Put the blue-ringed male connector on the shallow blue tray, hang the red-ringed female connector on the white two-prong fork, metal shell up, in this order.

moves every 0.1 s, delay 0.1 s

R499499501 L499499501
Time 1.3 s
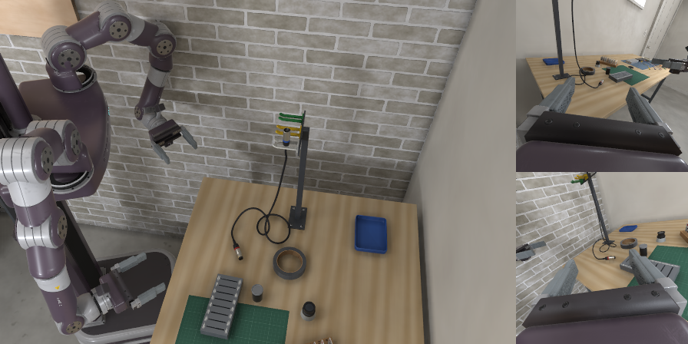C549 R430785408581507559558512419094e382717397 L437785514561507421421502439094e422717572

B501497501
B504489505
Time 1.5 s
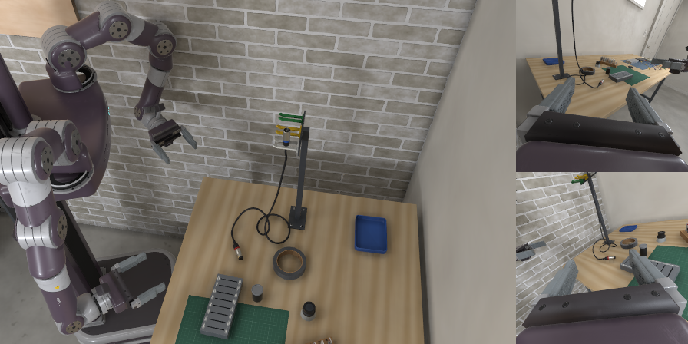C549 R431785408580507559558512419094e382717396 L437785514561507421421502439094e422717572

L500500499 B508479510
R502501497 B512469515
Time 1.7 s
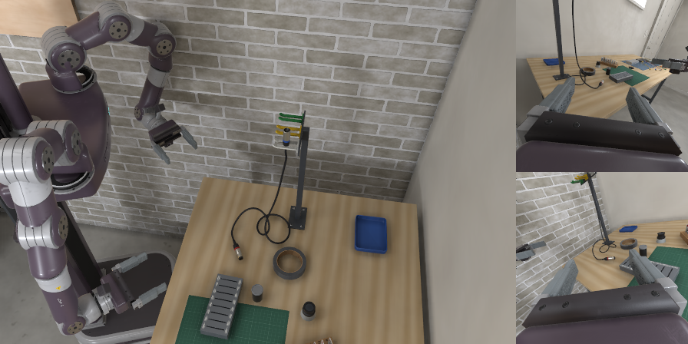C549 R433784406580507560559512420094e386717393 L439785512562507422422502438094e423717569

L503500496 B516460520
B519452524
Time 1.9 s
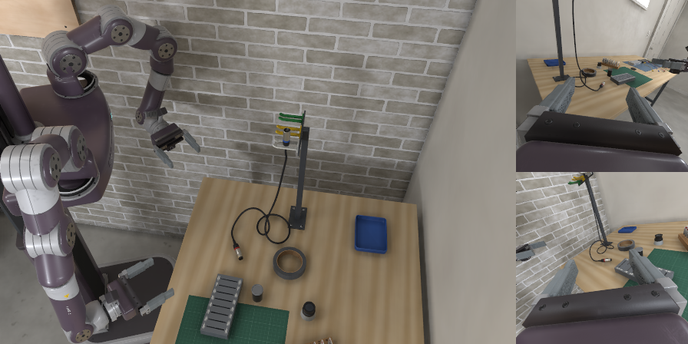C549 R443785398577507563562512422094e393717386 L444785504565507424424502435094e426717563

B522445527
B523440529
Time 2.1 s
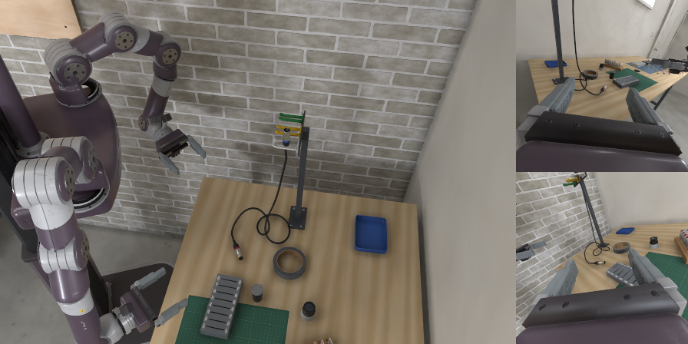C549 R451785393575507565564512424094e404717378 L449785499567507426426502433094e429717556

B524438530
B525437531
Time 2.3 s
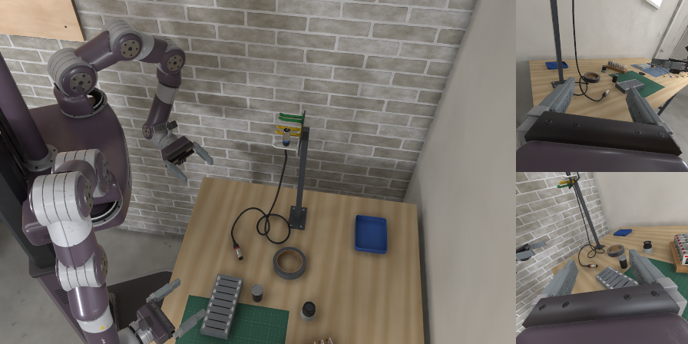C549 R463785385572507569568512427094e417717368 L456785491570507429429502429094e434717547

B525439530
B523442529
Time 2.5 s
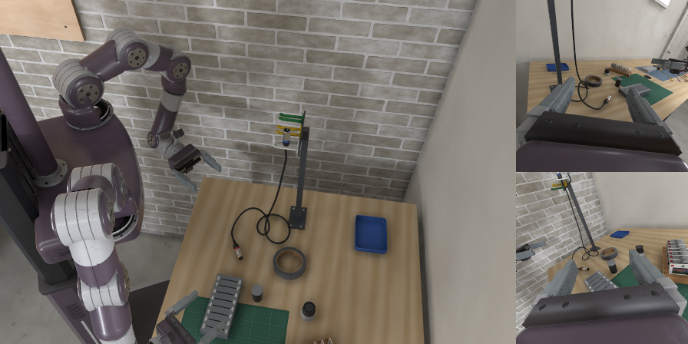C549 R475785378569507572571512431094e430717358 L464785483574507433432502426094e439717538

B521446526
B519452523
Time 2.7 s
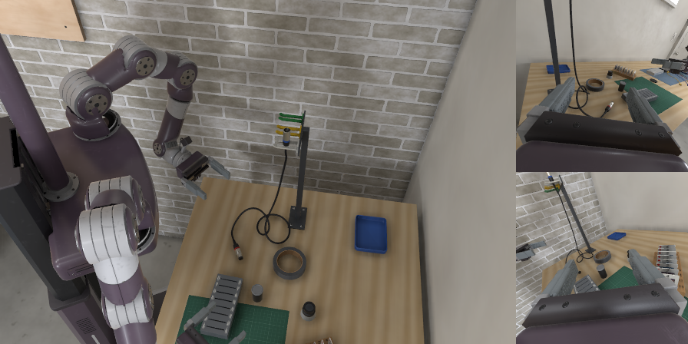C549 R487785372566507575574512433094e442716351 L471785477576507436435502424094e443717531

B515461519
B511470515
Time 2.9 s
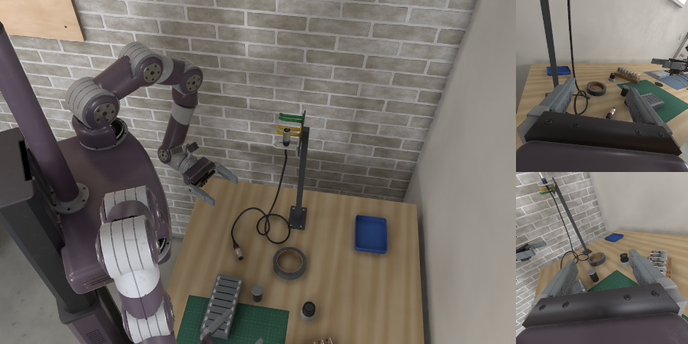C549 R495785368564507577576512436094e451716345 L477785472578508438438502422094e447717526

B507480510
B504490505
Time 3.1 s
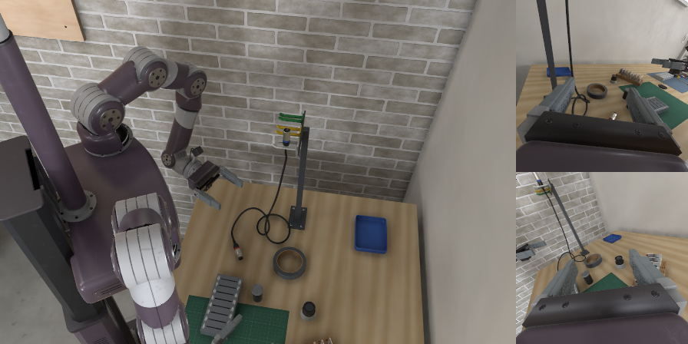C549 R500785366563507578577512437094e456716343 L480785469579508439439502421094e449717523

hold
hold
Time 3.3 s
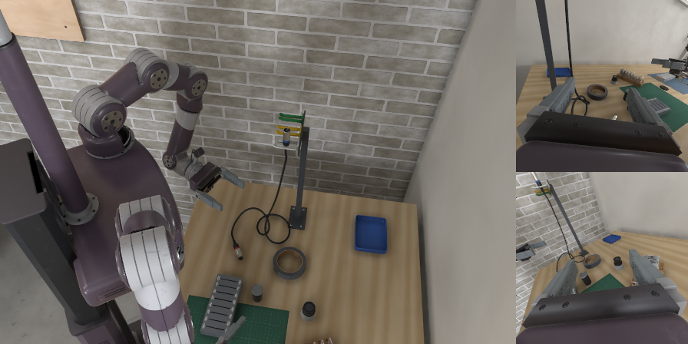C549 R500785366562507578577512437094e457716342 L480785469579507440439502421094e449717523

hold
hold
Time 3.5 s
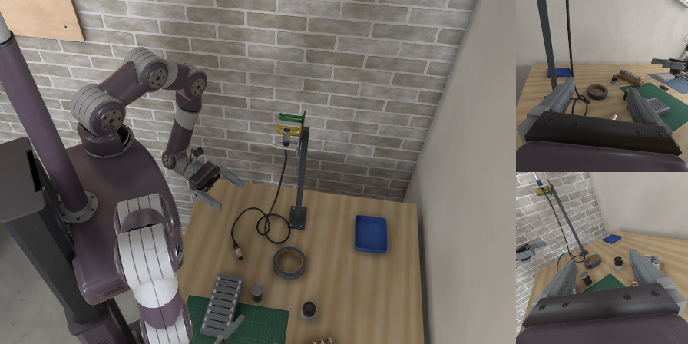C549 R500785366563507578577512437094e457717342 L479785470579507440439502421094e449717522

hold
hold
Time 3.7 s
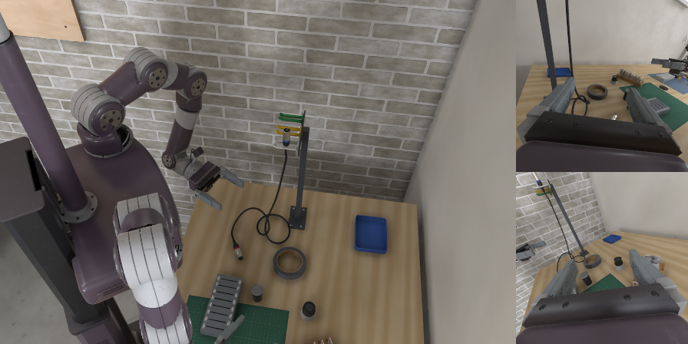C549 R500785366563507578577512437094e457717342 L480785469579507440439502421094e450717522

hold
hold
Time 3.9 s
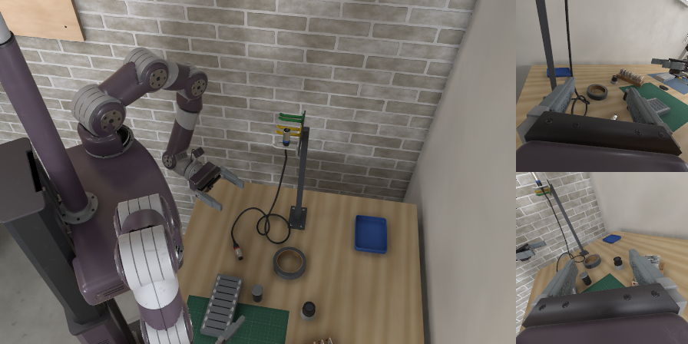C549 R500785366563507578577512437094e457717342 L480785469579507440439502421094e450717522

R501496506501501504460 L498495503
R505492513503502510460 L497489505
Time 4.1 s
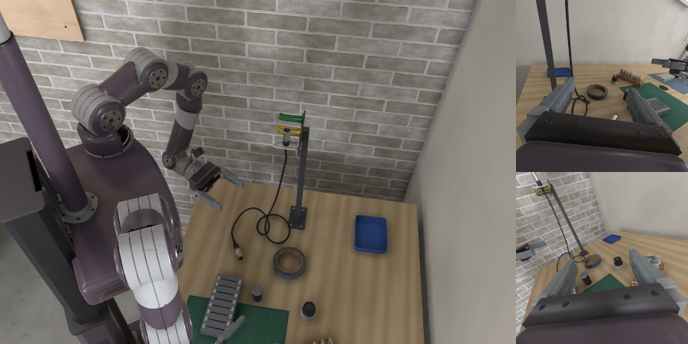C549 R501784367563509577575516436073e457715343 L479784470579507440439502421094e449716523

R510485523505503518460 L495481509
R513479531508505524489 L493474512
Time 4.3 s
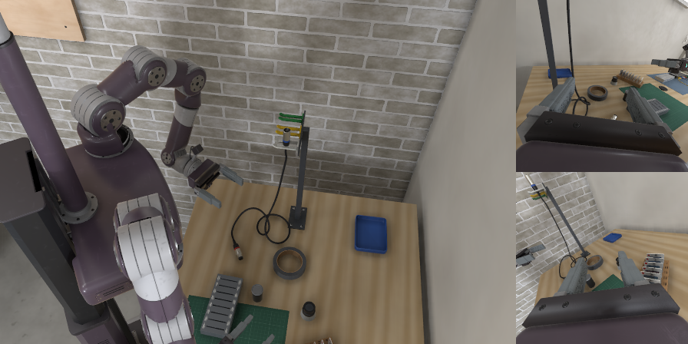C549 R503782371563513576572526436052e459709345 L479781471579508440439502420094e448712525

R515476537509508528500 L492470514
R515474539510509530500 L492469515
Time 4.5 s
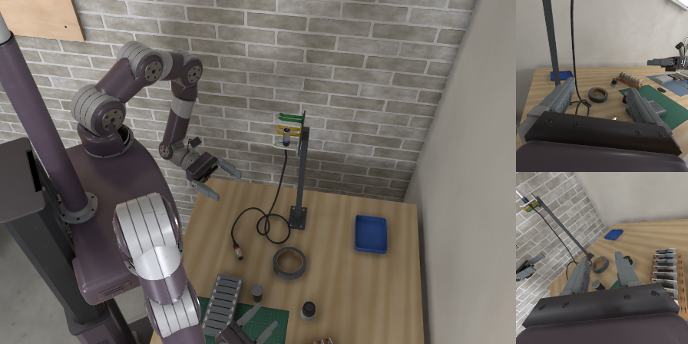C549 R508776381564523573557549434047e463698346 L477773475580508440440502420094e445706528

R514473539511510530500 L492468515
R513473538511512529500 L492467514
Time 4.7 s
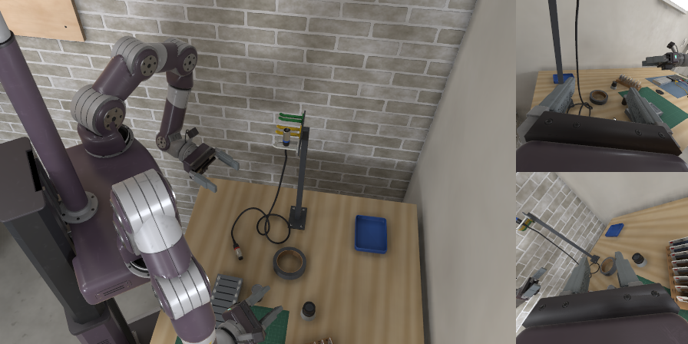C549 R511770389564531570539565435047e468686352 L475766478580508440440502420094e441698531

R513473537510514528500 L492469513
R513473537510515528500 L493472511
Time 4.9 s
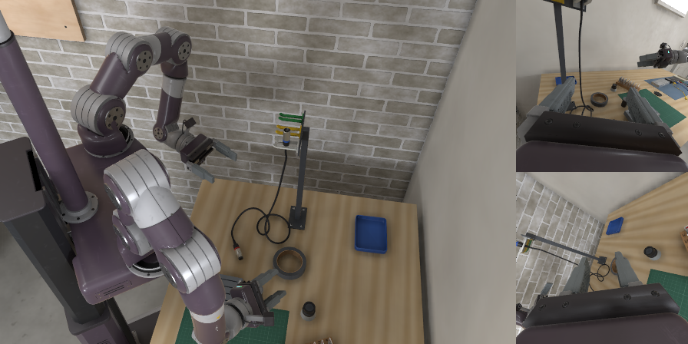C549 R514766395564538567523573436047e472676360 L474761480580508440440502420094e438691533

R511472536511516527500 L495480509
R508472534511518525500 L497487505
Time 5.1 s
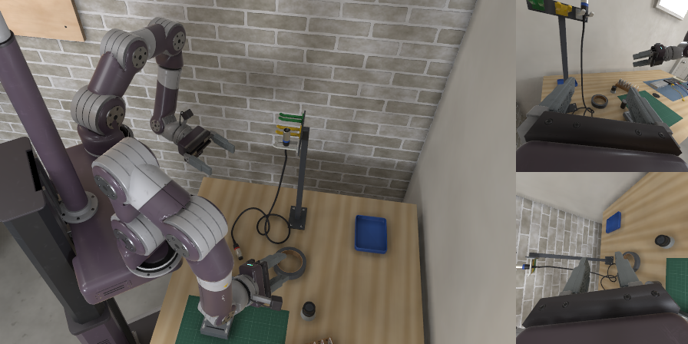C549 R517759405563548561494582443047e473666370 L473756483579508440439502420094e436686534

R506472533511519524500 L498493502
R504472532511520523500
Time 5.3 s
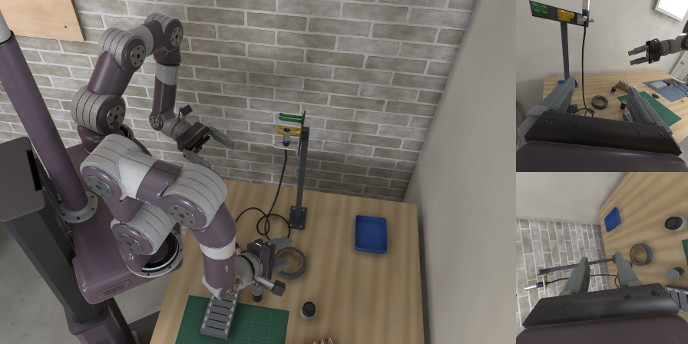C549 R518755410563552557477583449047e472656379 L473755483579507440439502420094e435685534

R500472530511522522500
R497472529511523521500
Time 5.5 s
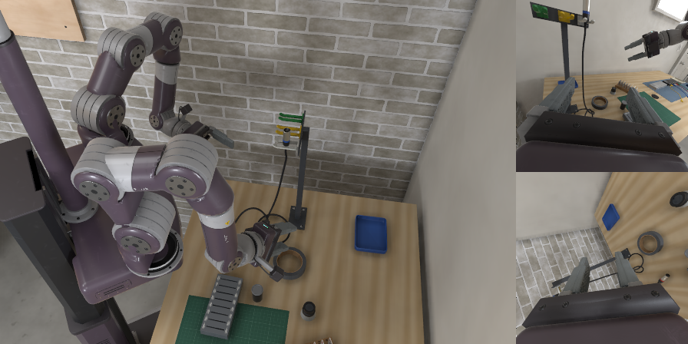C549 R519749417563559551456581462047e467648387 L473755483579507440439502421094e435685534

R495473527512523519500
R493475526512524517500
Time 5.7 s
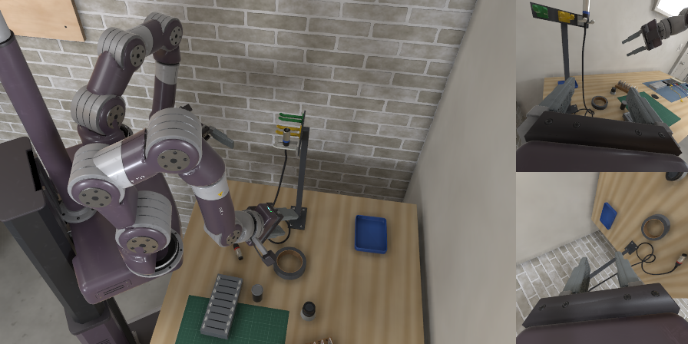C549 R518743423563563545439576478047e463640392 L473755483579507440439502421094e435685534

R491475525512526516500
R489476523512526515500
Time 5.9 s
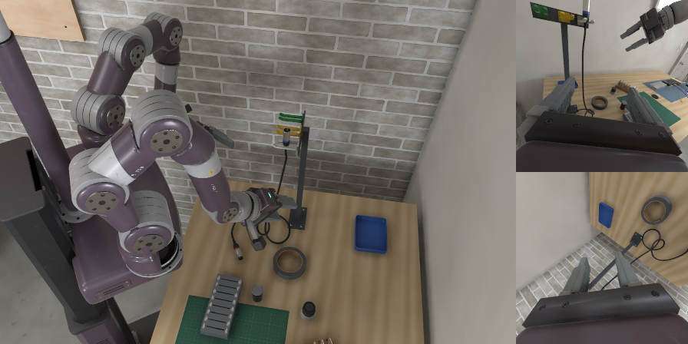C549 R515736430563568537426567503047e457635395 L473755483579507439439502421094e435685534

R487478523512526514500
R486479523512527513500
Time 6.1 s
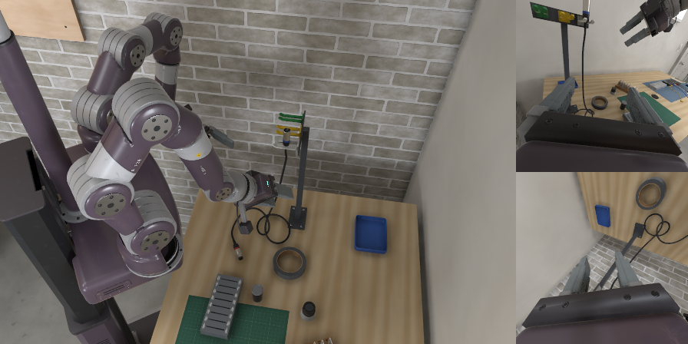C549 R513733433563570533423561519047e452631396 L473755483579507439439502421094e435685534

R486480523513528511500
R487482524513528510500
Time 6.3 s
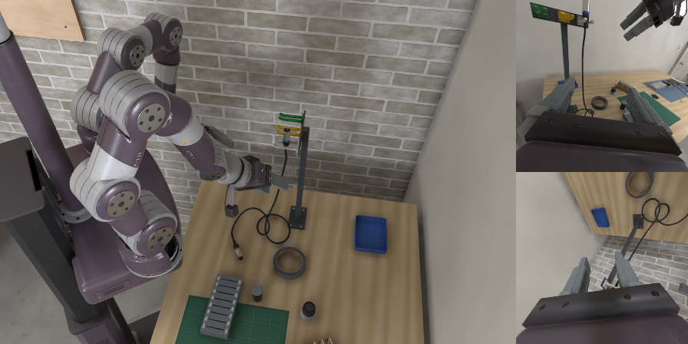C549 R509728440563573525426548546047e450627397 L473755483579507440439502421094e435685534

R489484524512528509500
R490485524512529508500
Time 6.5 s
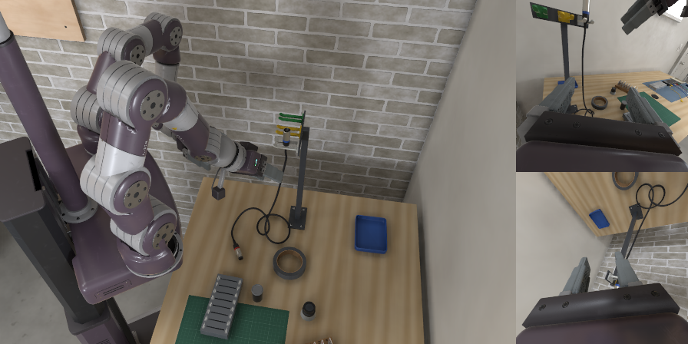C549 R507725445563576518435539565047e450624400 L473755483579507440439502421094e435685534

R491486524512530507500
R493487524512530505500
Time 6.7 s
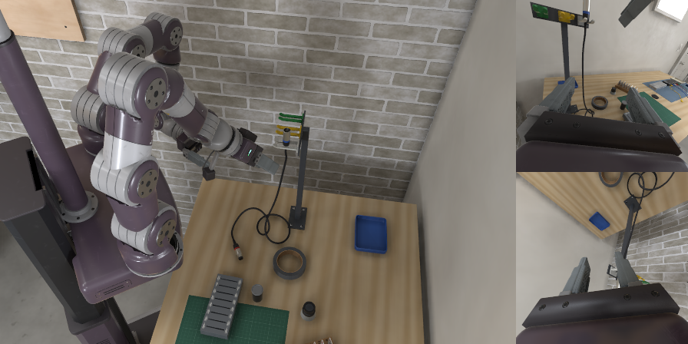C549 R505722449562577513446531578047e450624404 L473755483579507440439502421094e435685534

R496489525512530504500
R496490526512530503500
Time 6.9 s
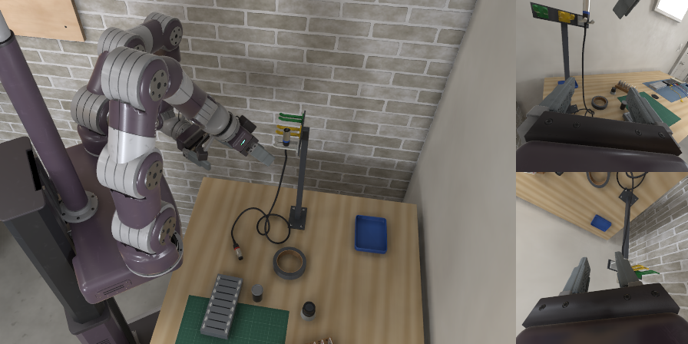C549 R504719457562578504469520593047e450624408 L473755483579507440439502421094e435685534

R497491527512529502500
R499492526511528500500
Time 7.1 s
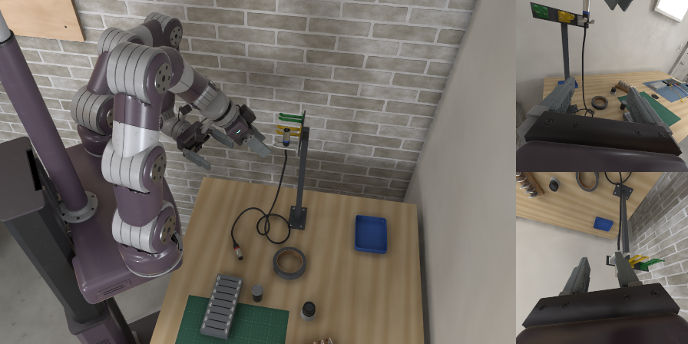C549 R504718461562579499485513598047e451626414 L473755483579507440439502421094e435685534

R500493522510524499500
R500494517508519499500
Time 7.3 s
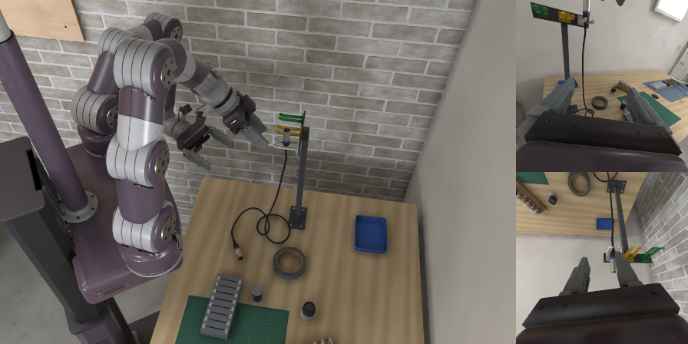C549 R504717467561579493504506600047e452628420 L473755484579507440439502421094e435685534

R499496511506513499500
R500497506504508499500
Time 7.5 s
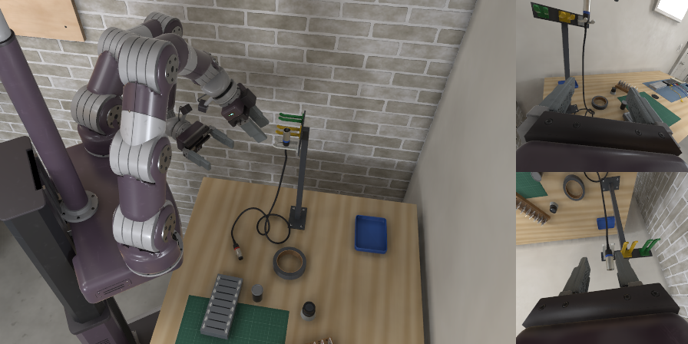C549 R504716470561579489516501599047e452629423 L473755484579507440439502421094e435685534

hold
R500499499500501500500
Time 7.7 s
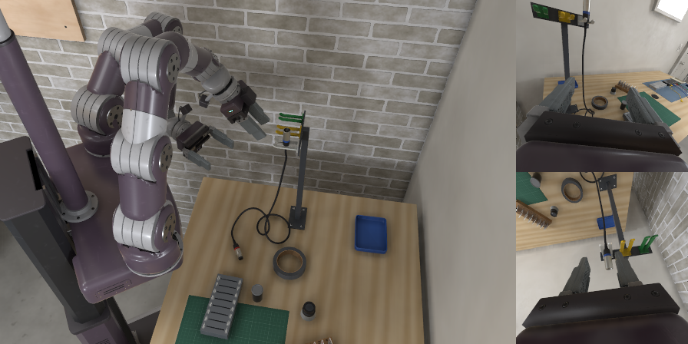C549 R504715471561579489518500598047e452630424 L473755483579507440439502421094e435685534

hold
hold
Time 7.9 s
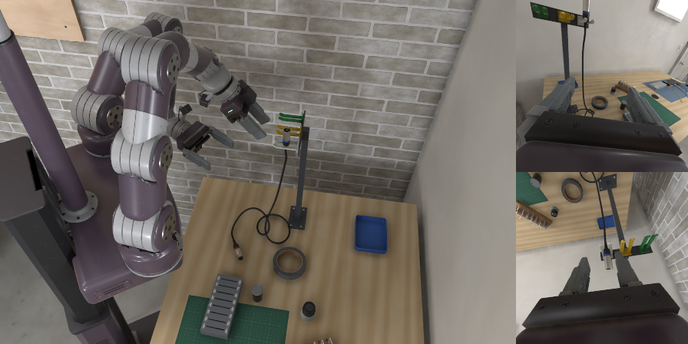C549 R504716471560579488518501598047e452630424 L473755483579507440439502421094e435685534

hold
hold
hold
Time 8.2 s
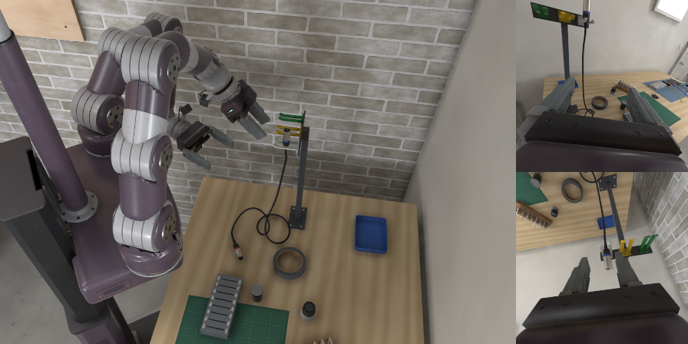C549 R504716471560579488518501598047e452630424 L473755484579507440439502421094e435685534

R499498496 L499499497
R499498496 L499498497
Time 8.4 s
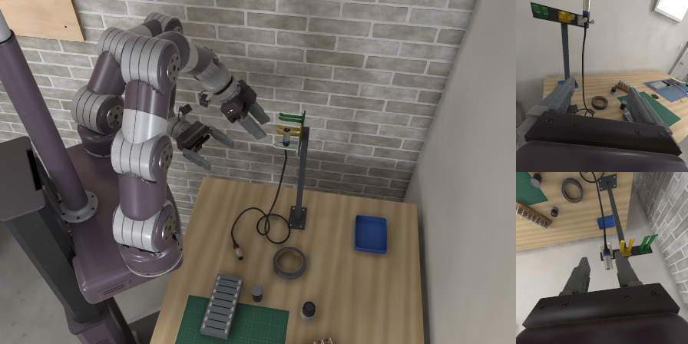C549 R504715470560579488518501598047e452630424 L473755483579507440439502421094e435685534

hold
L500499498
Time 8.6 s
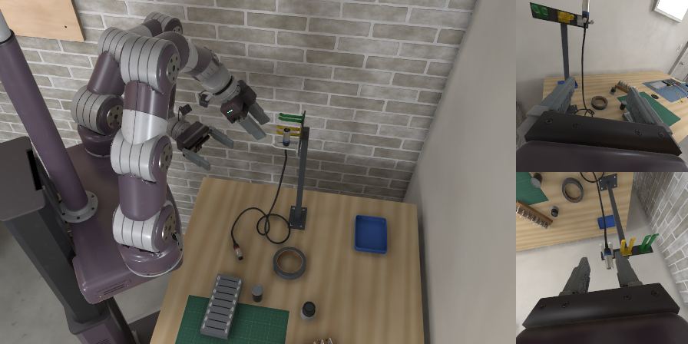C549 R504715470560579488518501598047e452629423 L473755483579507440439502421094e435685534

hold
hold
R502500498
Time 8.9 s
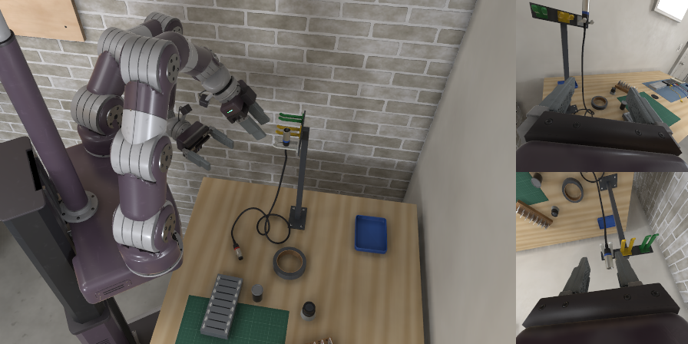C549 R504715470560579488518501598047e452630423 L473755483579507439439502421094e435685534

R506502499
R513506500
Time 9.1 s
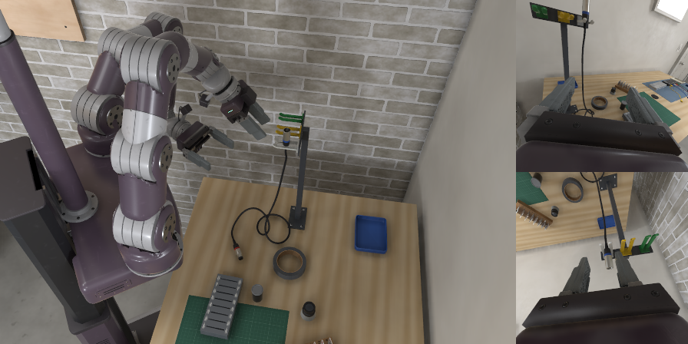C549 R504716470560579488518501598047e453630424 L473755483579507439439502421094e435685534

R519509501
R521510500
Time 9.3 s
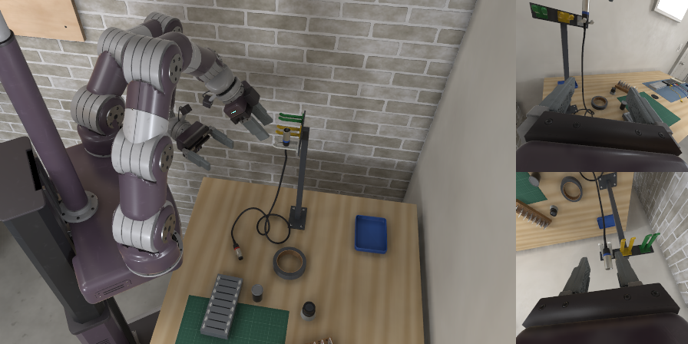C549 R508717471560579488518501598047e455631426 L473755483579507440439502421094e435685534

R519509499
R515508498
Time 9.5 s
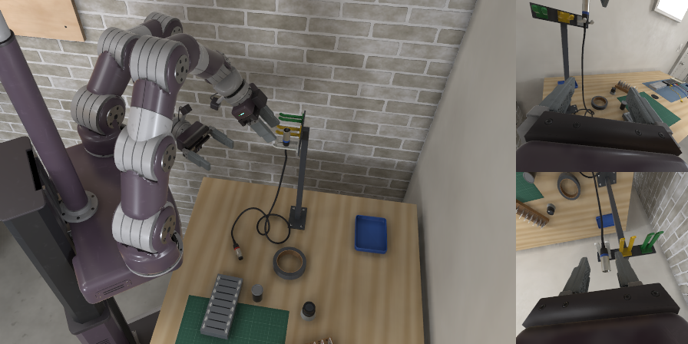C549 R512720471560579488518501598047e458633427 L473755483579507440439502421094e435685534

R511507497
R508505497
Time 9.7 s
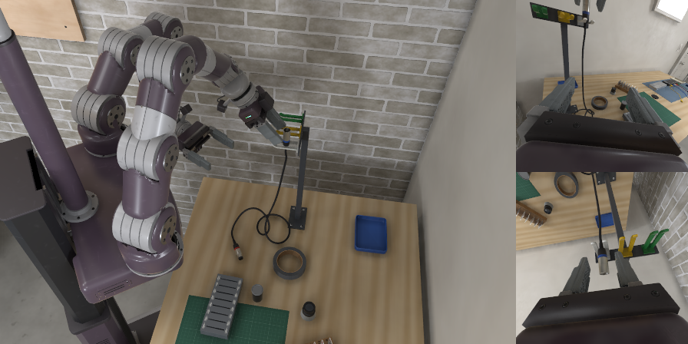C549 R516722471560579488518501598047e459634428 L473755483579507440439502421094e435685534

R505503498
hold
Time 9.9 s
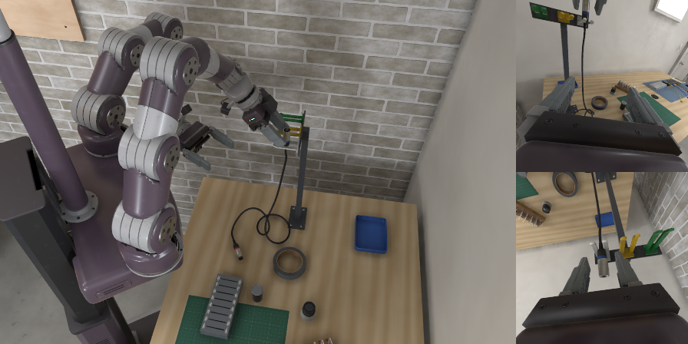C549 R517723471560579488518501598047e460634428 L473755483579507440439502421094e435685534

hold
R499499498501500500460
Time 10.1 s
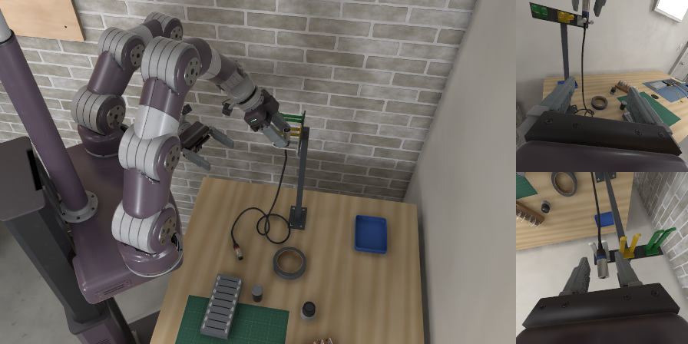C549 R518723471560579488518501598047e460634429 L473755483579507440439502421094e435685534

R499499498501500500460
R500499498500500500460
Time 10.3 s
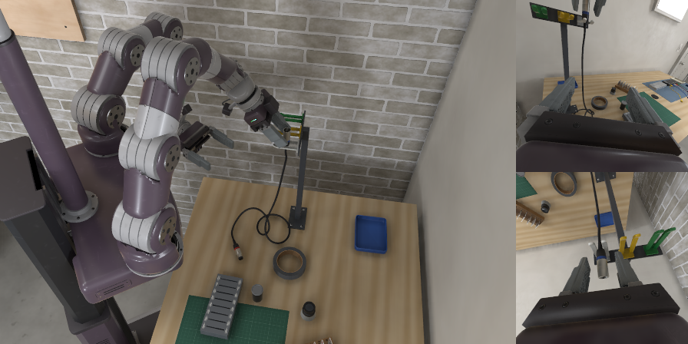C549 R518723471560579489518500598026e460634428 L473755483579507440439502421094e435685534

R500499498500500500491
R500499498500500500491
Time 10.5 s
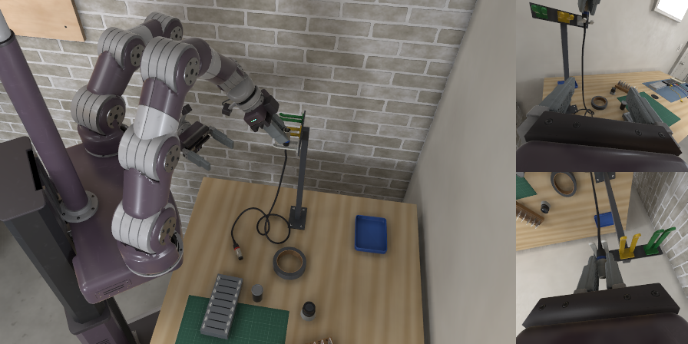C549 R518723471560579489518500598018e460634428 L473755483579507440439502421094e435685534

R499499498500500500491
hold
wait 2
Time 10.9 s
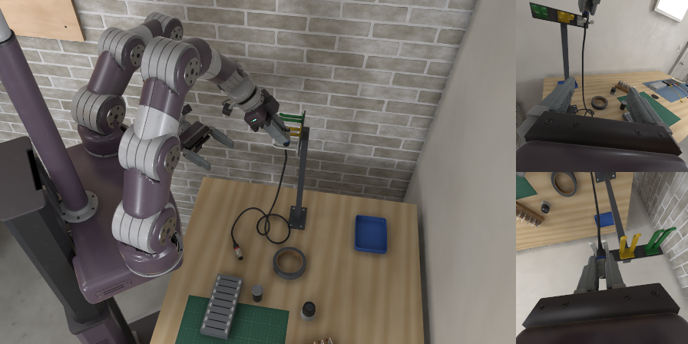C549 R518723470560579489518500598018e460634428 L473755483579507440439502421094e435685534

hold
R500496499
R499493499
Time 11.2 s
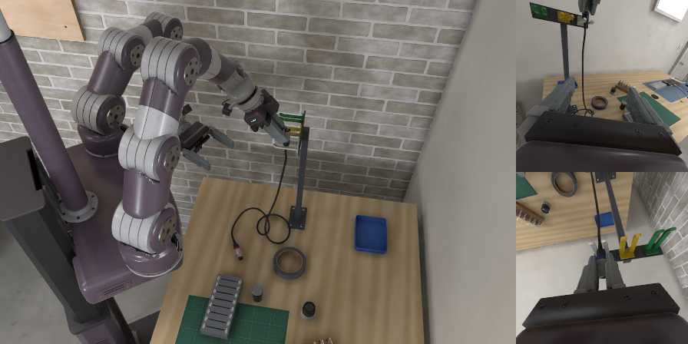C549 R518723471560579489518500598018e460634428 L473755483579507440439502421094e435685534

R495488499
R490486499
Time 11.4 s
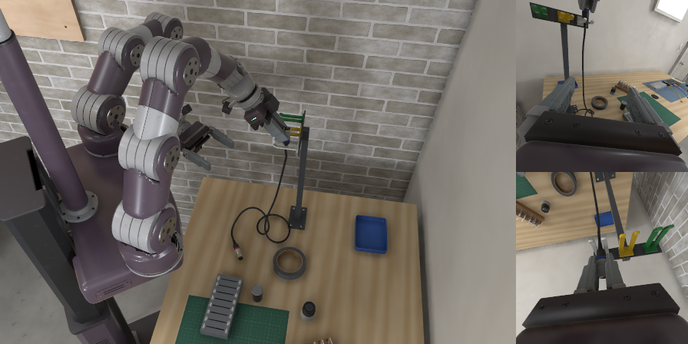C549 R516719471560579489518500598018e459633427 L473755483579507439439502421094e435685534

R482490501
R474495503501500500500
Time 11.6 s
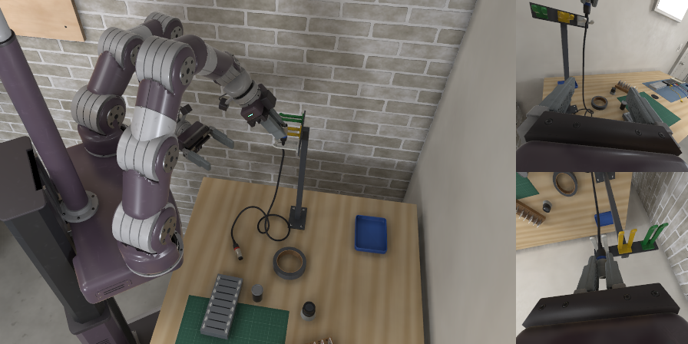C549 R513718471560579489518500598018e457632426 L473755483579507439439502421094e435685534

R468499503504502500500
R466502501508505502500
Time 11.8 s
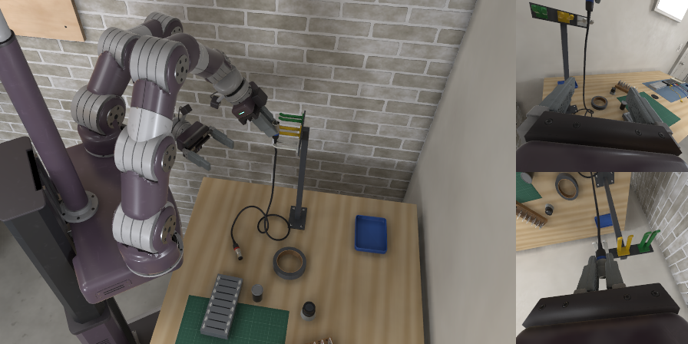C549 R507718472561579490519498598018e454631426 L473755483579507439439502421094e435685534

R473506492512508504500
R484511481514510506500
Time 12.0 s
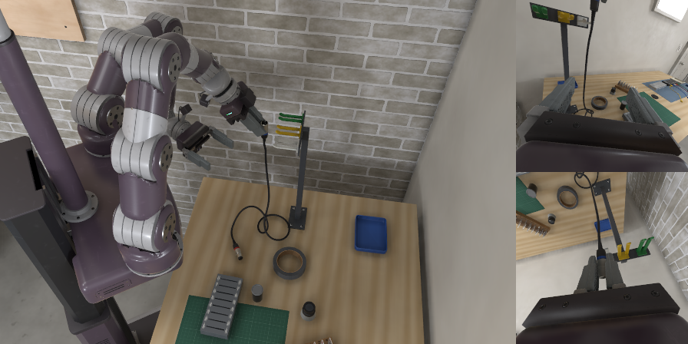C549 R500720471558582495526487596018e452630423 L473755483579507439439502421094e435685534

R493515473514510507500
R497517469514511508500
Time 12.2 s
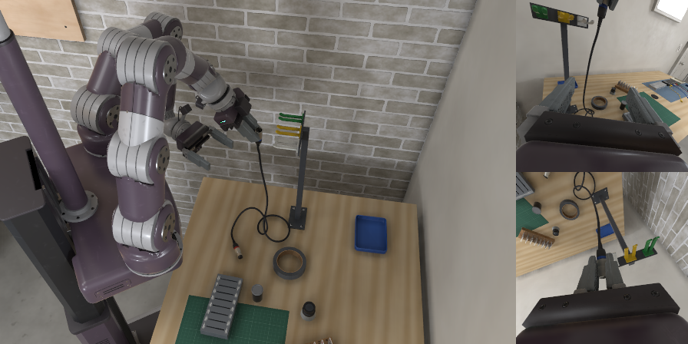C549 R499723465553585500534479592018e452628419 L473755483579507439439502421094e435685534

R499516469514511508500
R501516471513511508500
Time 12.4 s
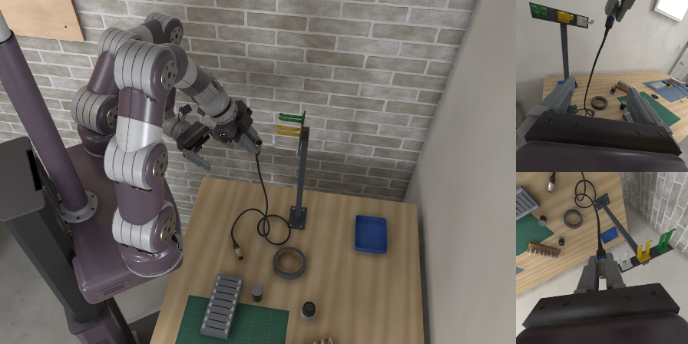C549 R499726460550587503541473587018e452626414 L473755483579507439439502421094e435685534

R505517474513511508500
R509518477513511508500
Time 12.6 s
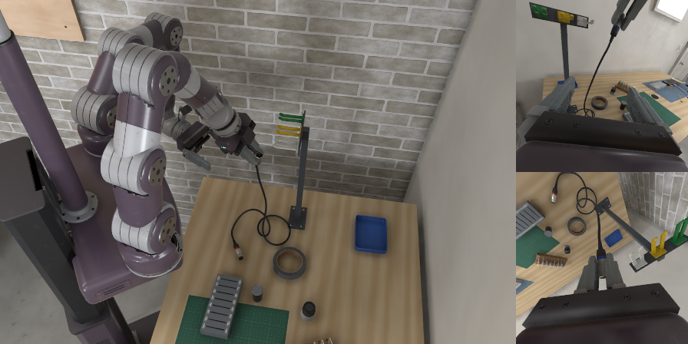C549 R500731454544589510552466579018e453626410 L473755483579507439439502421094e435685534

R513519480513511507500
R517520483513512507500
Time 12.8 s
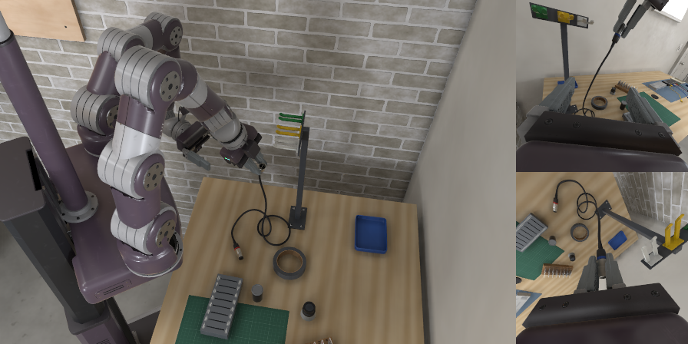C549 R503735451541590514558463573018e456627409 L473755483579507440439502421094e435685534

R521520486513512507500
R525521489513512507500
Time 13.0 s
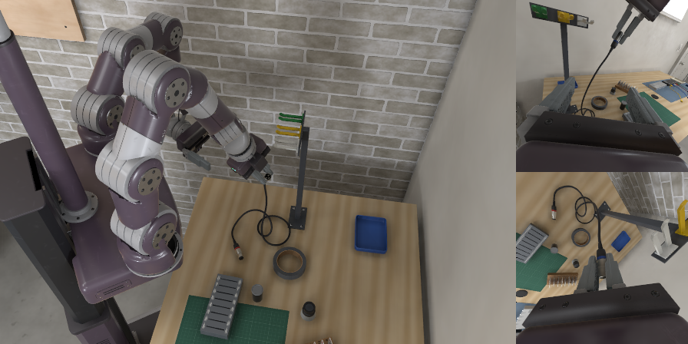C549 R508741447536591520568459561018e460629408 L473755483579507440439502421094e435685534

R528521492513511507500
R530521493513511507500
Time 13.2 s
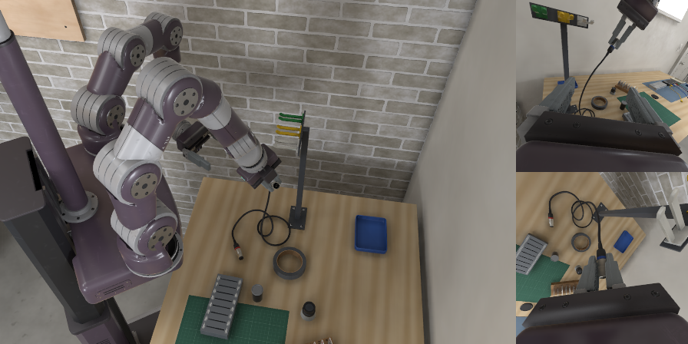C549 R513744446534591525574458553018e465633408 L473755483579507440439502421094e435685534

R531520494512512506500
R531521494512512507500
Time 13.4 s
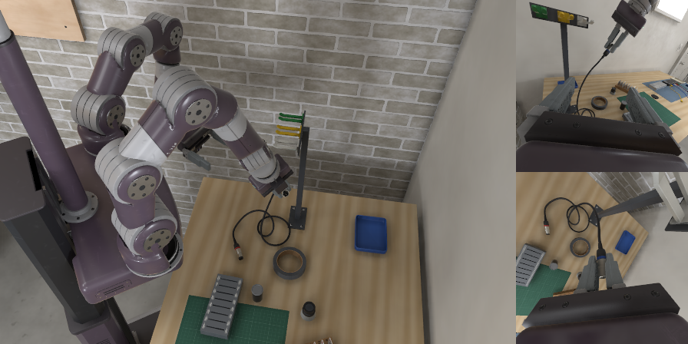C549 R520749445531590530580458543018e472638408 L473755483579507440439502421094e435685534

R531520494512512507500
R532520494512512508500
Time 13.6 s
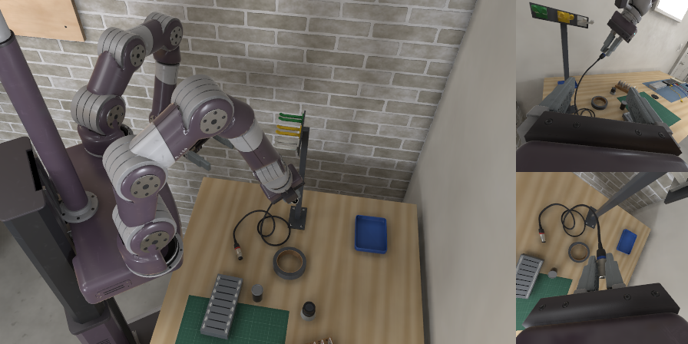C549 R528755443528589537587460529018e479642407 L473755483579507440439502421094e435685534

R532521495512511508500
R533521496512511508500
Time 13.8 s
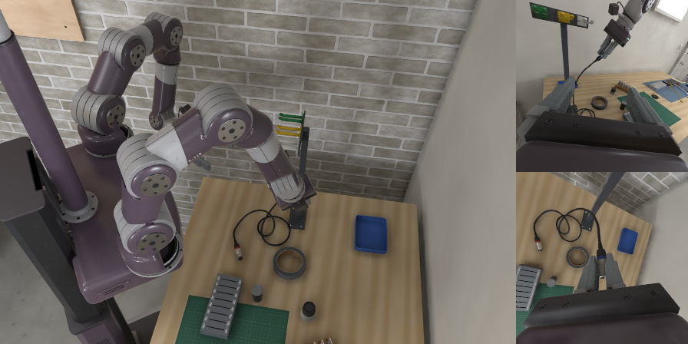C549 R533759443526587542591463521018e488647406 L473755483579507440439502421094e435685534

R535521498512511509500
R536520500512511509500
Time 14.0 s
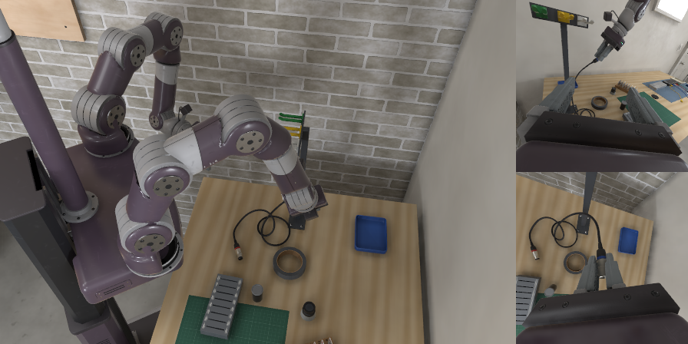C549 R542765442522584549595471508018e497653405 L473755483579507440439502420094e435685534

R539520504511511508500
R541519507511511508500
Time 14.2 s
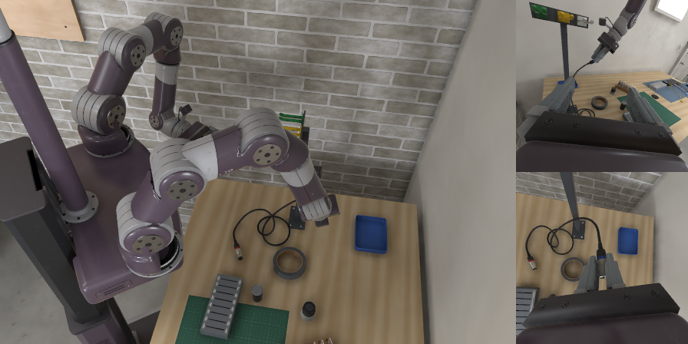C549 R550769443521582554597477498018e504660404 L473755483579507440439502420094e435685534

R540517510511510507500
R539515513510509505500
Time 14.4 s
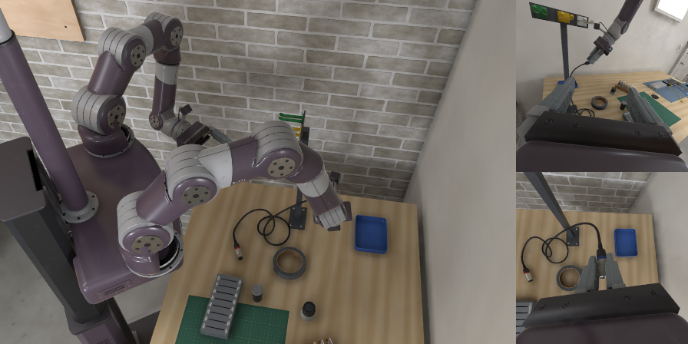C549 R559773445520578559598483489018e510667403 L473755483579507440439502420094e435685534

R538513515509508504500
R536511517508508504500
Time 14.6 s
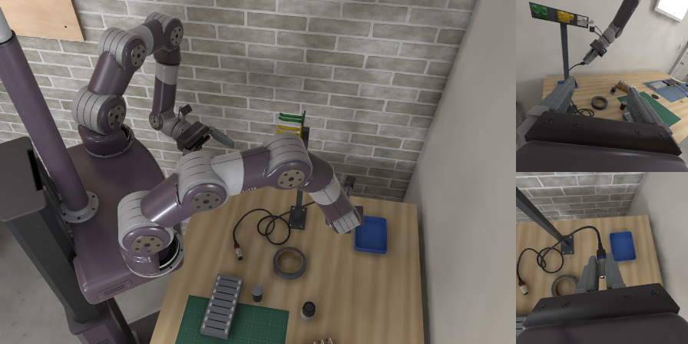C549 R565775448520576562598487485018e514675403 L473755483579507440439502421094e435685534

R536510518508508504500
R536509518508507503500
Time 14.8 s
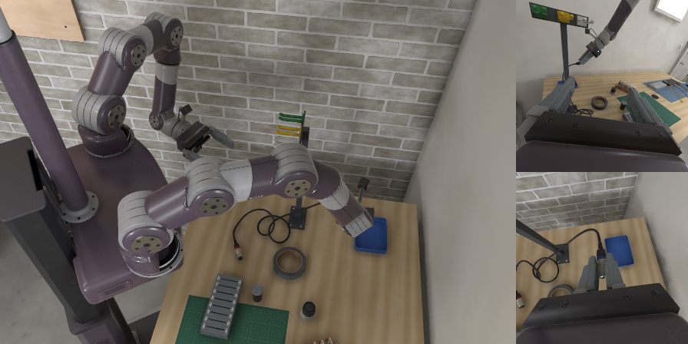C549 R574779452520573566597493478018e517683404 L473755483579507440439502421094e435685534

R534509517507506503500
R531508516507506502500
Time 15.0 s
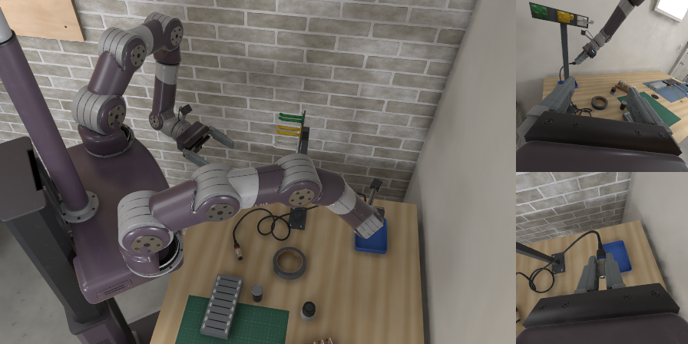C549 R580780455520571568597497475018e519691404 L473755483579507440439502421094e435685534

R522506512505504501500
R514502508504503500500
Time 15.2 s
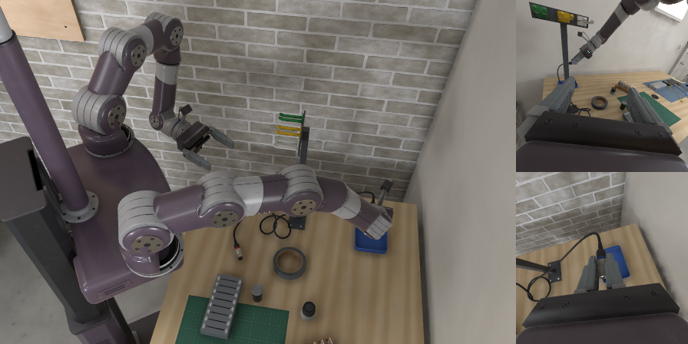C549 R586782457521568570596500471018e520699405 L473755483579507440439502421094e435685534

R507500504
hold
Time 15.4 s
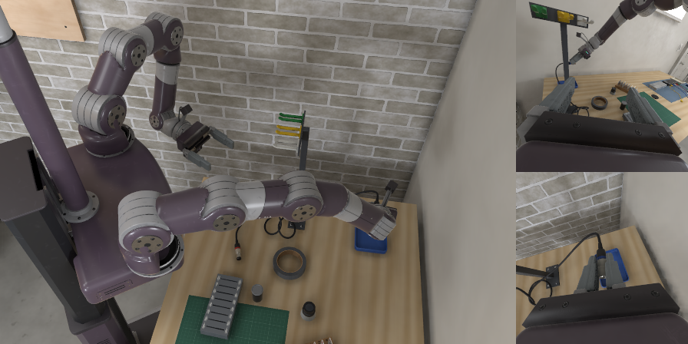C549 R587782458522567571595500470018e520701405 L473755483579507440439502421094e435685534

hold
R499498500500500500500
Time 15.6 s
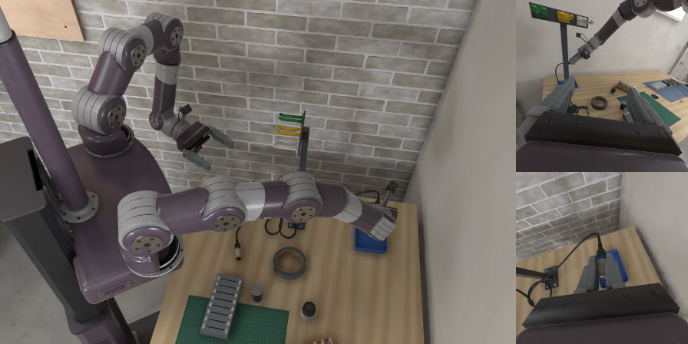C549 R587782458522567571595500470018e520702405 L473755483579507440439502421094e435685534

hold
hold
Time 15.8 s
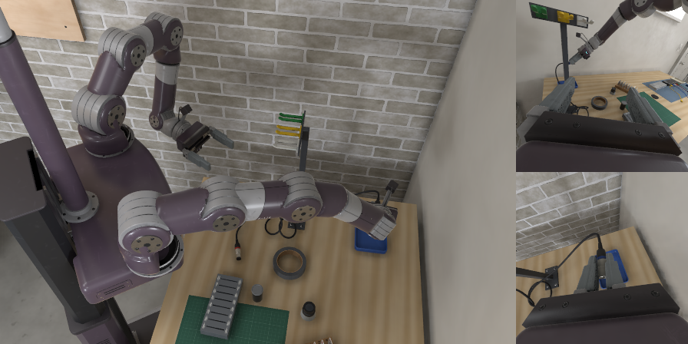C549 R587782458522567571595500470018e520702405 L473755483579507440439502421094e435685534

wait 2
R499498501
hold
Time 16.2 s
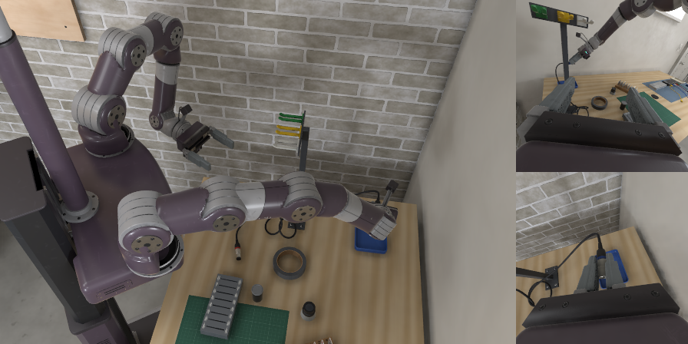C549 R587782458522567571595500470018e520702405 L473755483579507440439502421094e435685534

hold
R498499500
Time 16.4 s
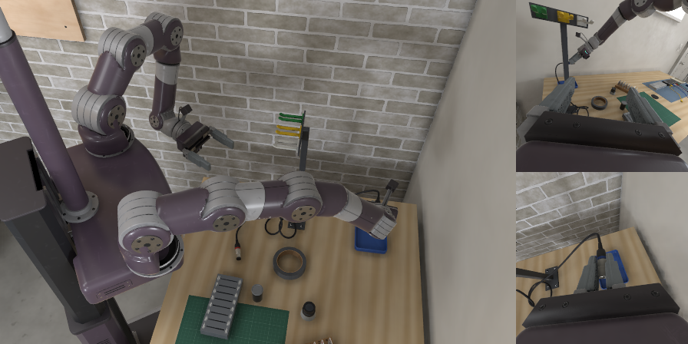C549 R587782458522567571595500470018e520702405 L473755483579507440439502421094e435685534

hold
hold
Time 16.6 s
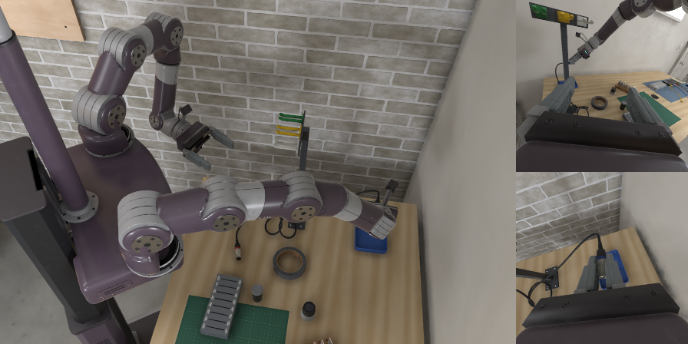C549 R587782459522567571595500470018e520701405 L473755483579507440439502421094e435685534

R499499499 L499500499
R499503499e501505500 L499504499e500504499
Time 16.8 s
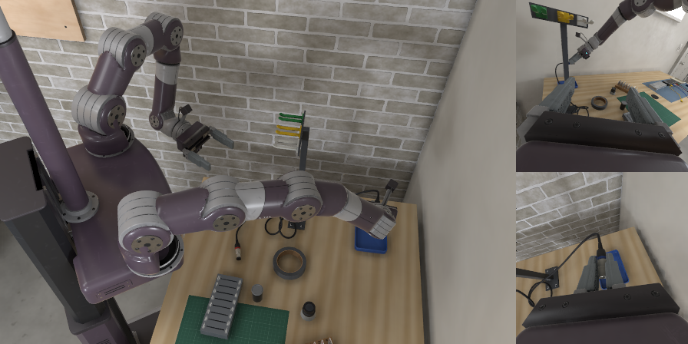C549 R587782459522567571595500470018e520702405 L473755483579507440439502421094e435685534

R499510499e500512500 L499510499e500511499
R499517499e500520500 L499517500e500517500
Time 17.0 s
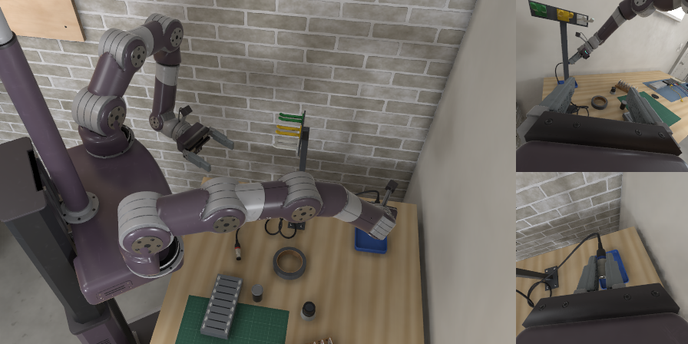C549 R587786458522567571595500470018e520704405 L473758483579507440439502421094e435687534

R499522500e500525500 L499522500e501523501
R499527500e500529500 L499527500e501528501
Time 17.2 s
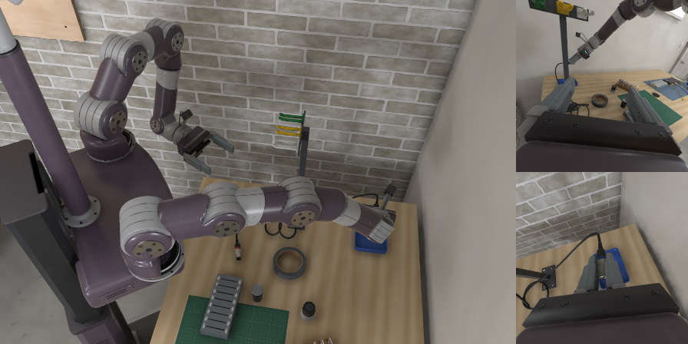C549 R587791459522567571595500470018e520709405 L473764483579507439439502421094e435692534

R499527500e500530500 L499528499e501528500
R499523499e500526500 L499524499e501524500
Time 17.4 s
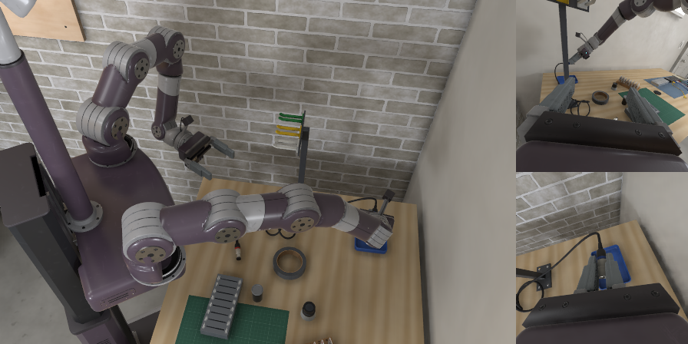C549 R587796459522567571595500470018e520715405 L473769483579507439439502421094e435698535

R499519499e500522500 L499520499e501520500
R498518499e500521500 L499519499e501519500
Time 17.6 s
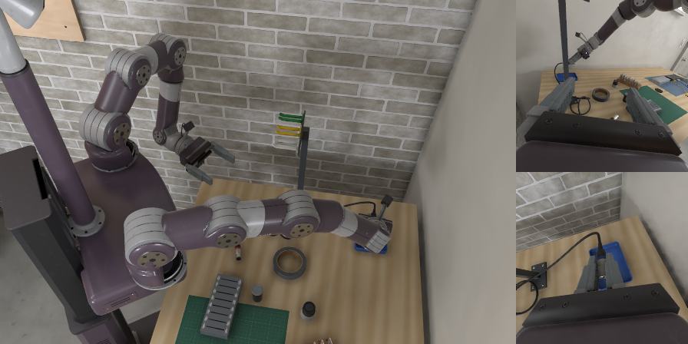C549 R587800459522567571595500470018e520720405 L473773483579507439439502421094e435703535

R499517499e500520500 L499517499e501518500
R499518499e500521500 L499518500e501519500
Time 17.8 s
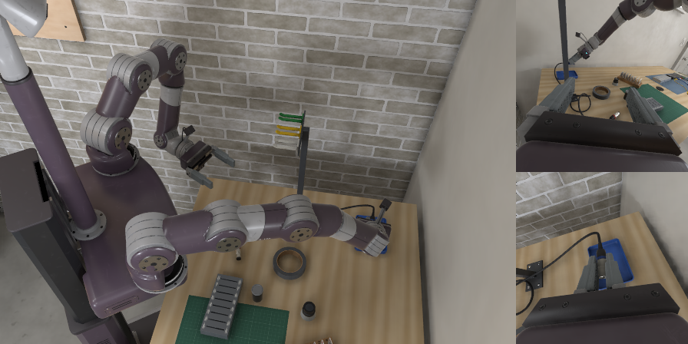C549 R587805458522567571595500470018e520724405 L473778483579507440439502421094e435707535

R499518499e500520500 L499518500e500518500
R499517500e500520500 L499519499e501519499
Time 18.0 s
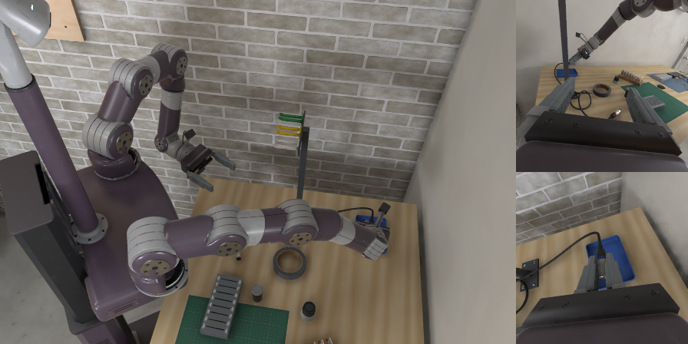C549 R587809458522567571595500470018e520728405 L473781483579507439439502421094e435711535

R499517500e500520500 L499517499e501518499
R499515500e500518500 L499515499e501516499
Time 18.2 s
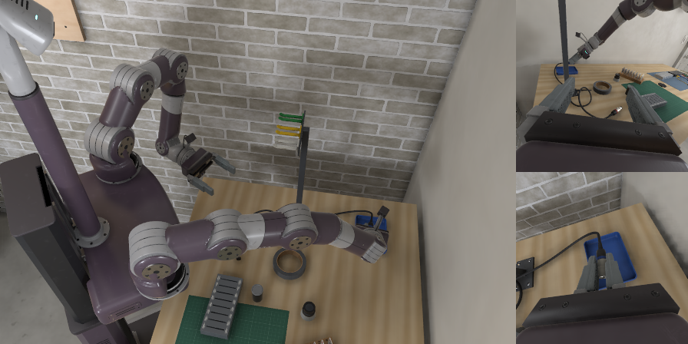C549 R587813459522567571595500470018e520732405 L473785483579507439439502421094e435715534

R498511499e500513501 L499511500e500511498
R499504499e500507501 L499506500e500505498
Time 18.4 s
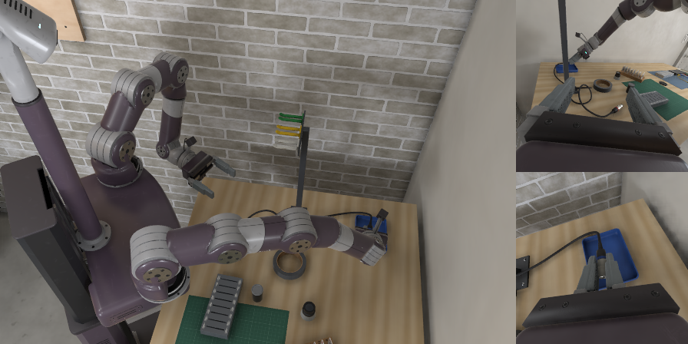C549 R587816459522567571595500470018e520735405 L473788483579507440439502421094e435718534

R499500499e500503501 Le500501499
hold
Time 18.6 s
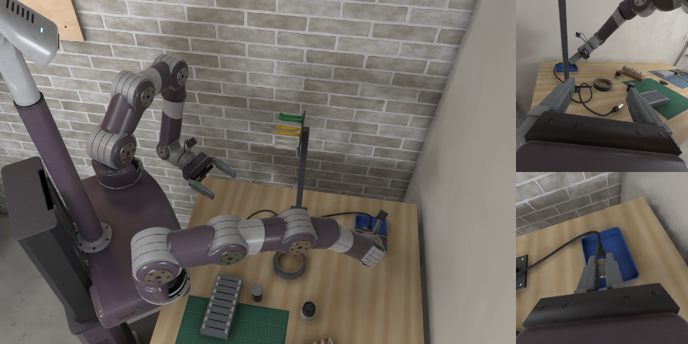C549 R587816459522567571595500470018e520735405 L473789483579507440439502421094e434718534

hold
R499502500
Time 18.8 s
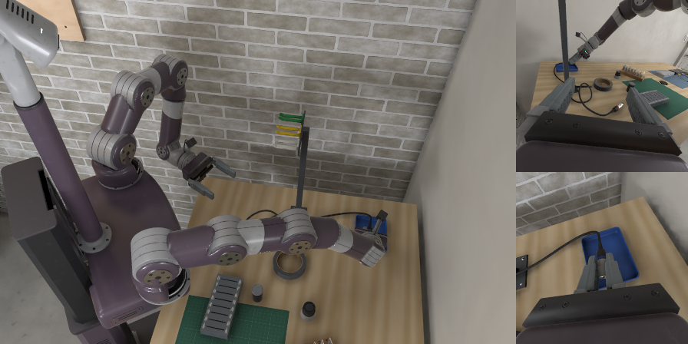C549 R587816459522567571595500470018e520735405 L473789483579507440439502421094e434718534

R499505500
R500510500
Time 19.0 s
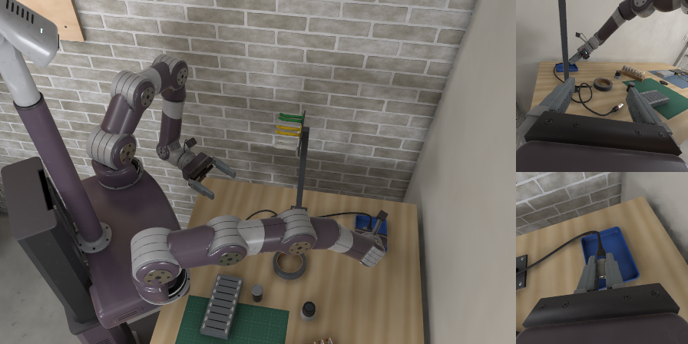C549 R587817459522567571595500470018e520736405 L473789483579507440439502421094e434718534

R500514500 L499499499
R500515500
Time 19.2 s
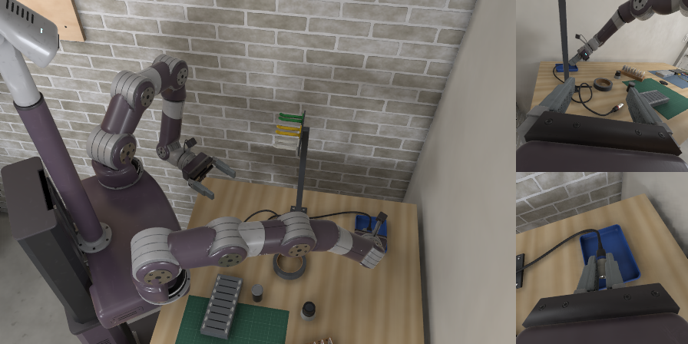C549 R587820459522567571596500471018e520740405 L473789483579507440439502421094e434718534

R500513499
R500510499
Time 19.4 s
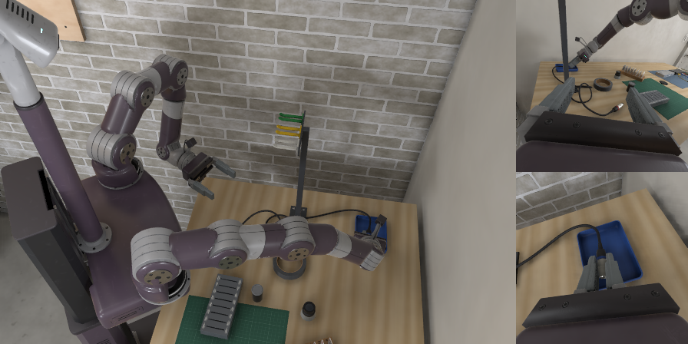C549 R587823459522567571596500470018e520744405 L473789483579507440439502421094e434718534

R499506499500501500516
R499503500
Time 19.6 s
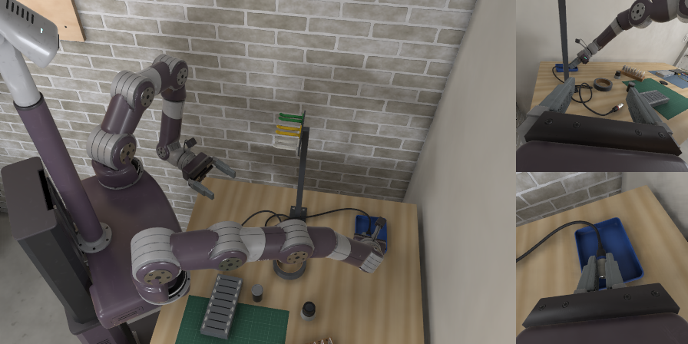C549 R587824459522566571595500470018e519746405 L473789483579507440439502421094e434718534

R498503499499500500500
hold
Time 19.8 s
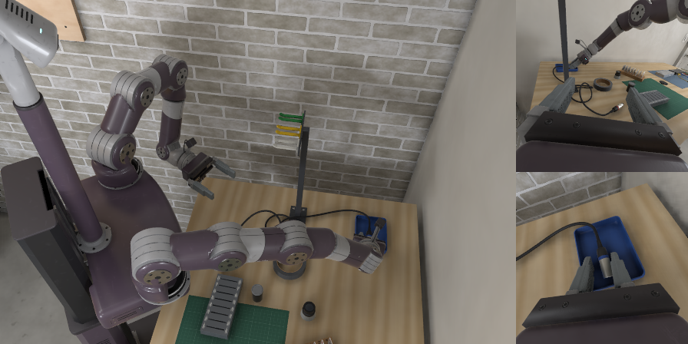C549 R587825459522567571595500470034e519746405 L473789483579507440439502421094e434718534

hold
hold
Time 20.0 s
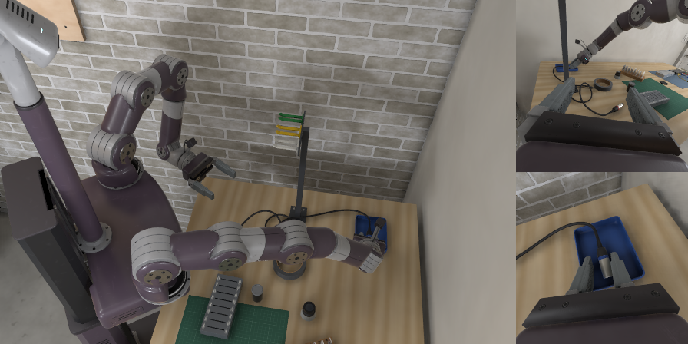C549 R587825459522567571595500470034e519746405 L473789483579507440439502421094e434718534

R499494500
R498487500
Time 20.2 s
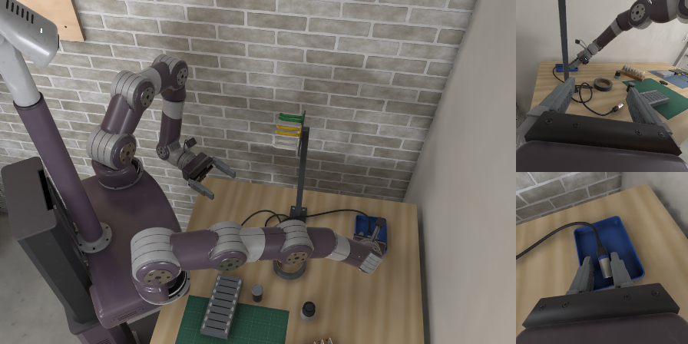C549 R587824459522567571595500470034e519745405 L473789483579507440439502421094e434718534

R496476499
R491468499499499500514
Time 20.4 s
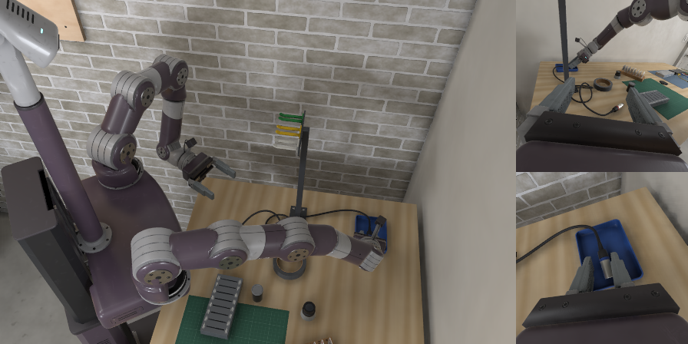C549 R586818459523567571595500470036e520739405 L473789483579507439439502421094e434718534

R476467497498497500500
R460471495497494500500
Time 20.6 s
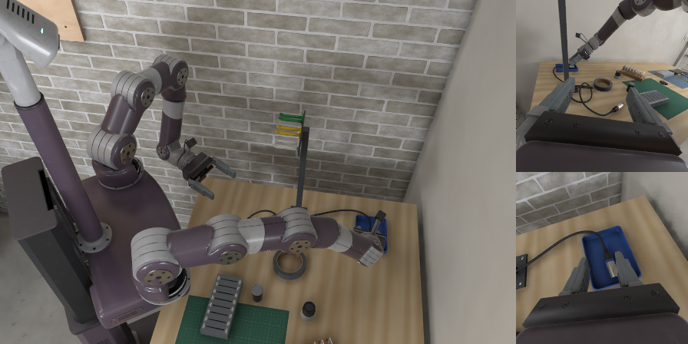C549 R583813458522568570596499471048e520728406 L473789483579507439439502421094e434718534

R451476495496493500500
R448479495496493501500
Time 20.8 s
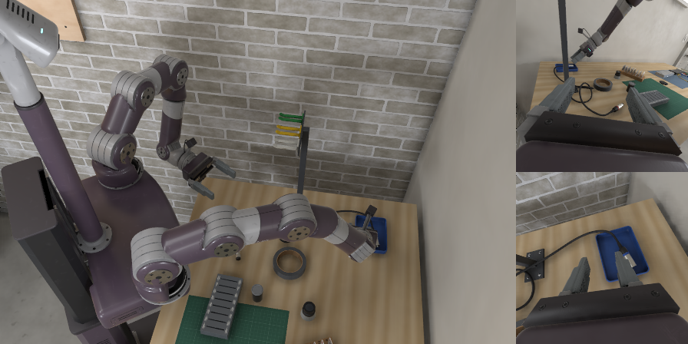C549 R570807457519570569597498476048e517716406 L473789483579507439439502421094e434718534

R447481495496492501500
R447483494496492501500
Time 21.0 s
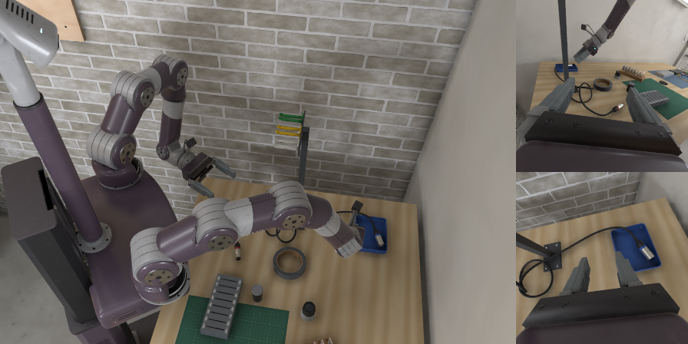C549 R559803456515572568598497481048e514707407 L473789483579507439439502421094e434718534

R446487494496492501500
R444491494496492502500
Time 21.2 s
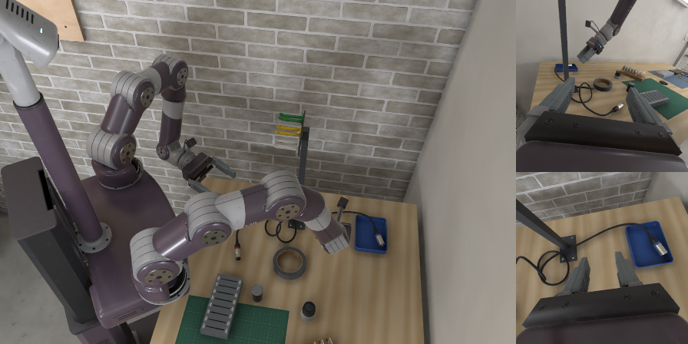C549 R551801455512574566599497485048e510699407 L473789483579507439439502421094e434718534

R444495494497492502500
R444498494497493501500
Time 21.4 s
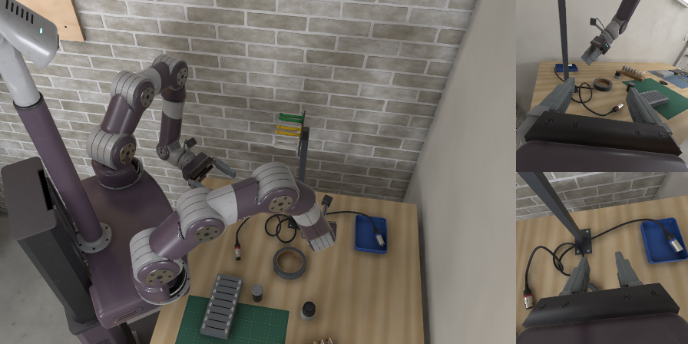C549 R536800454508576565600497491048e506694407 L473789483579507439439502421094e434718534

R444501494497493501500
R444504493497493501500
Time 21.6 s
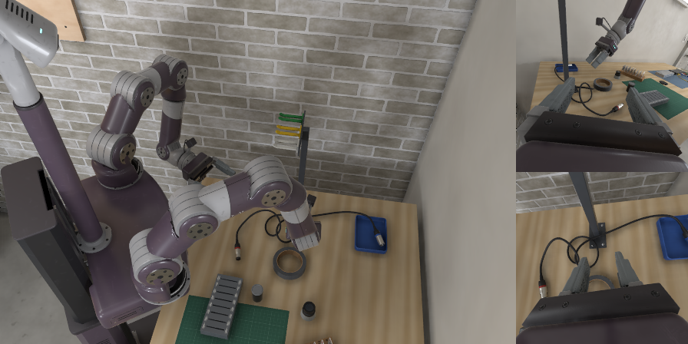C549 R527800453506577564600497495048e502691408 L473789483579507439439502421094e435718534

R444506494498493501500
R445508494498493501500
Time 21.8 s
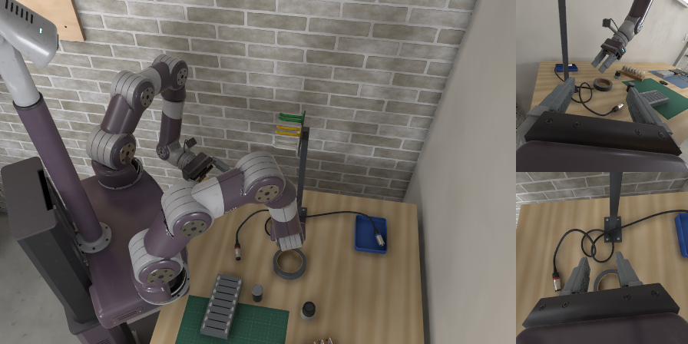C549 R516802452502578562600497499048e498690410 L473789483579507439439502421094e435718534

R445510493498493502500
R446511493498493502500
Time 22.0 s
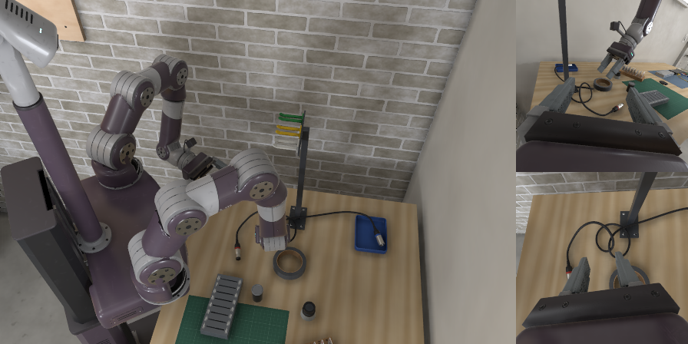C549 R501805451498579561600499506048e496690411 L473789483579507439439502421094e435718534

R449511494498493501500
R454510494498494501500
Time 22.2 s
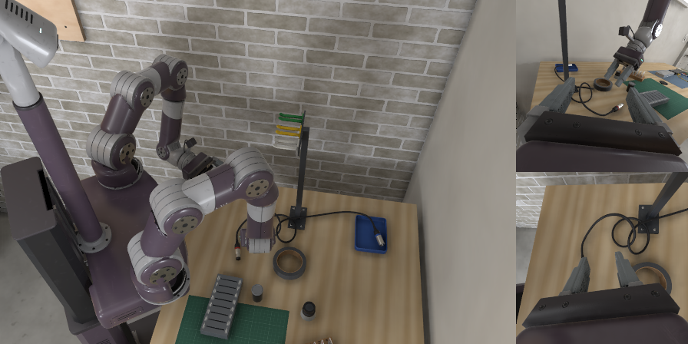C549 R491807450495580559599499510048e493691414 L473789483579507439439502421094e435718534

R467507495499496501500
R479504497499497501500
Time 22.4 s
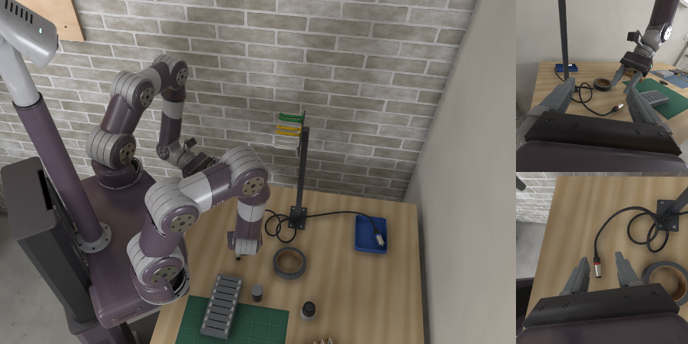C549 R485808449493581559599499512048e491693416 L473789483579507439439502421094e435718534

R490501498
hold
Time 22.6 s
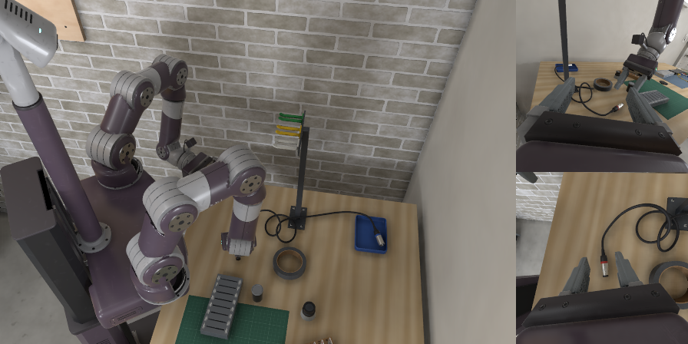C549 R483809449492581558599500514048e490693416 L473789483579507439439502421094e435718534

hold
hold
hold
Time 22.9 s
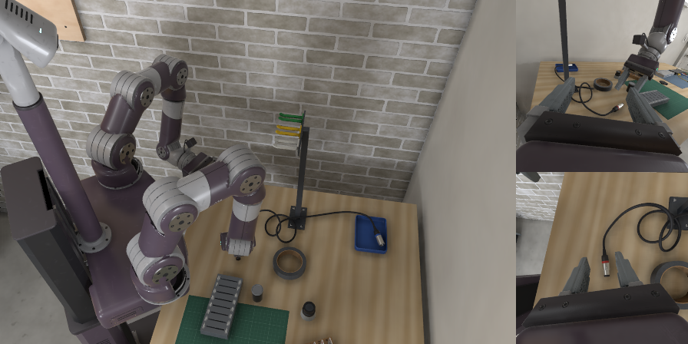C549 R483809449492581558599500514048e490693416 L473789483579507440439502421094e435718534

hold
hold
R500500499
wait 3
R499504499
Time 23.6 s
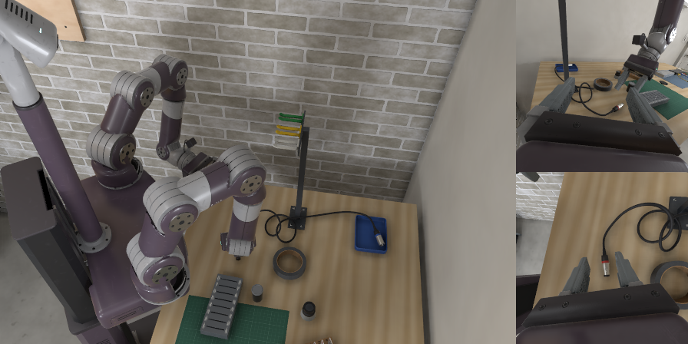C549 R483809449492581558599500514048e490693416 L473789483579507440439502421094e435718534

R499510500500501500500
R500518500500503500500
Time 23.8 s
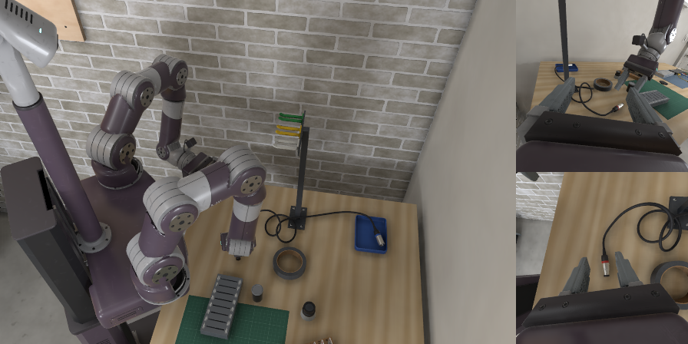C549 R483810449492581558599500514048e491696417 L473789483579507440439502421094e435718534

R501524500500504499500
R500526500500503499500
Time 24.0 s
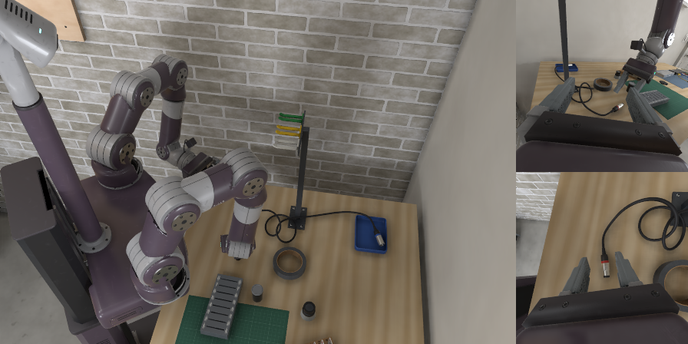C549 R483815449493581558599501511048e492701419 L473789483579507440439502421094e435718534

R499524500500502500500
R499519499500502500500
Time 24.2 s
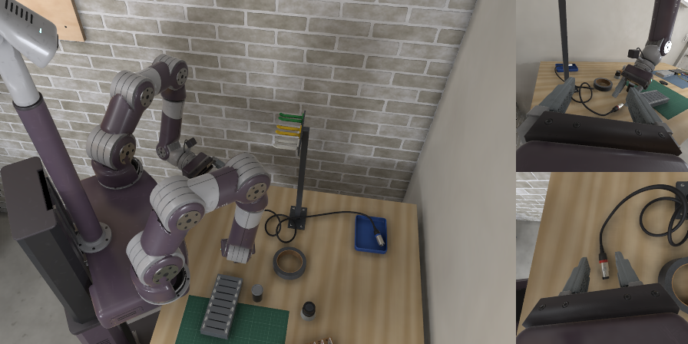C549 R483822450494581558600500509048e494707420 L473789483579507440439502421094e435718534

R500514499
R500508499
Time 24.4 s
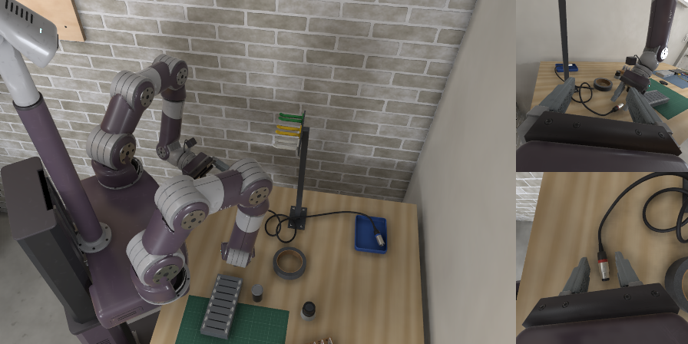C549 R483825450495581558600500508048e494710421 L473789483579507440439502421094e435718534

R499504499
R499501499
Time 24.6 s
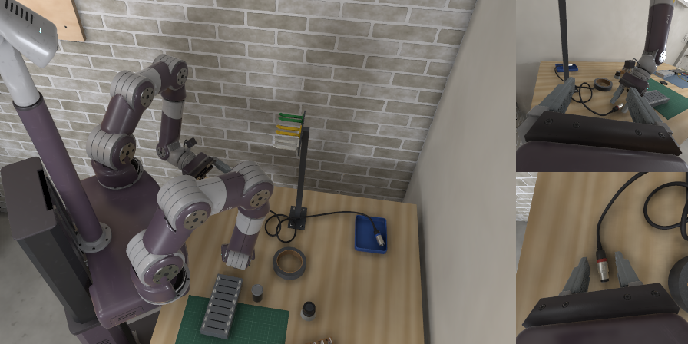C549 R483827450495581558600500508048e495712421 L473789483579507440439502421094e435718534

R500500499
R500500499500500500460
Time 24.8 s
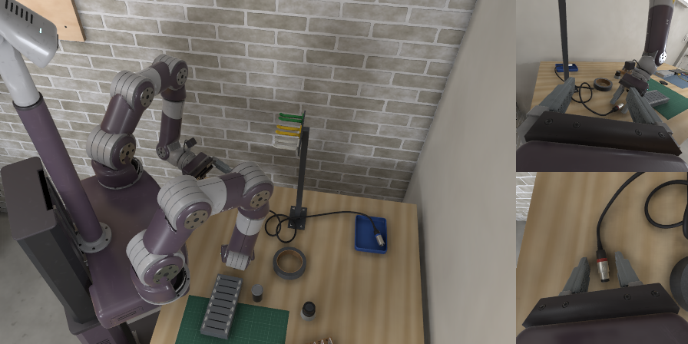C549 R483827450495581558600500508048e495712421 L473789483579507440439502421094e435718534

R500500499500500500460
R500499499501500500460
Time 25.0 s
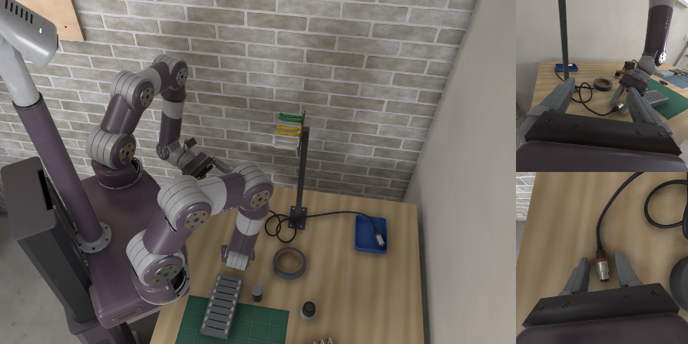C549 R483827450495581558600500508027e495712421 L473789483579507440439502421094e435718534

R499499499501500500482
hold
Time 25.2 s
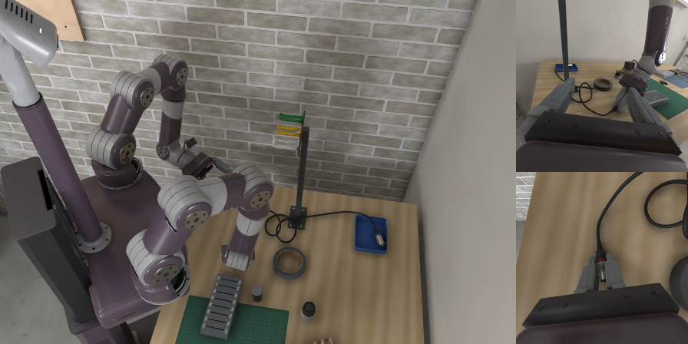C549 R483827450495581559600500508018e495712420 L473789483579507440439502421094e435718534

hold
hold
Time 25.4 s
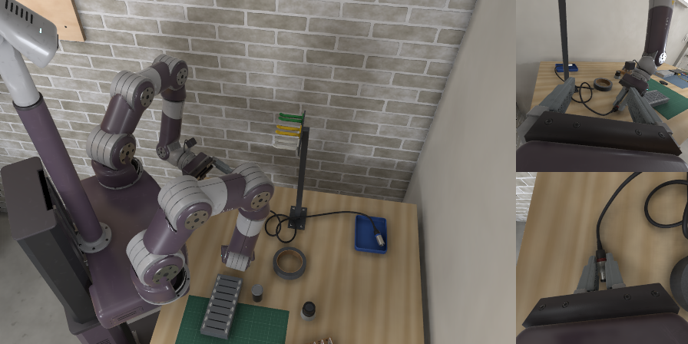C549 R483827450495581559600500508018e495712420 L473789483579507440439502421094e435718534

R500494499499500499500
R500487499499499498500
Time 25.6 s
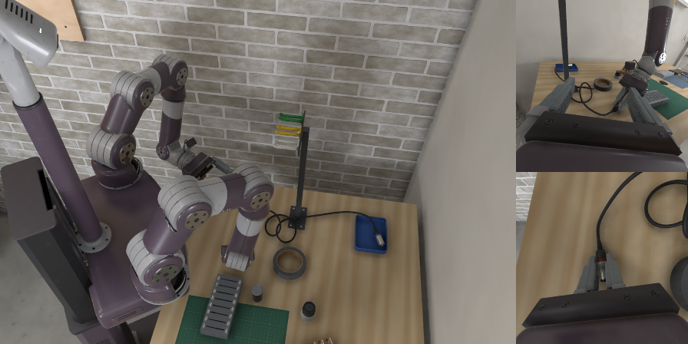C549 R484825450496581558600499508018e494711421 L473789483579507440439502421094e435718534

R500477500498498496500
R502468500497497494500
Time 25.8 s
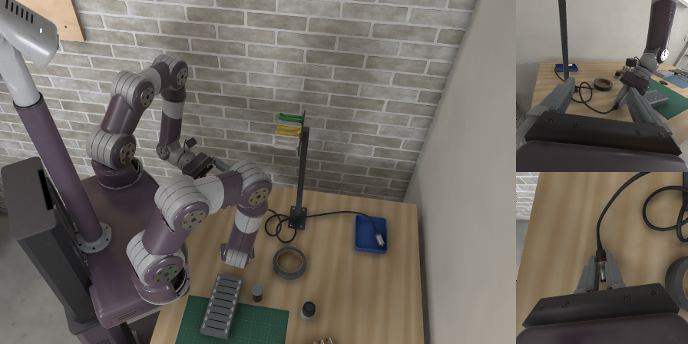C549 R484820450498582557599496510018e492706421 L473789483579507439439502421094e435718534

R505462501495494490500
R507462502493491487500
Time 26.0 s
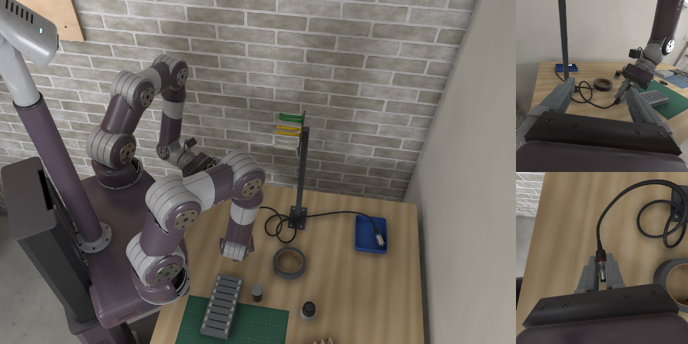C549 R485811450502585553598488515018e487696420 L473789483579507439439502421094e435718534

R508463503492490486500
R508466504491490486500
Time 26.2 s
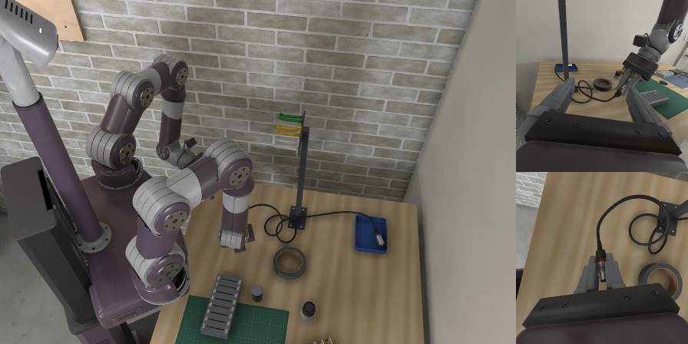C549 R487804451507587548595479523018e479687419 L473789483579507439439502421094e435718534

R509467504490490486500
R509466503489490487500
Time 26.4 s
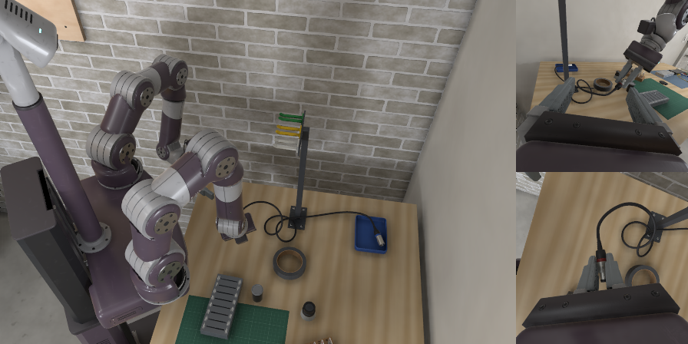C549 R488799452512589543592474530018e472679417 L473789483579507439439502421094e435718534

R509467504489490487500
R508467505490489487500
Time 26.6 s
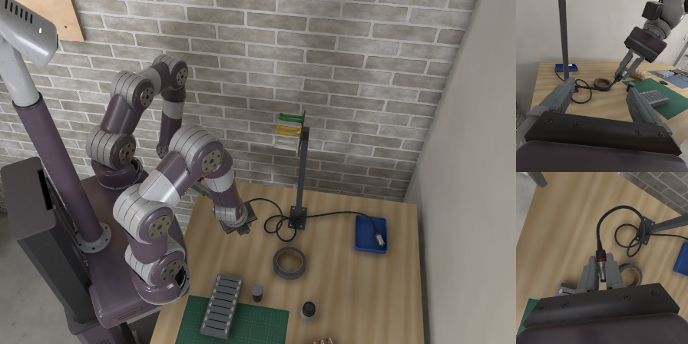C549 R491790453519592536585467541018e465674414 L473789483579507439439502421094e435718534

R507467506490490487500
R506466506489490487500e470495475
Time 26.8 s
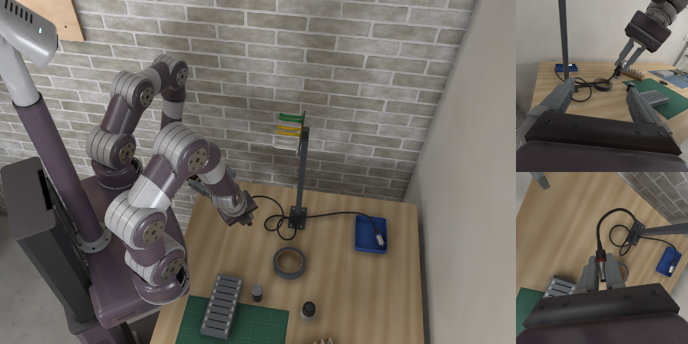C549 R492785454523592532580464547018e458671409 L473789483579507439439502421094e435718534

R505466507488490487500e479493485
R506466509489491487500
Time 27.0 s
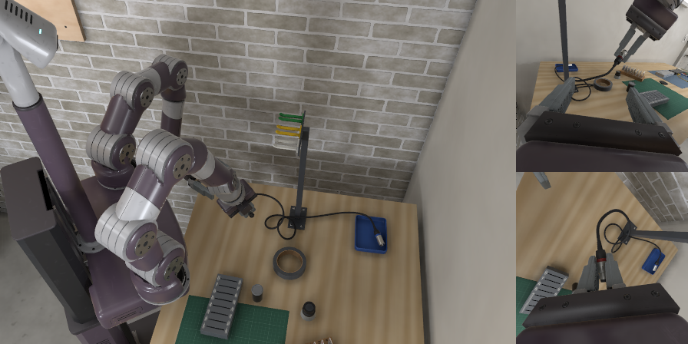C549 R493778455529592525573461557018e453670405 L473789483579507439439502421094e435718534

R506467511489491487500
R505468511488491487500
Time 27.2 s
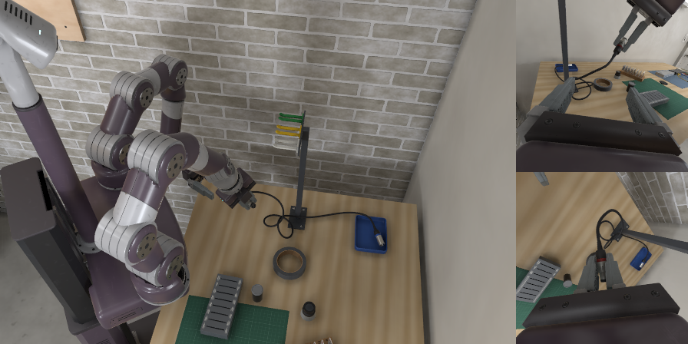C549 R495769458538590518563460567018e450668404 L473789483579507439439502421094e435718534

R504467511488491487500
R503467512488491487500
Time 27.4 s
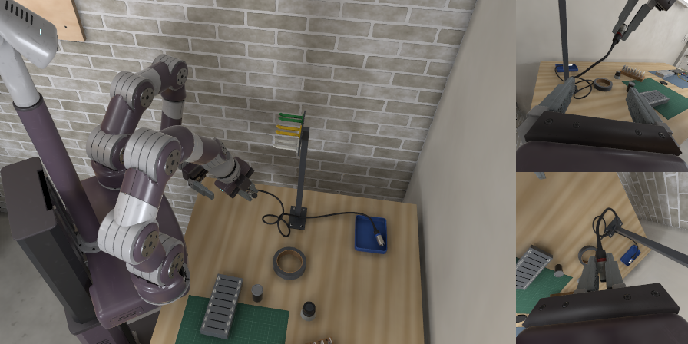C549 R495764460544589514557461572018e449667404 L473789483579507440439502421094e435718534

R502468513488491487500
R502468513487492487500
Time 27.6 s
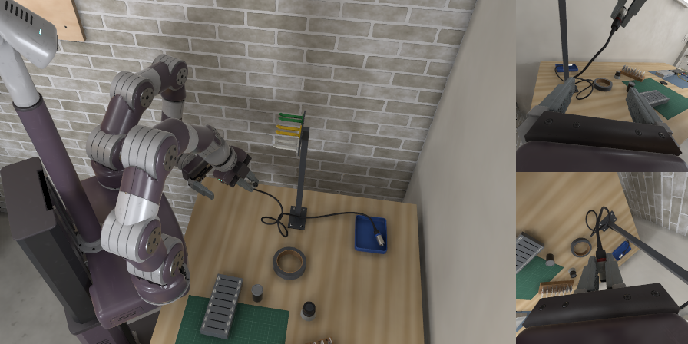C549 R496757463551585509548463579018e448666406 L473789483579507440439502421094e435718534

R502468513487493487500
R502467513487493487500
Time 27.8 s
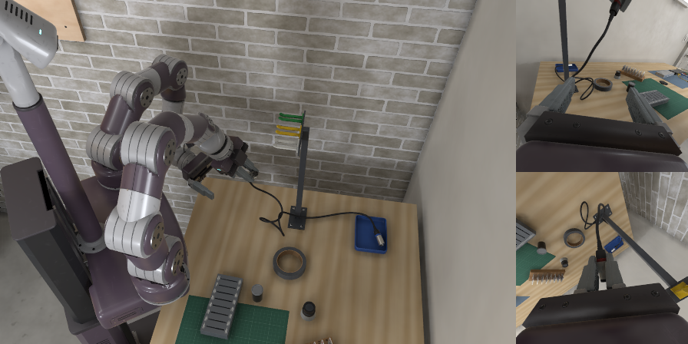C549 R496748466560580502539468587018e447665408 L473789483579507440439502421094e435718534

R504467512486492488500
R506466511486493489500
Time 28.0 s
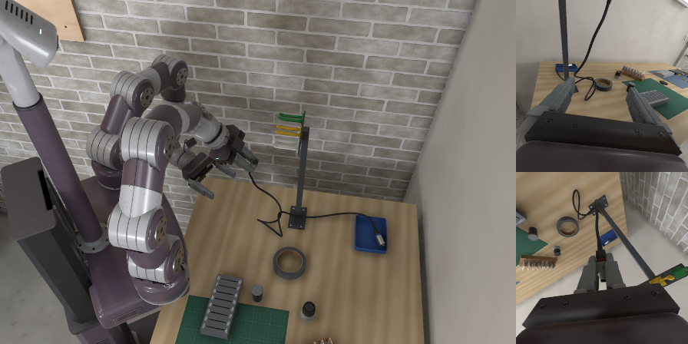C549 R497743468565576499533473591018e447665411 L473789483579507440439502421094e435718534

R508464509486494489500
R509463508485494489500
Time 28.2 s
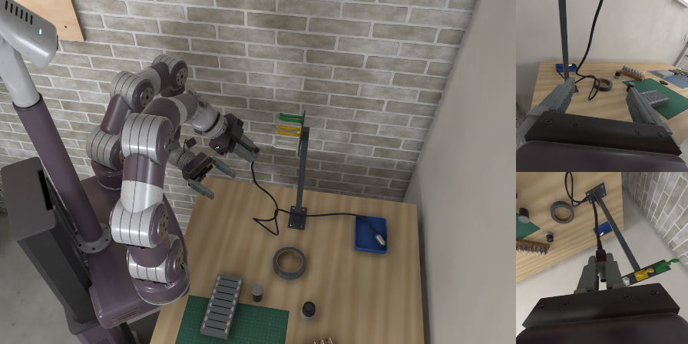C549 R499735471571570494527481594018e446664413 L473789483579507440439502421094e435718534

R511464506485494491500
R512467504486495492500
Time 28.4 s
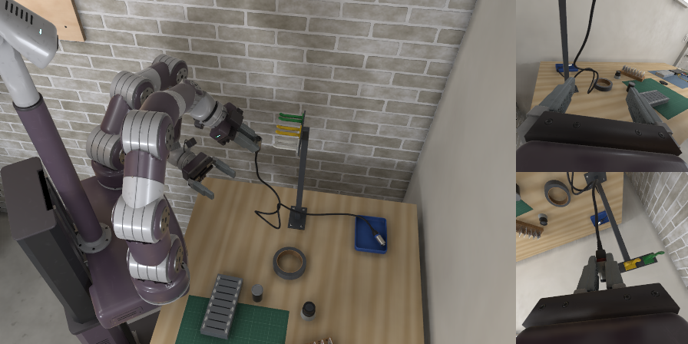C549 R501728472575565490521490597018e446664416 L473789483579507440439502421094e435718534

R510475501490497494500
R507484500494498496500
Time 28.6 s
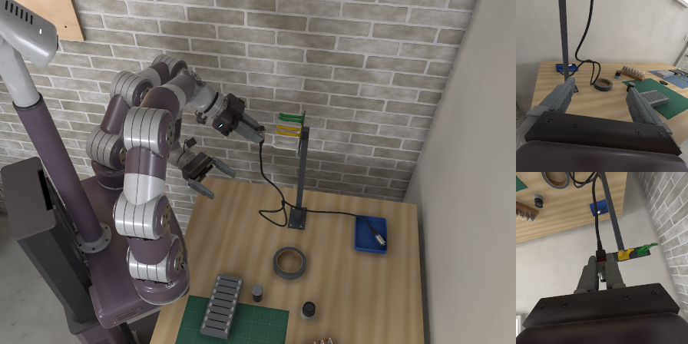C549 R503722473578561486519498598018e447664417 L473789483579507440439502421094e435718534

R504492499497499498500
hold
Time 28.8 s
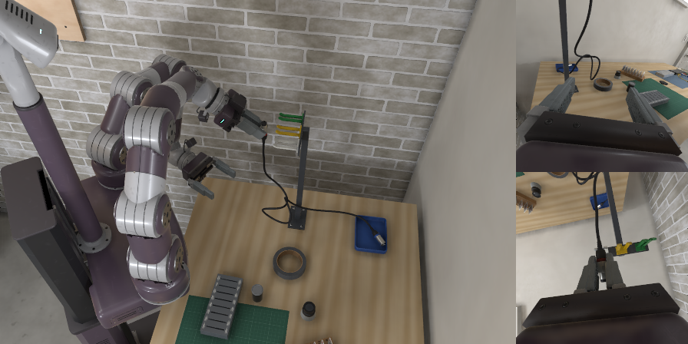C549 R504720473579559485518500598018e447664417 L473789483579507440439502421094e435718534

hold
hold
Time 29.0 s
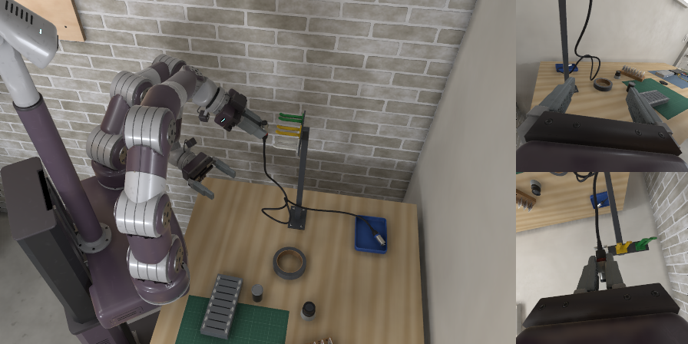C549 R504720473579559485518500598018e447664418 L473789483579507440439502421094e435718534

hold
hold
hold
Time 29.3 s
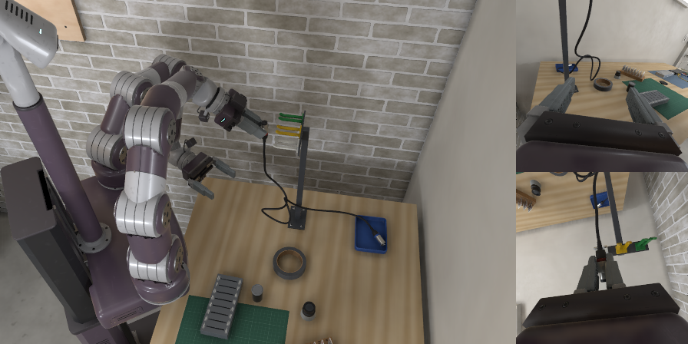C549 R504720473579559485518500598018e447664418 L473789483579507440439502421094e435718534

R499499497
hold
hold
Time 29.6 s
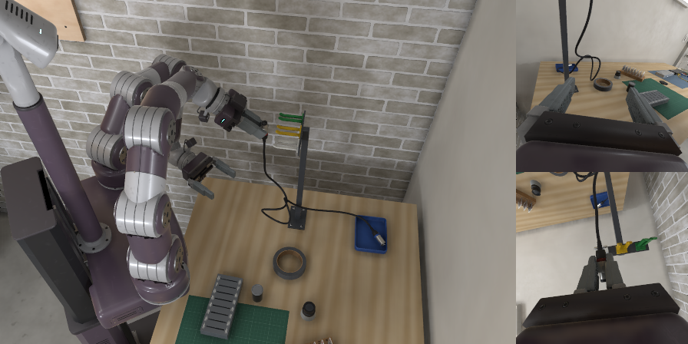C549 R504720473579559485518500598018e447664417 L473789483579507440439502421094e435718534

R500499498
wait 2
R502499498
R505499497
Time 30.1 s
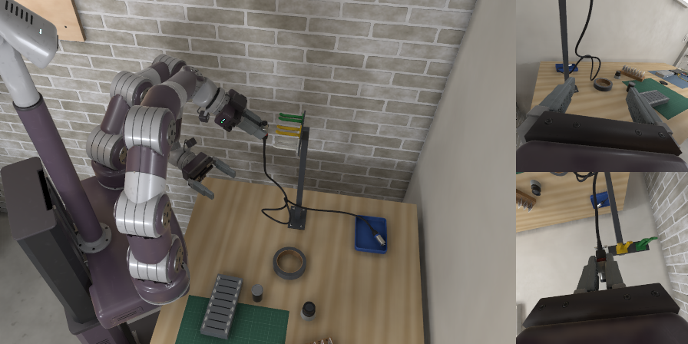C549 R504720473579559485518500598018e447664417 L473789483579507440439502421094e435718534

R510499496
R514500496
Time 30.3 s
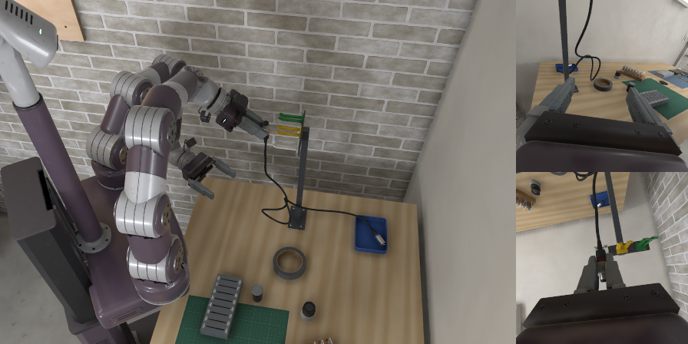C549 R506720473579559485518500598018e448664417 L473789483579507440439502421094e435718534

R515500496
R515500496
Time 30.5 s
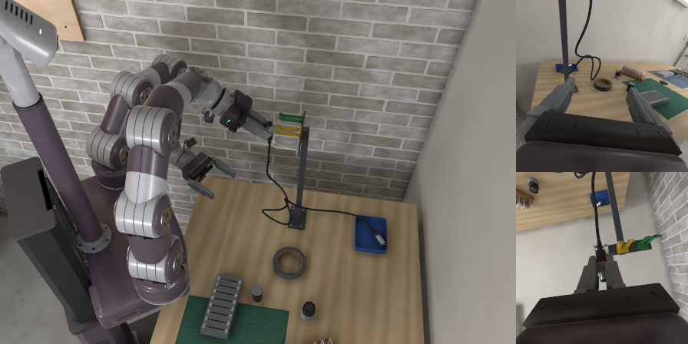C549 R510721472579559485518500598018e449664417 L473789483579507440439502421094e435718534

R515500495
R515500495
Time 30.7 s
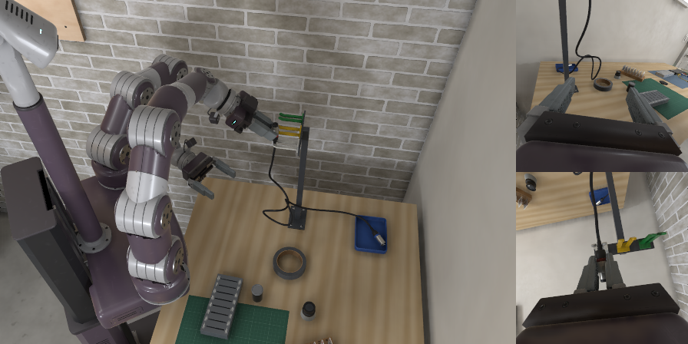C549 R513721471579559485518500598018e450664417 L473789483579507440439502421094e435718534

R514501495
R511503497
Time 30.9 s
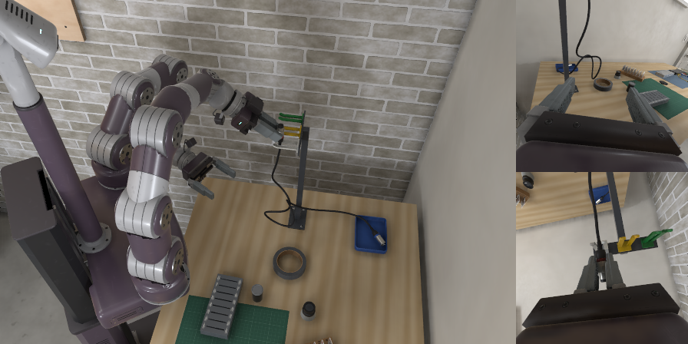C549 R516721471579559485518500598018e451665417 L473789483579507440439502421094e435718534

R507505497
R502506498
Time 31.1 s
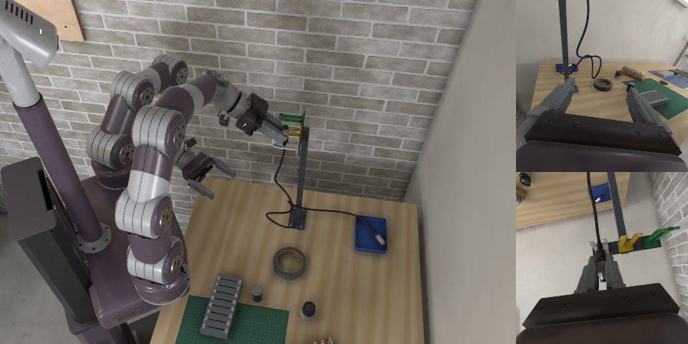C549 R519723470579559485518500598018e452665418 L473789483579507440439502421094e435718534

R500505498
R499503498
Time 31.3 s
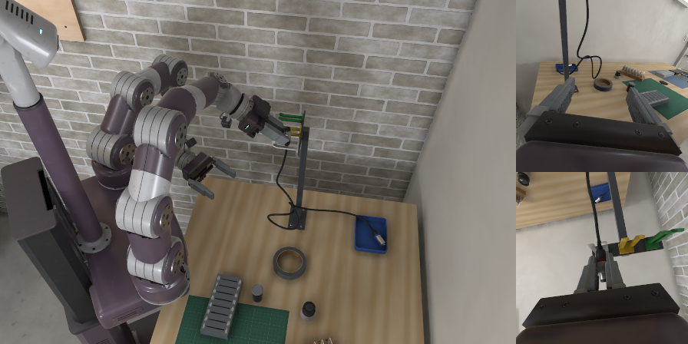C549 R519724470579559485518500598018e452665418 L473789483579507440439502421094e435718534

hold
hold
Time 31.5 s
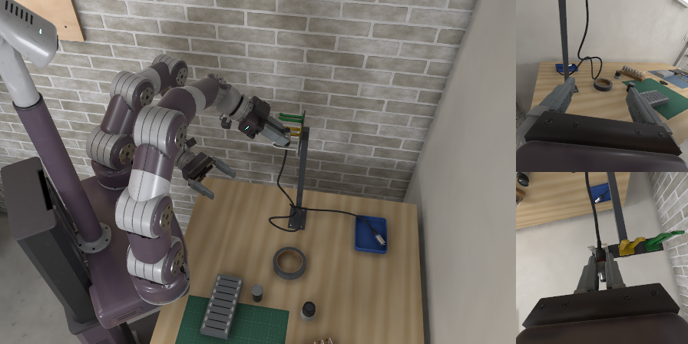C549 R519724470580558486518500598018e452665418 L473789483579507440439502421094e435718534

hold
R500499498500500500500
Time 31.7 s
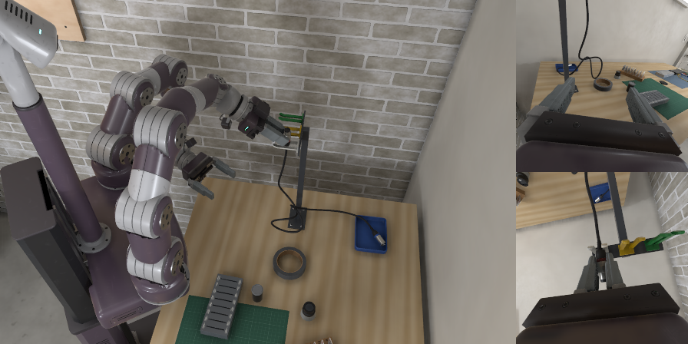C549 R519724470580558486518500598018e452665418 L473789483579507440439502421094e435718534

hold
hold
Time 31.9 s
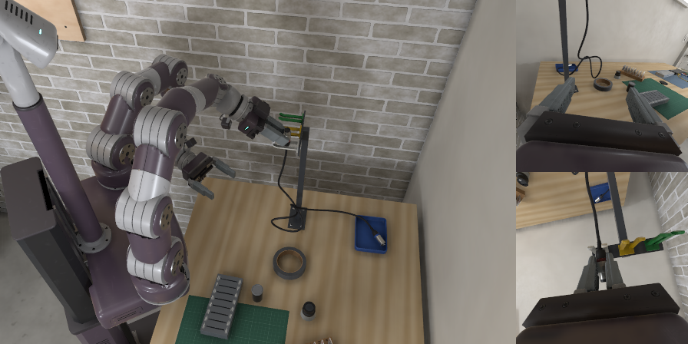C549 R519724470580558486518500598018e452665418 L473789483579507440439502421094e435718534

hold
R499499498500500500530
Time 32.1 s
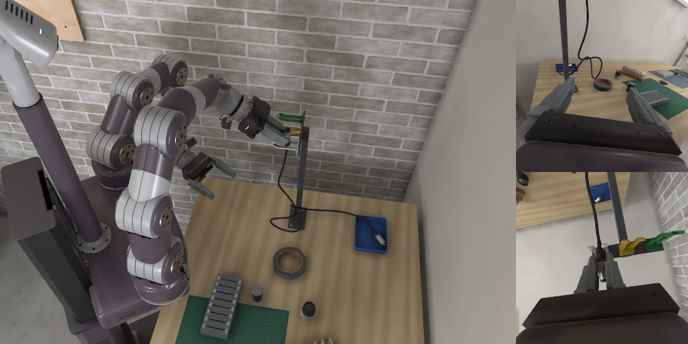C549 R519724470580559485518500598018e452665418 L473789483579507440439502421094e435718534

hold
hold
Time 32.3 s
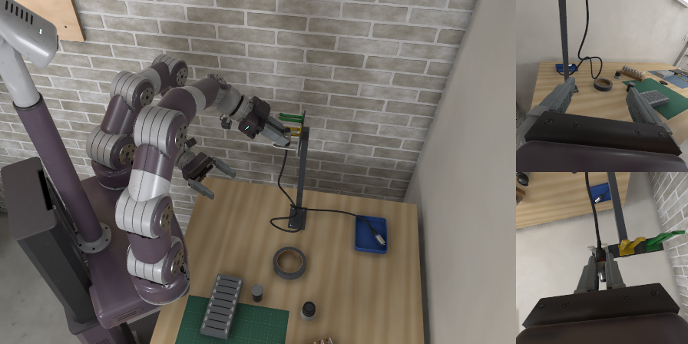C549 R519724470580559485518500598044e452665418 L473789483579507440439502421094e435718534

hold
R499499499
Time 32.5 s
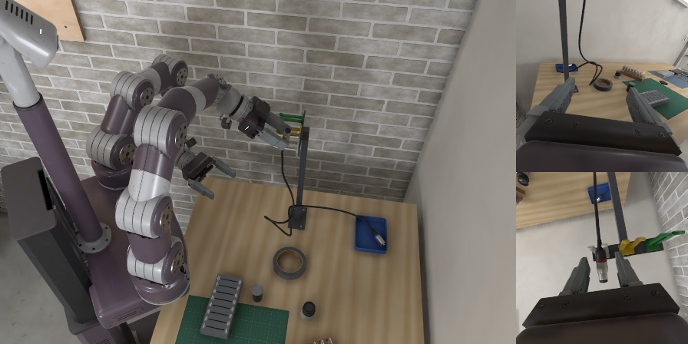C549 R519724470580559485518500598048e452665418 L473789483579507440439502421094e435718534

R496498499
R491495499
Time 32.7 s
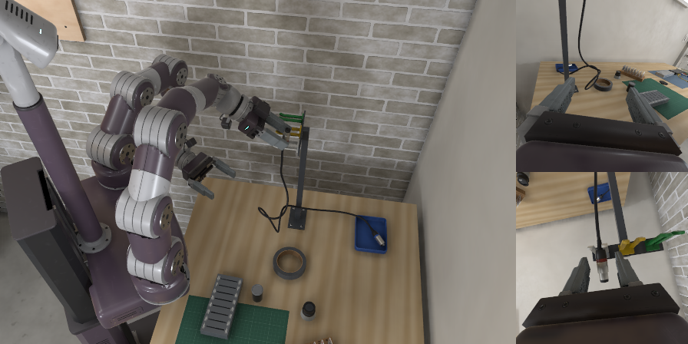C549 R519724470580559485518500598048e452665418 L473789483579507440439502421094e435718534

R484490499
R478487499
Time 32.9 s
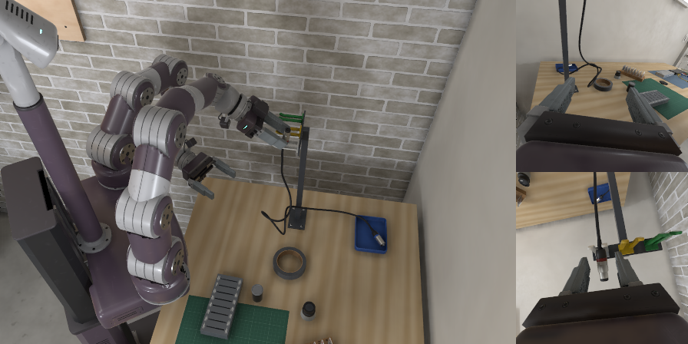C549 R515722471580558486518500598048e450665417 L473789483579507439439502421094e435718534

R472486496
R469487493
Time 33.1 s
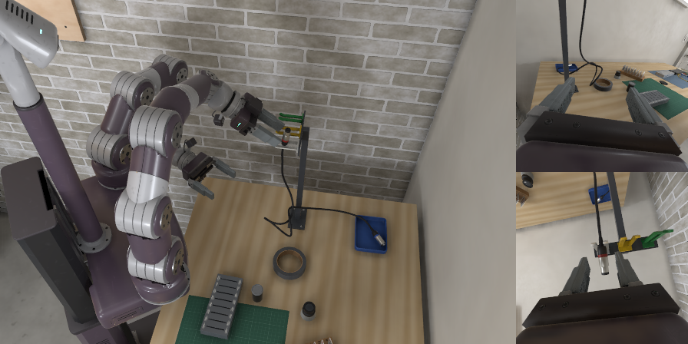C549 R511720471580558486518500598048e448663415 L473789483579507439439502421094e435718534

R468490491
R472493491
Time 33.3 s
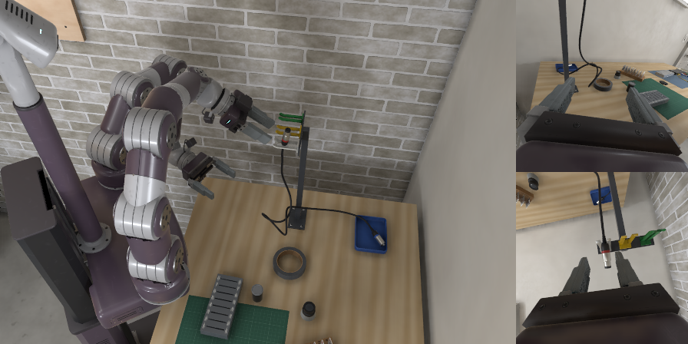C549 R503717469580558486517500598048e446662413 L473789483579507439439502421094e435718534

R480495493
R488497495
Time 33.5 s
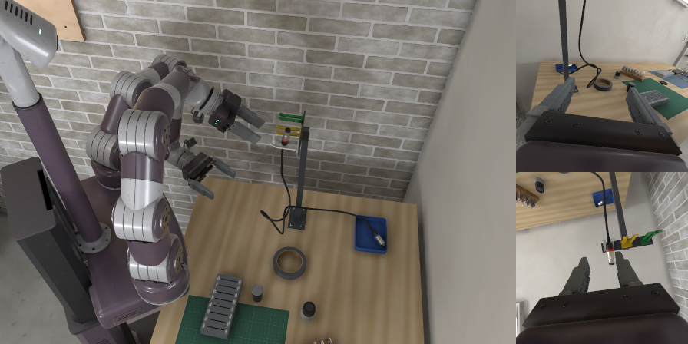C549 R499716468580558486517500598048e444662411 L473789483579507439439502421094e435718534

R495498497
hold
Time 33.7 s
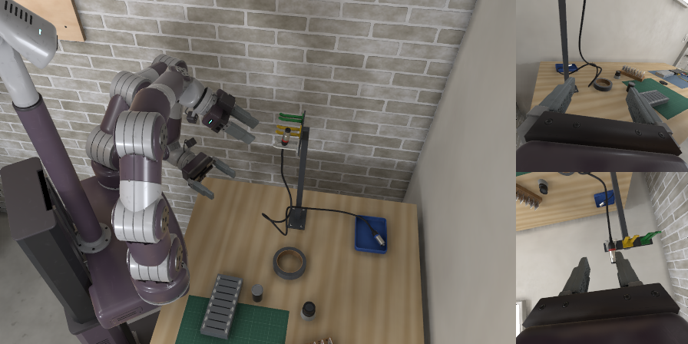C549 R497716468580558486518500598048e444661411 L473789483579507439439502421094e435718534

hold
hold
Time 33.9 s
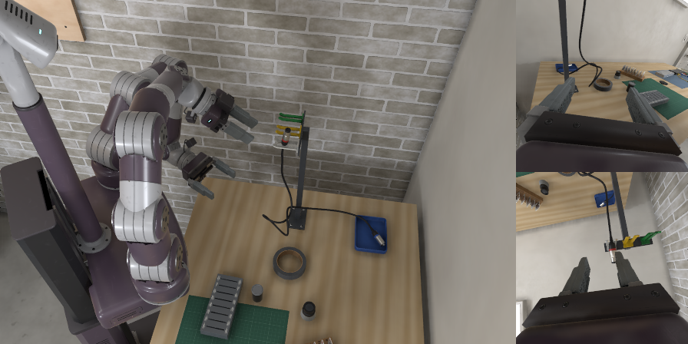C549 R497716468580559486518500598048e444661411 L473789483579507440439502421094e435718534

hold
hold
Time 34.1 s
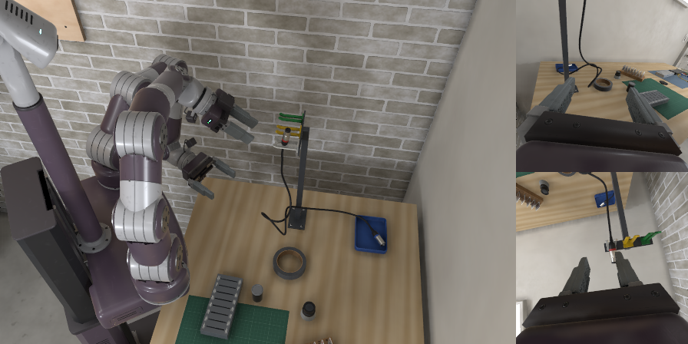C549 R497716468580559485518500598048e444661411 L473789483579507440439502421094e435718534

hold
hold
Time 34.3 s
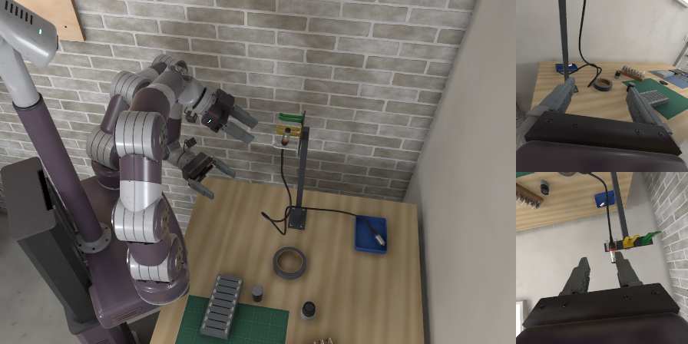C549 R497716468580559485518500598048e444661411 L473789483579507440439502421094e435718534

hold
hold
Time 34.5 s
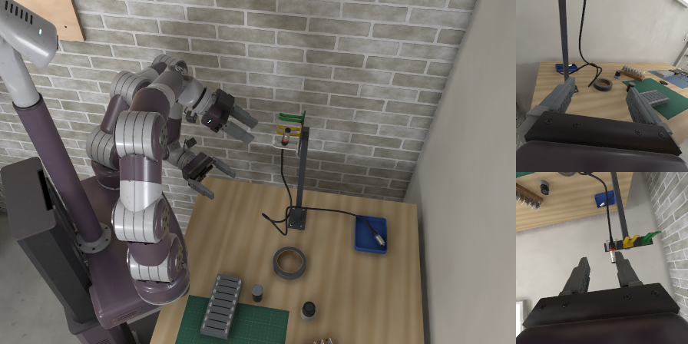C549 R497716468580559485518500598048e444661411 L473789483579507440439502421094e435718534

hold
hold
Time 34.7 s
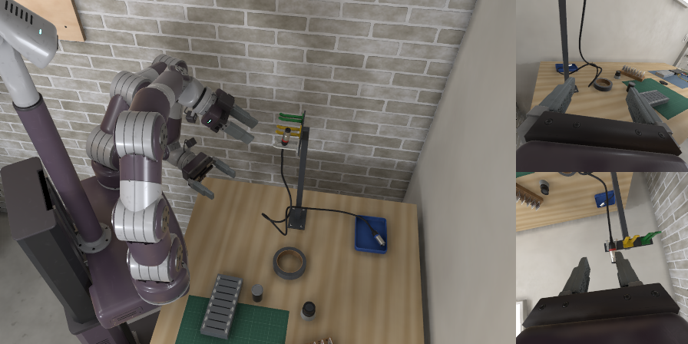C549 R497716468580559485518500598048e444661411 L473789483579507440439502421094e435718534

hold
hold
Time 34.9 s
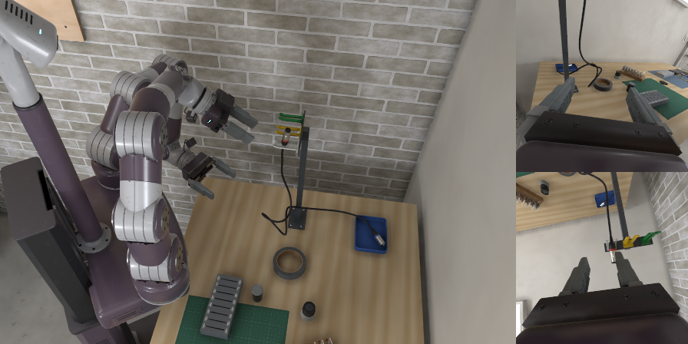C549 R497716468580559485518500598048e444661411 L473789483579507440439502421094e435718534

hold
hold
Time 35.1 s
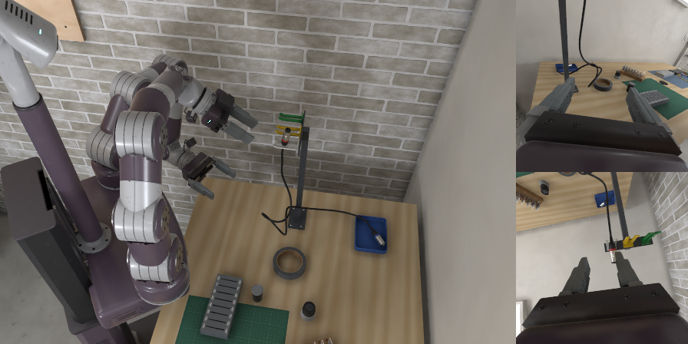C549 R497716468580559485518500598048e444661411 L473789483579507440439502421094e435718534

done
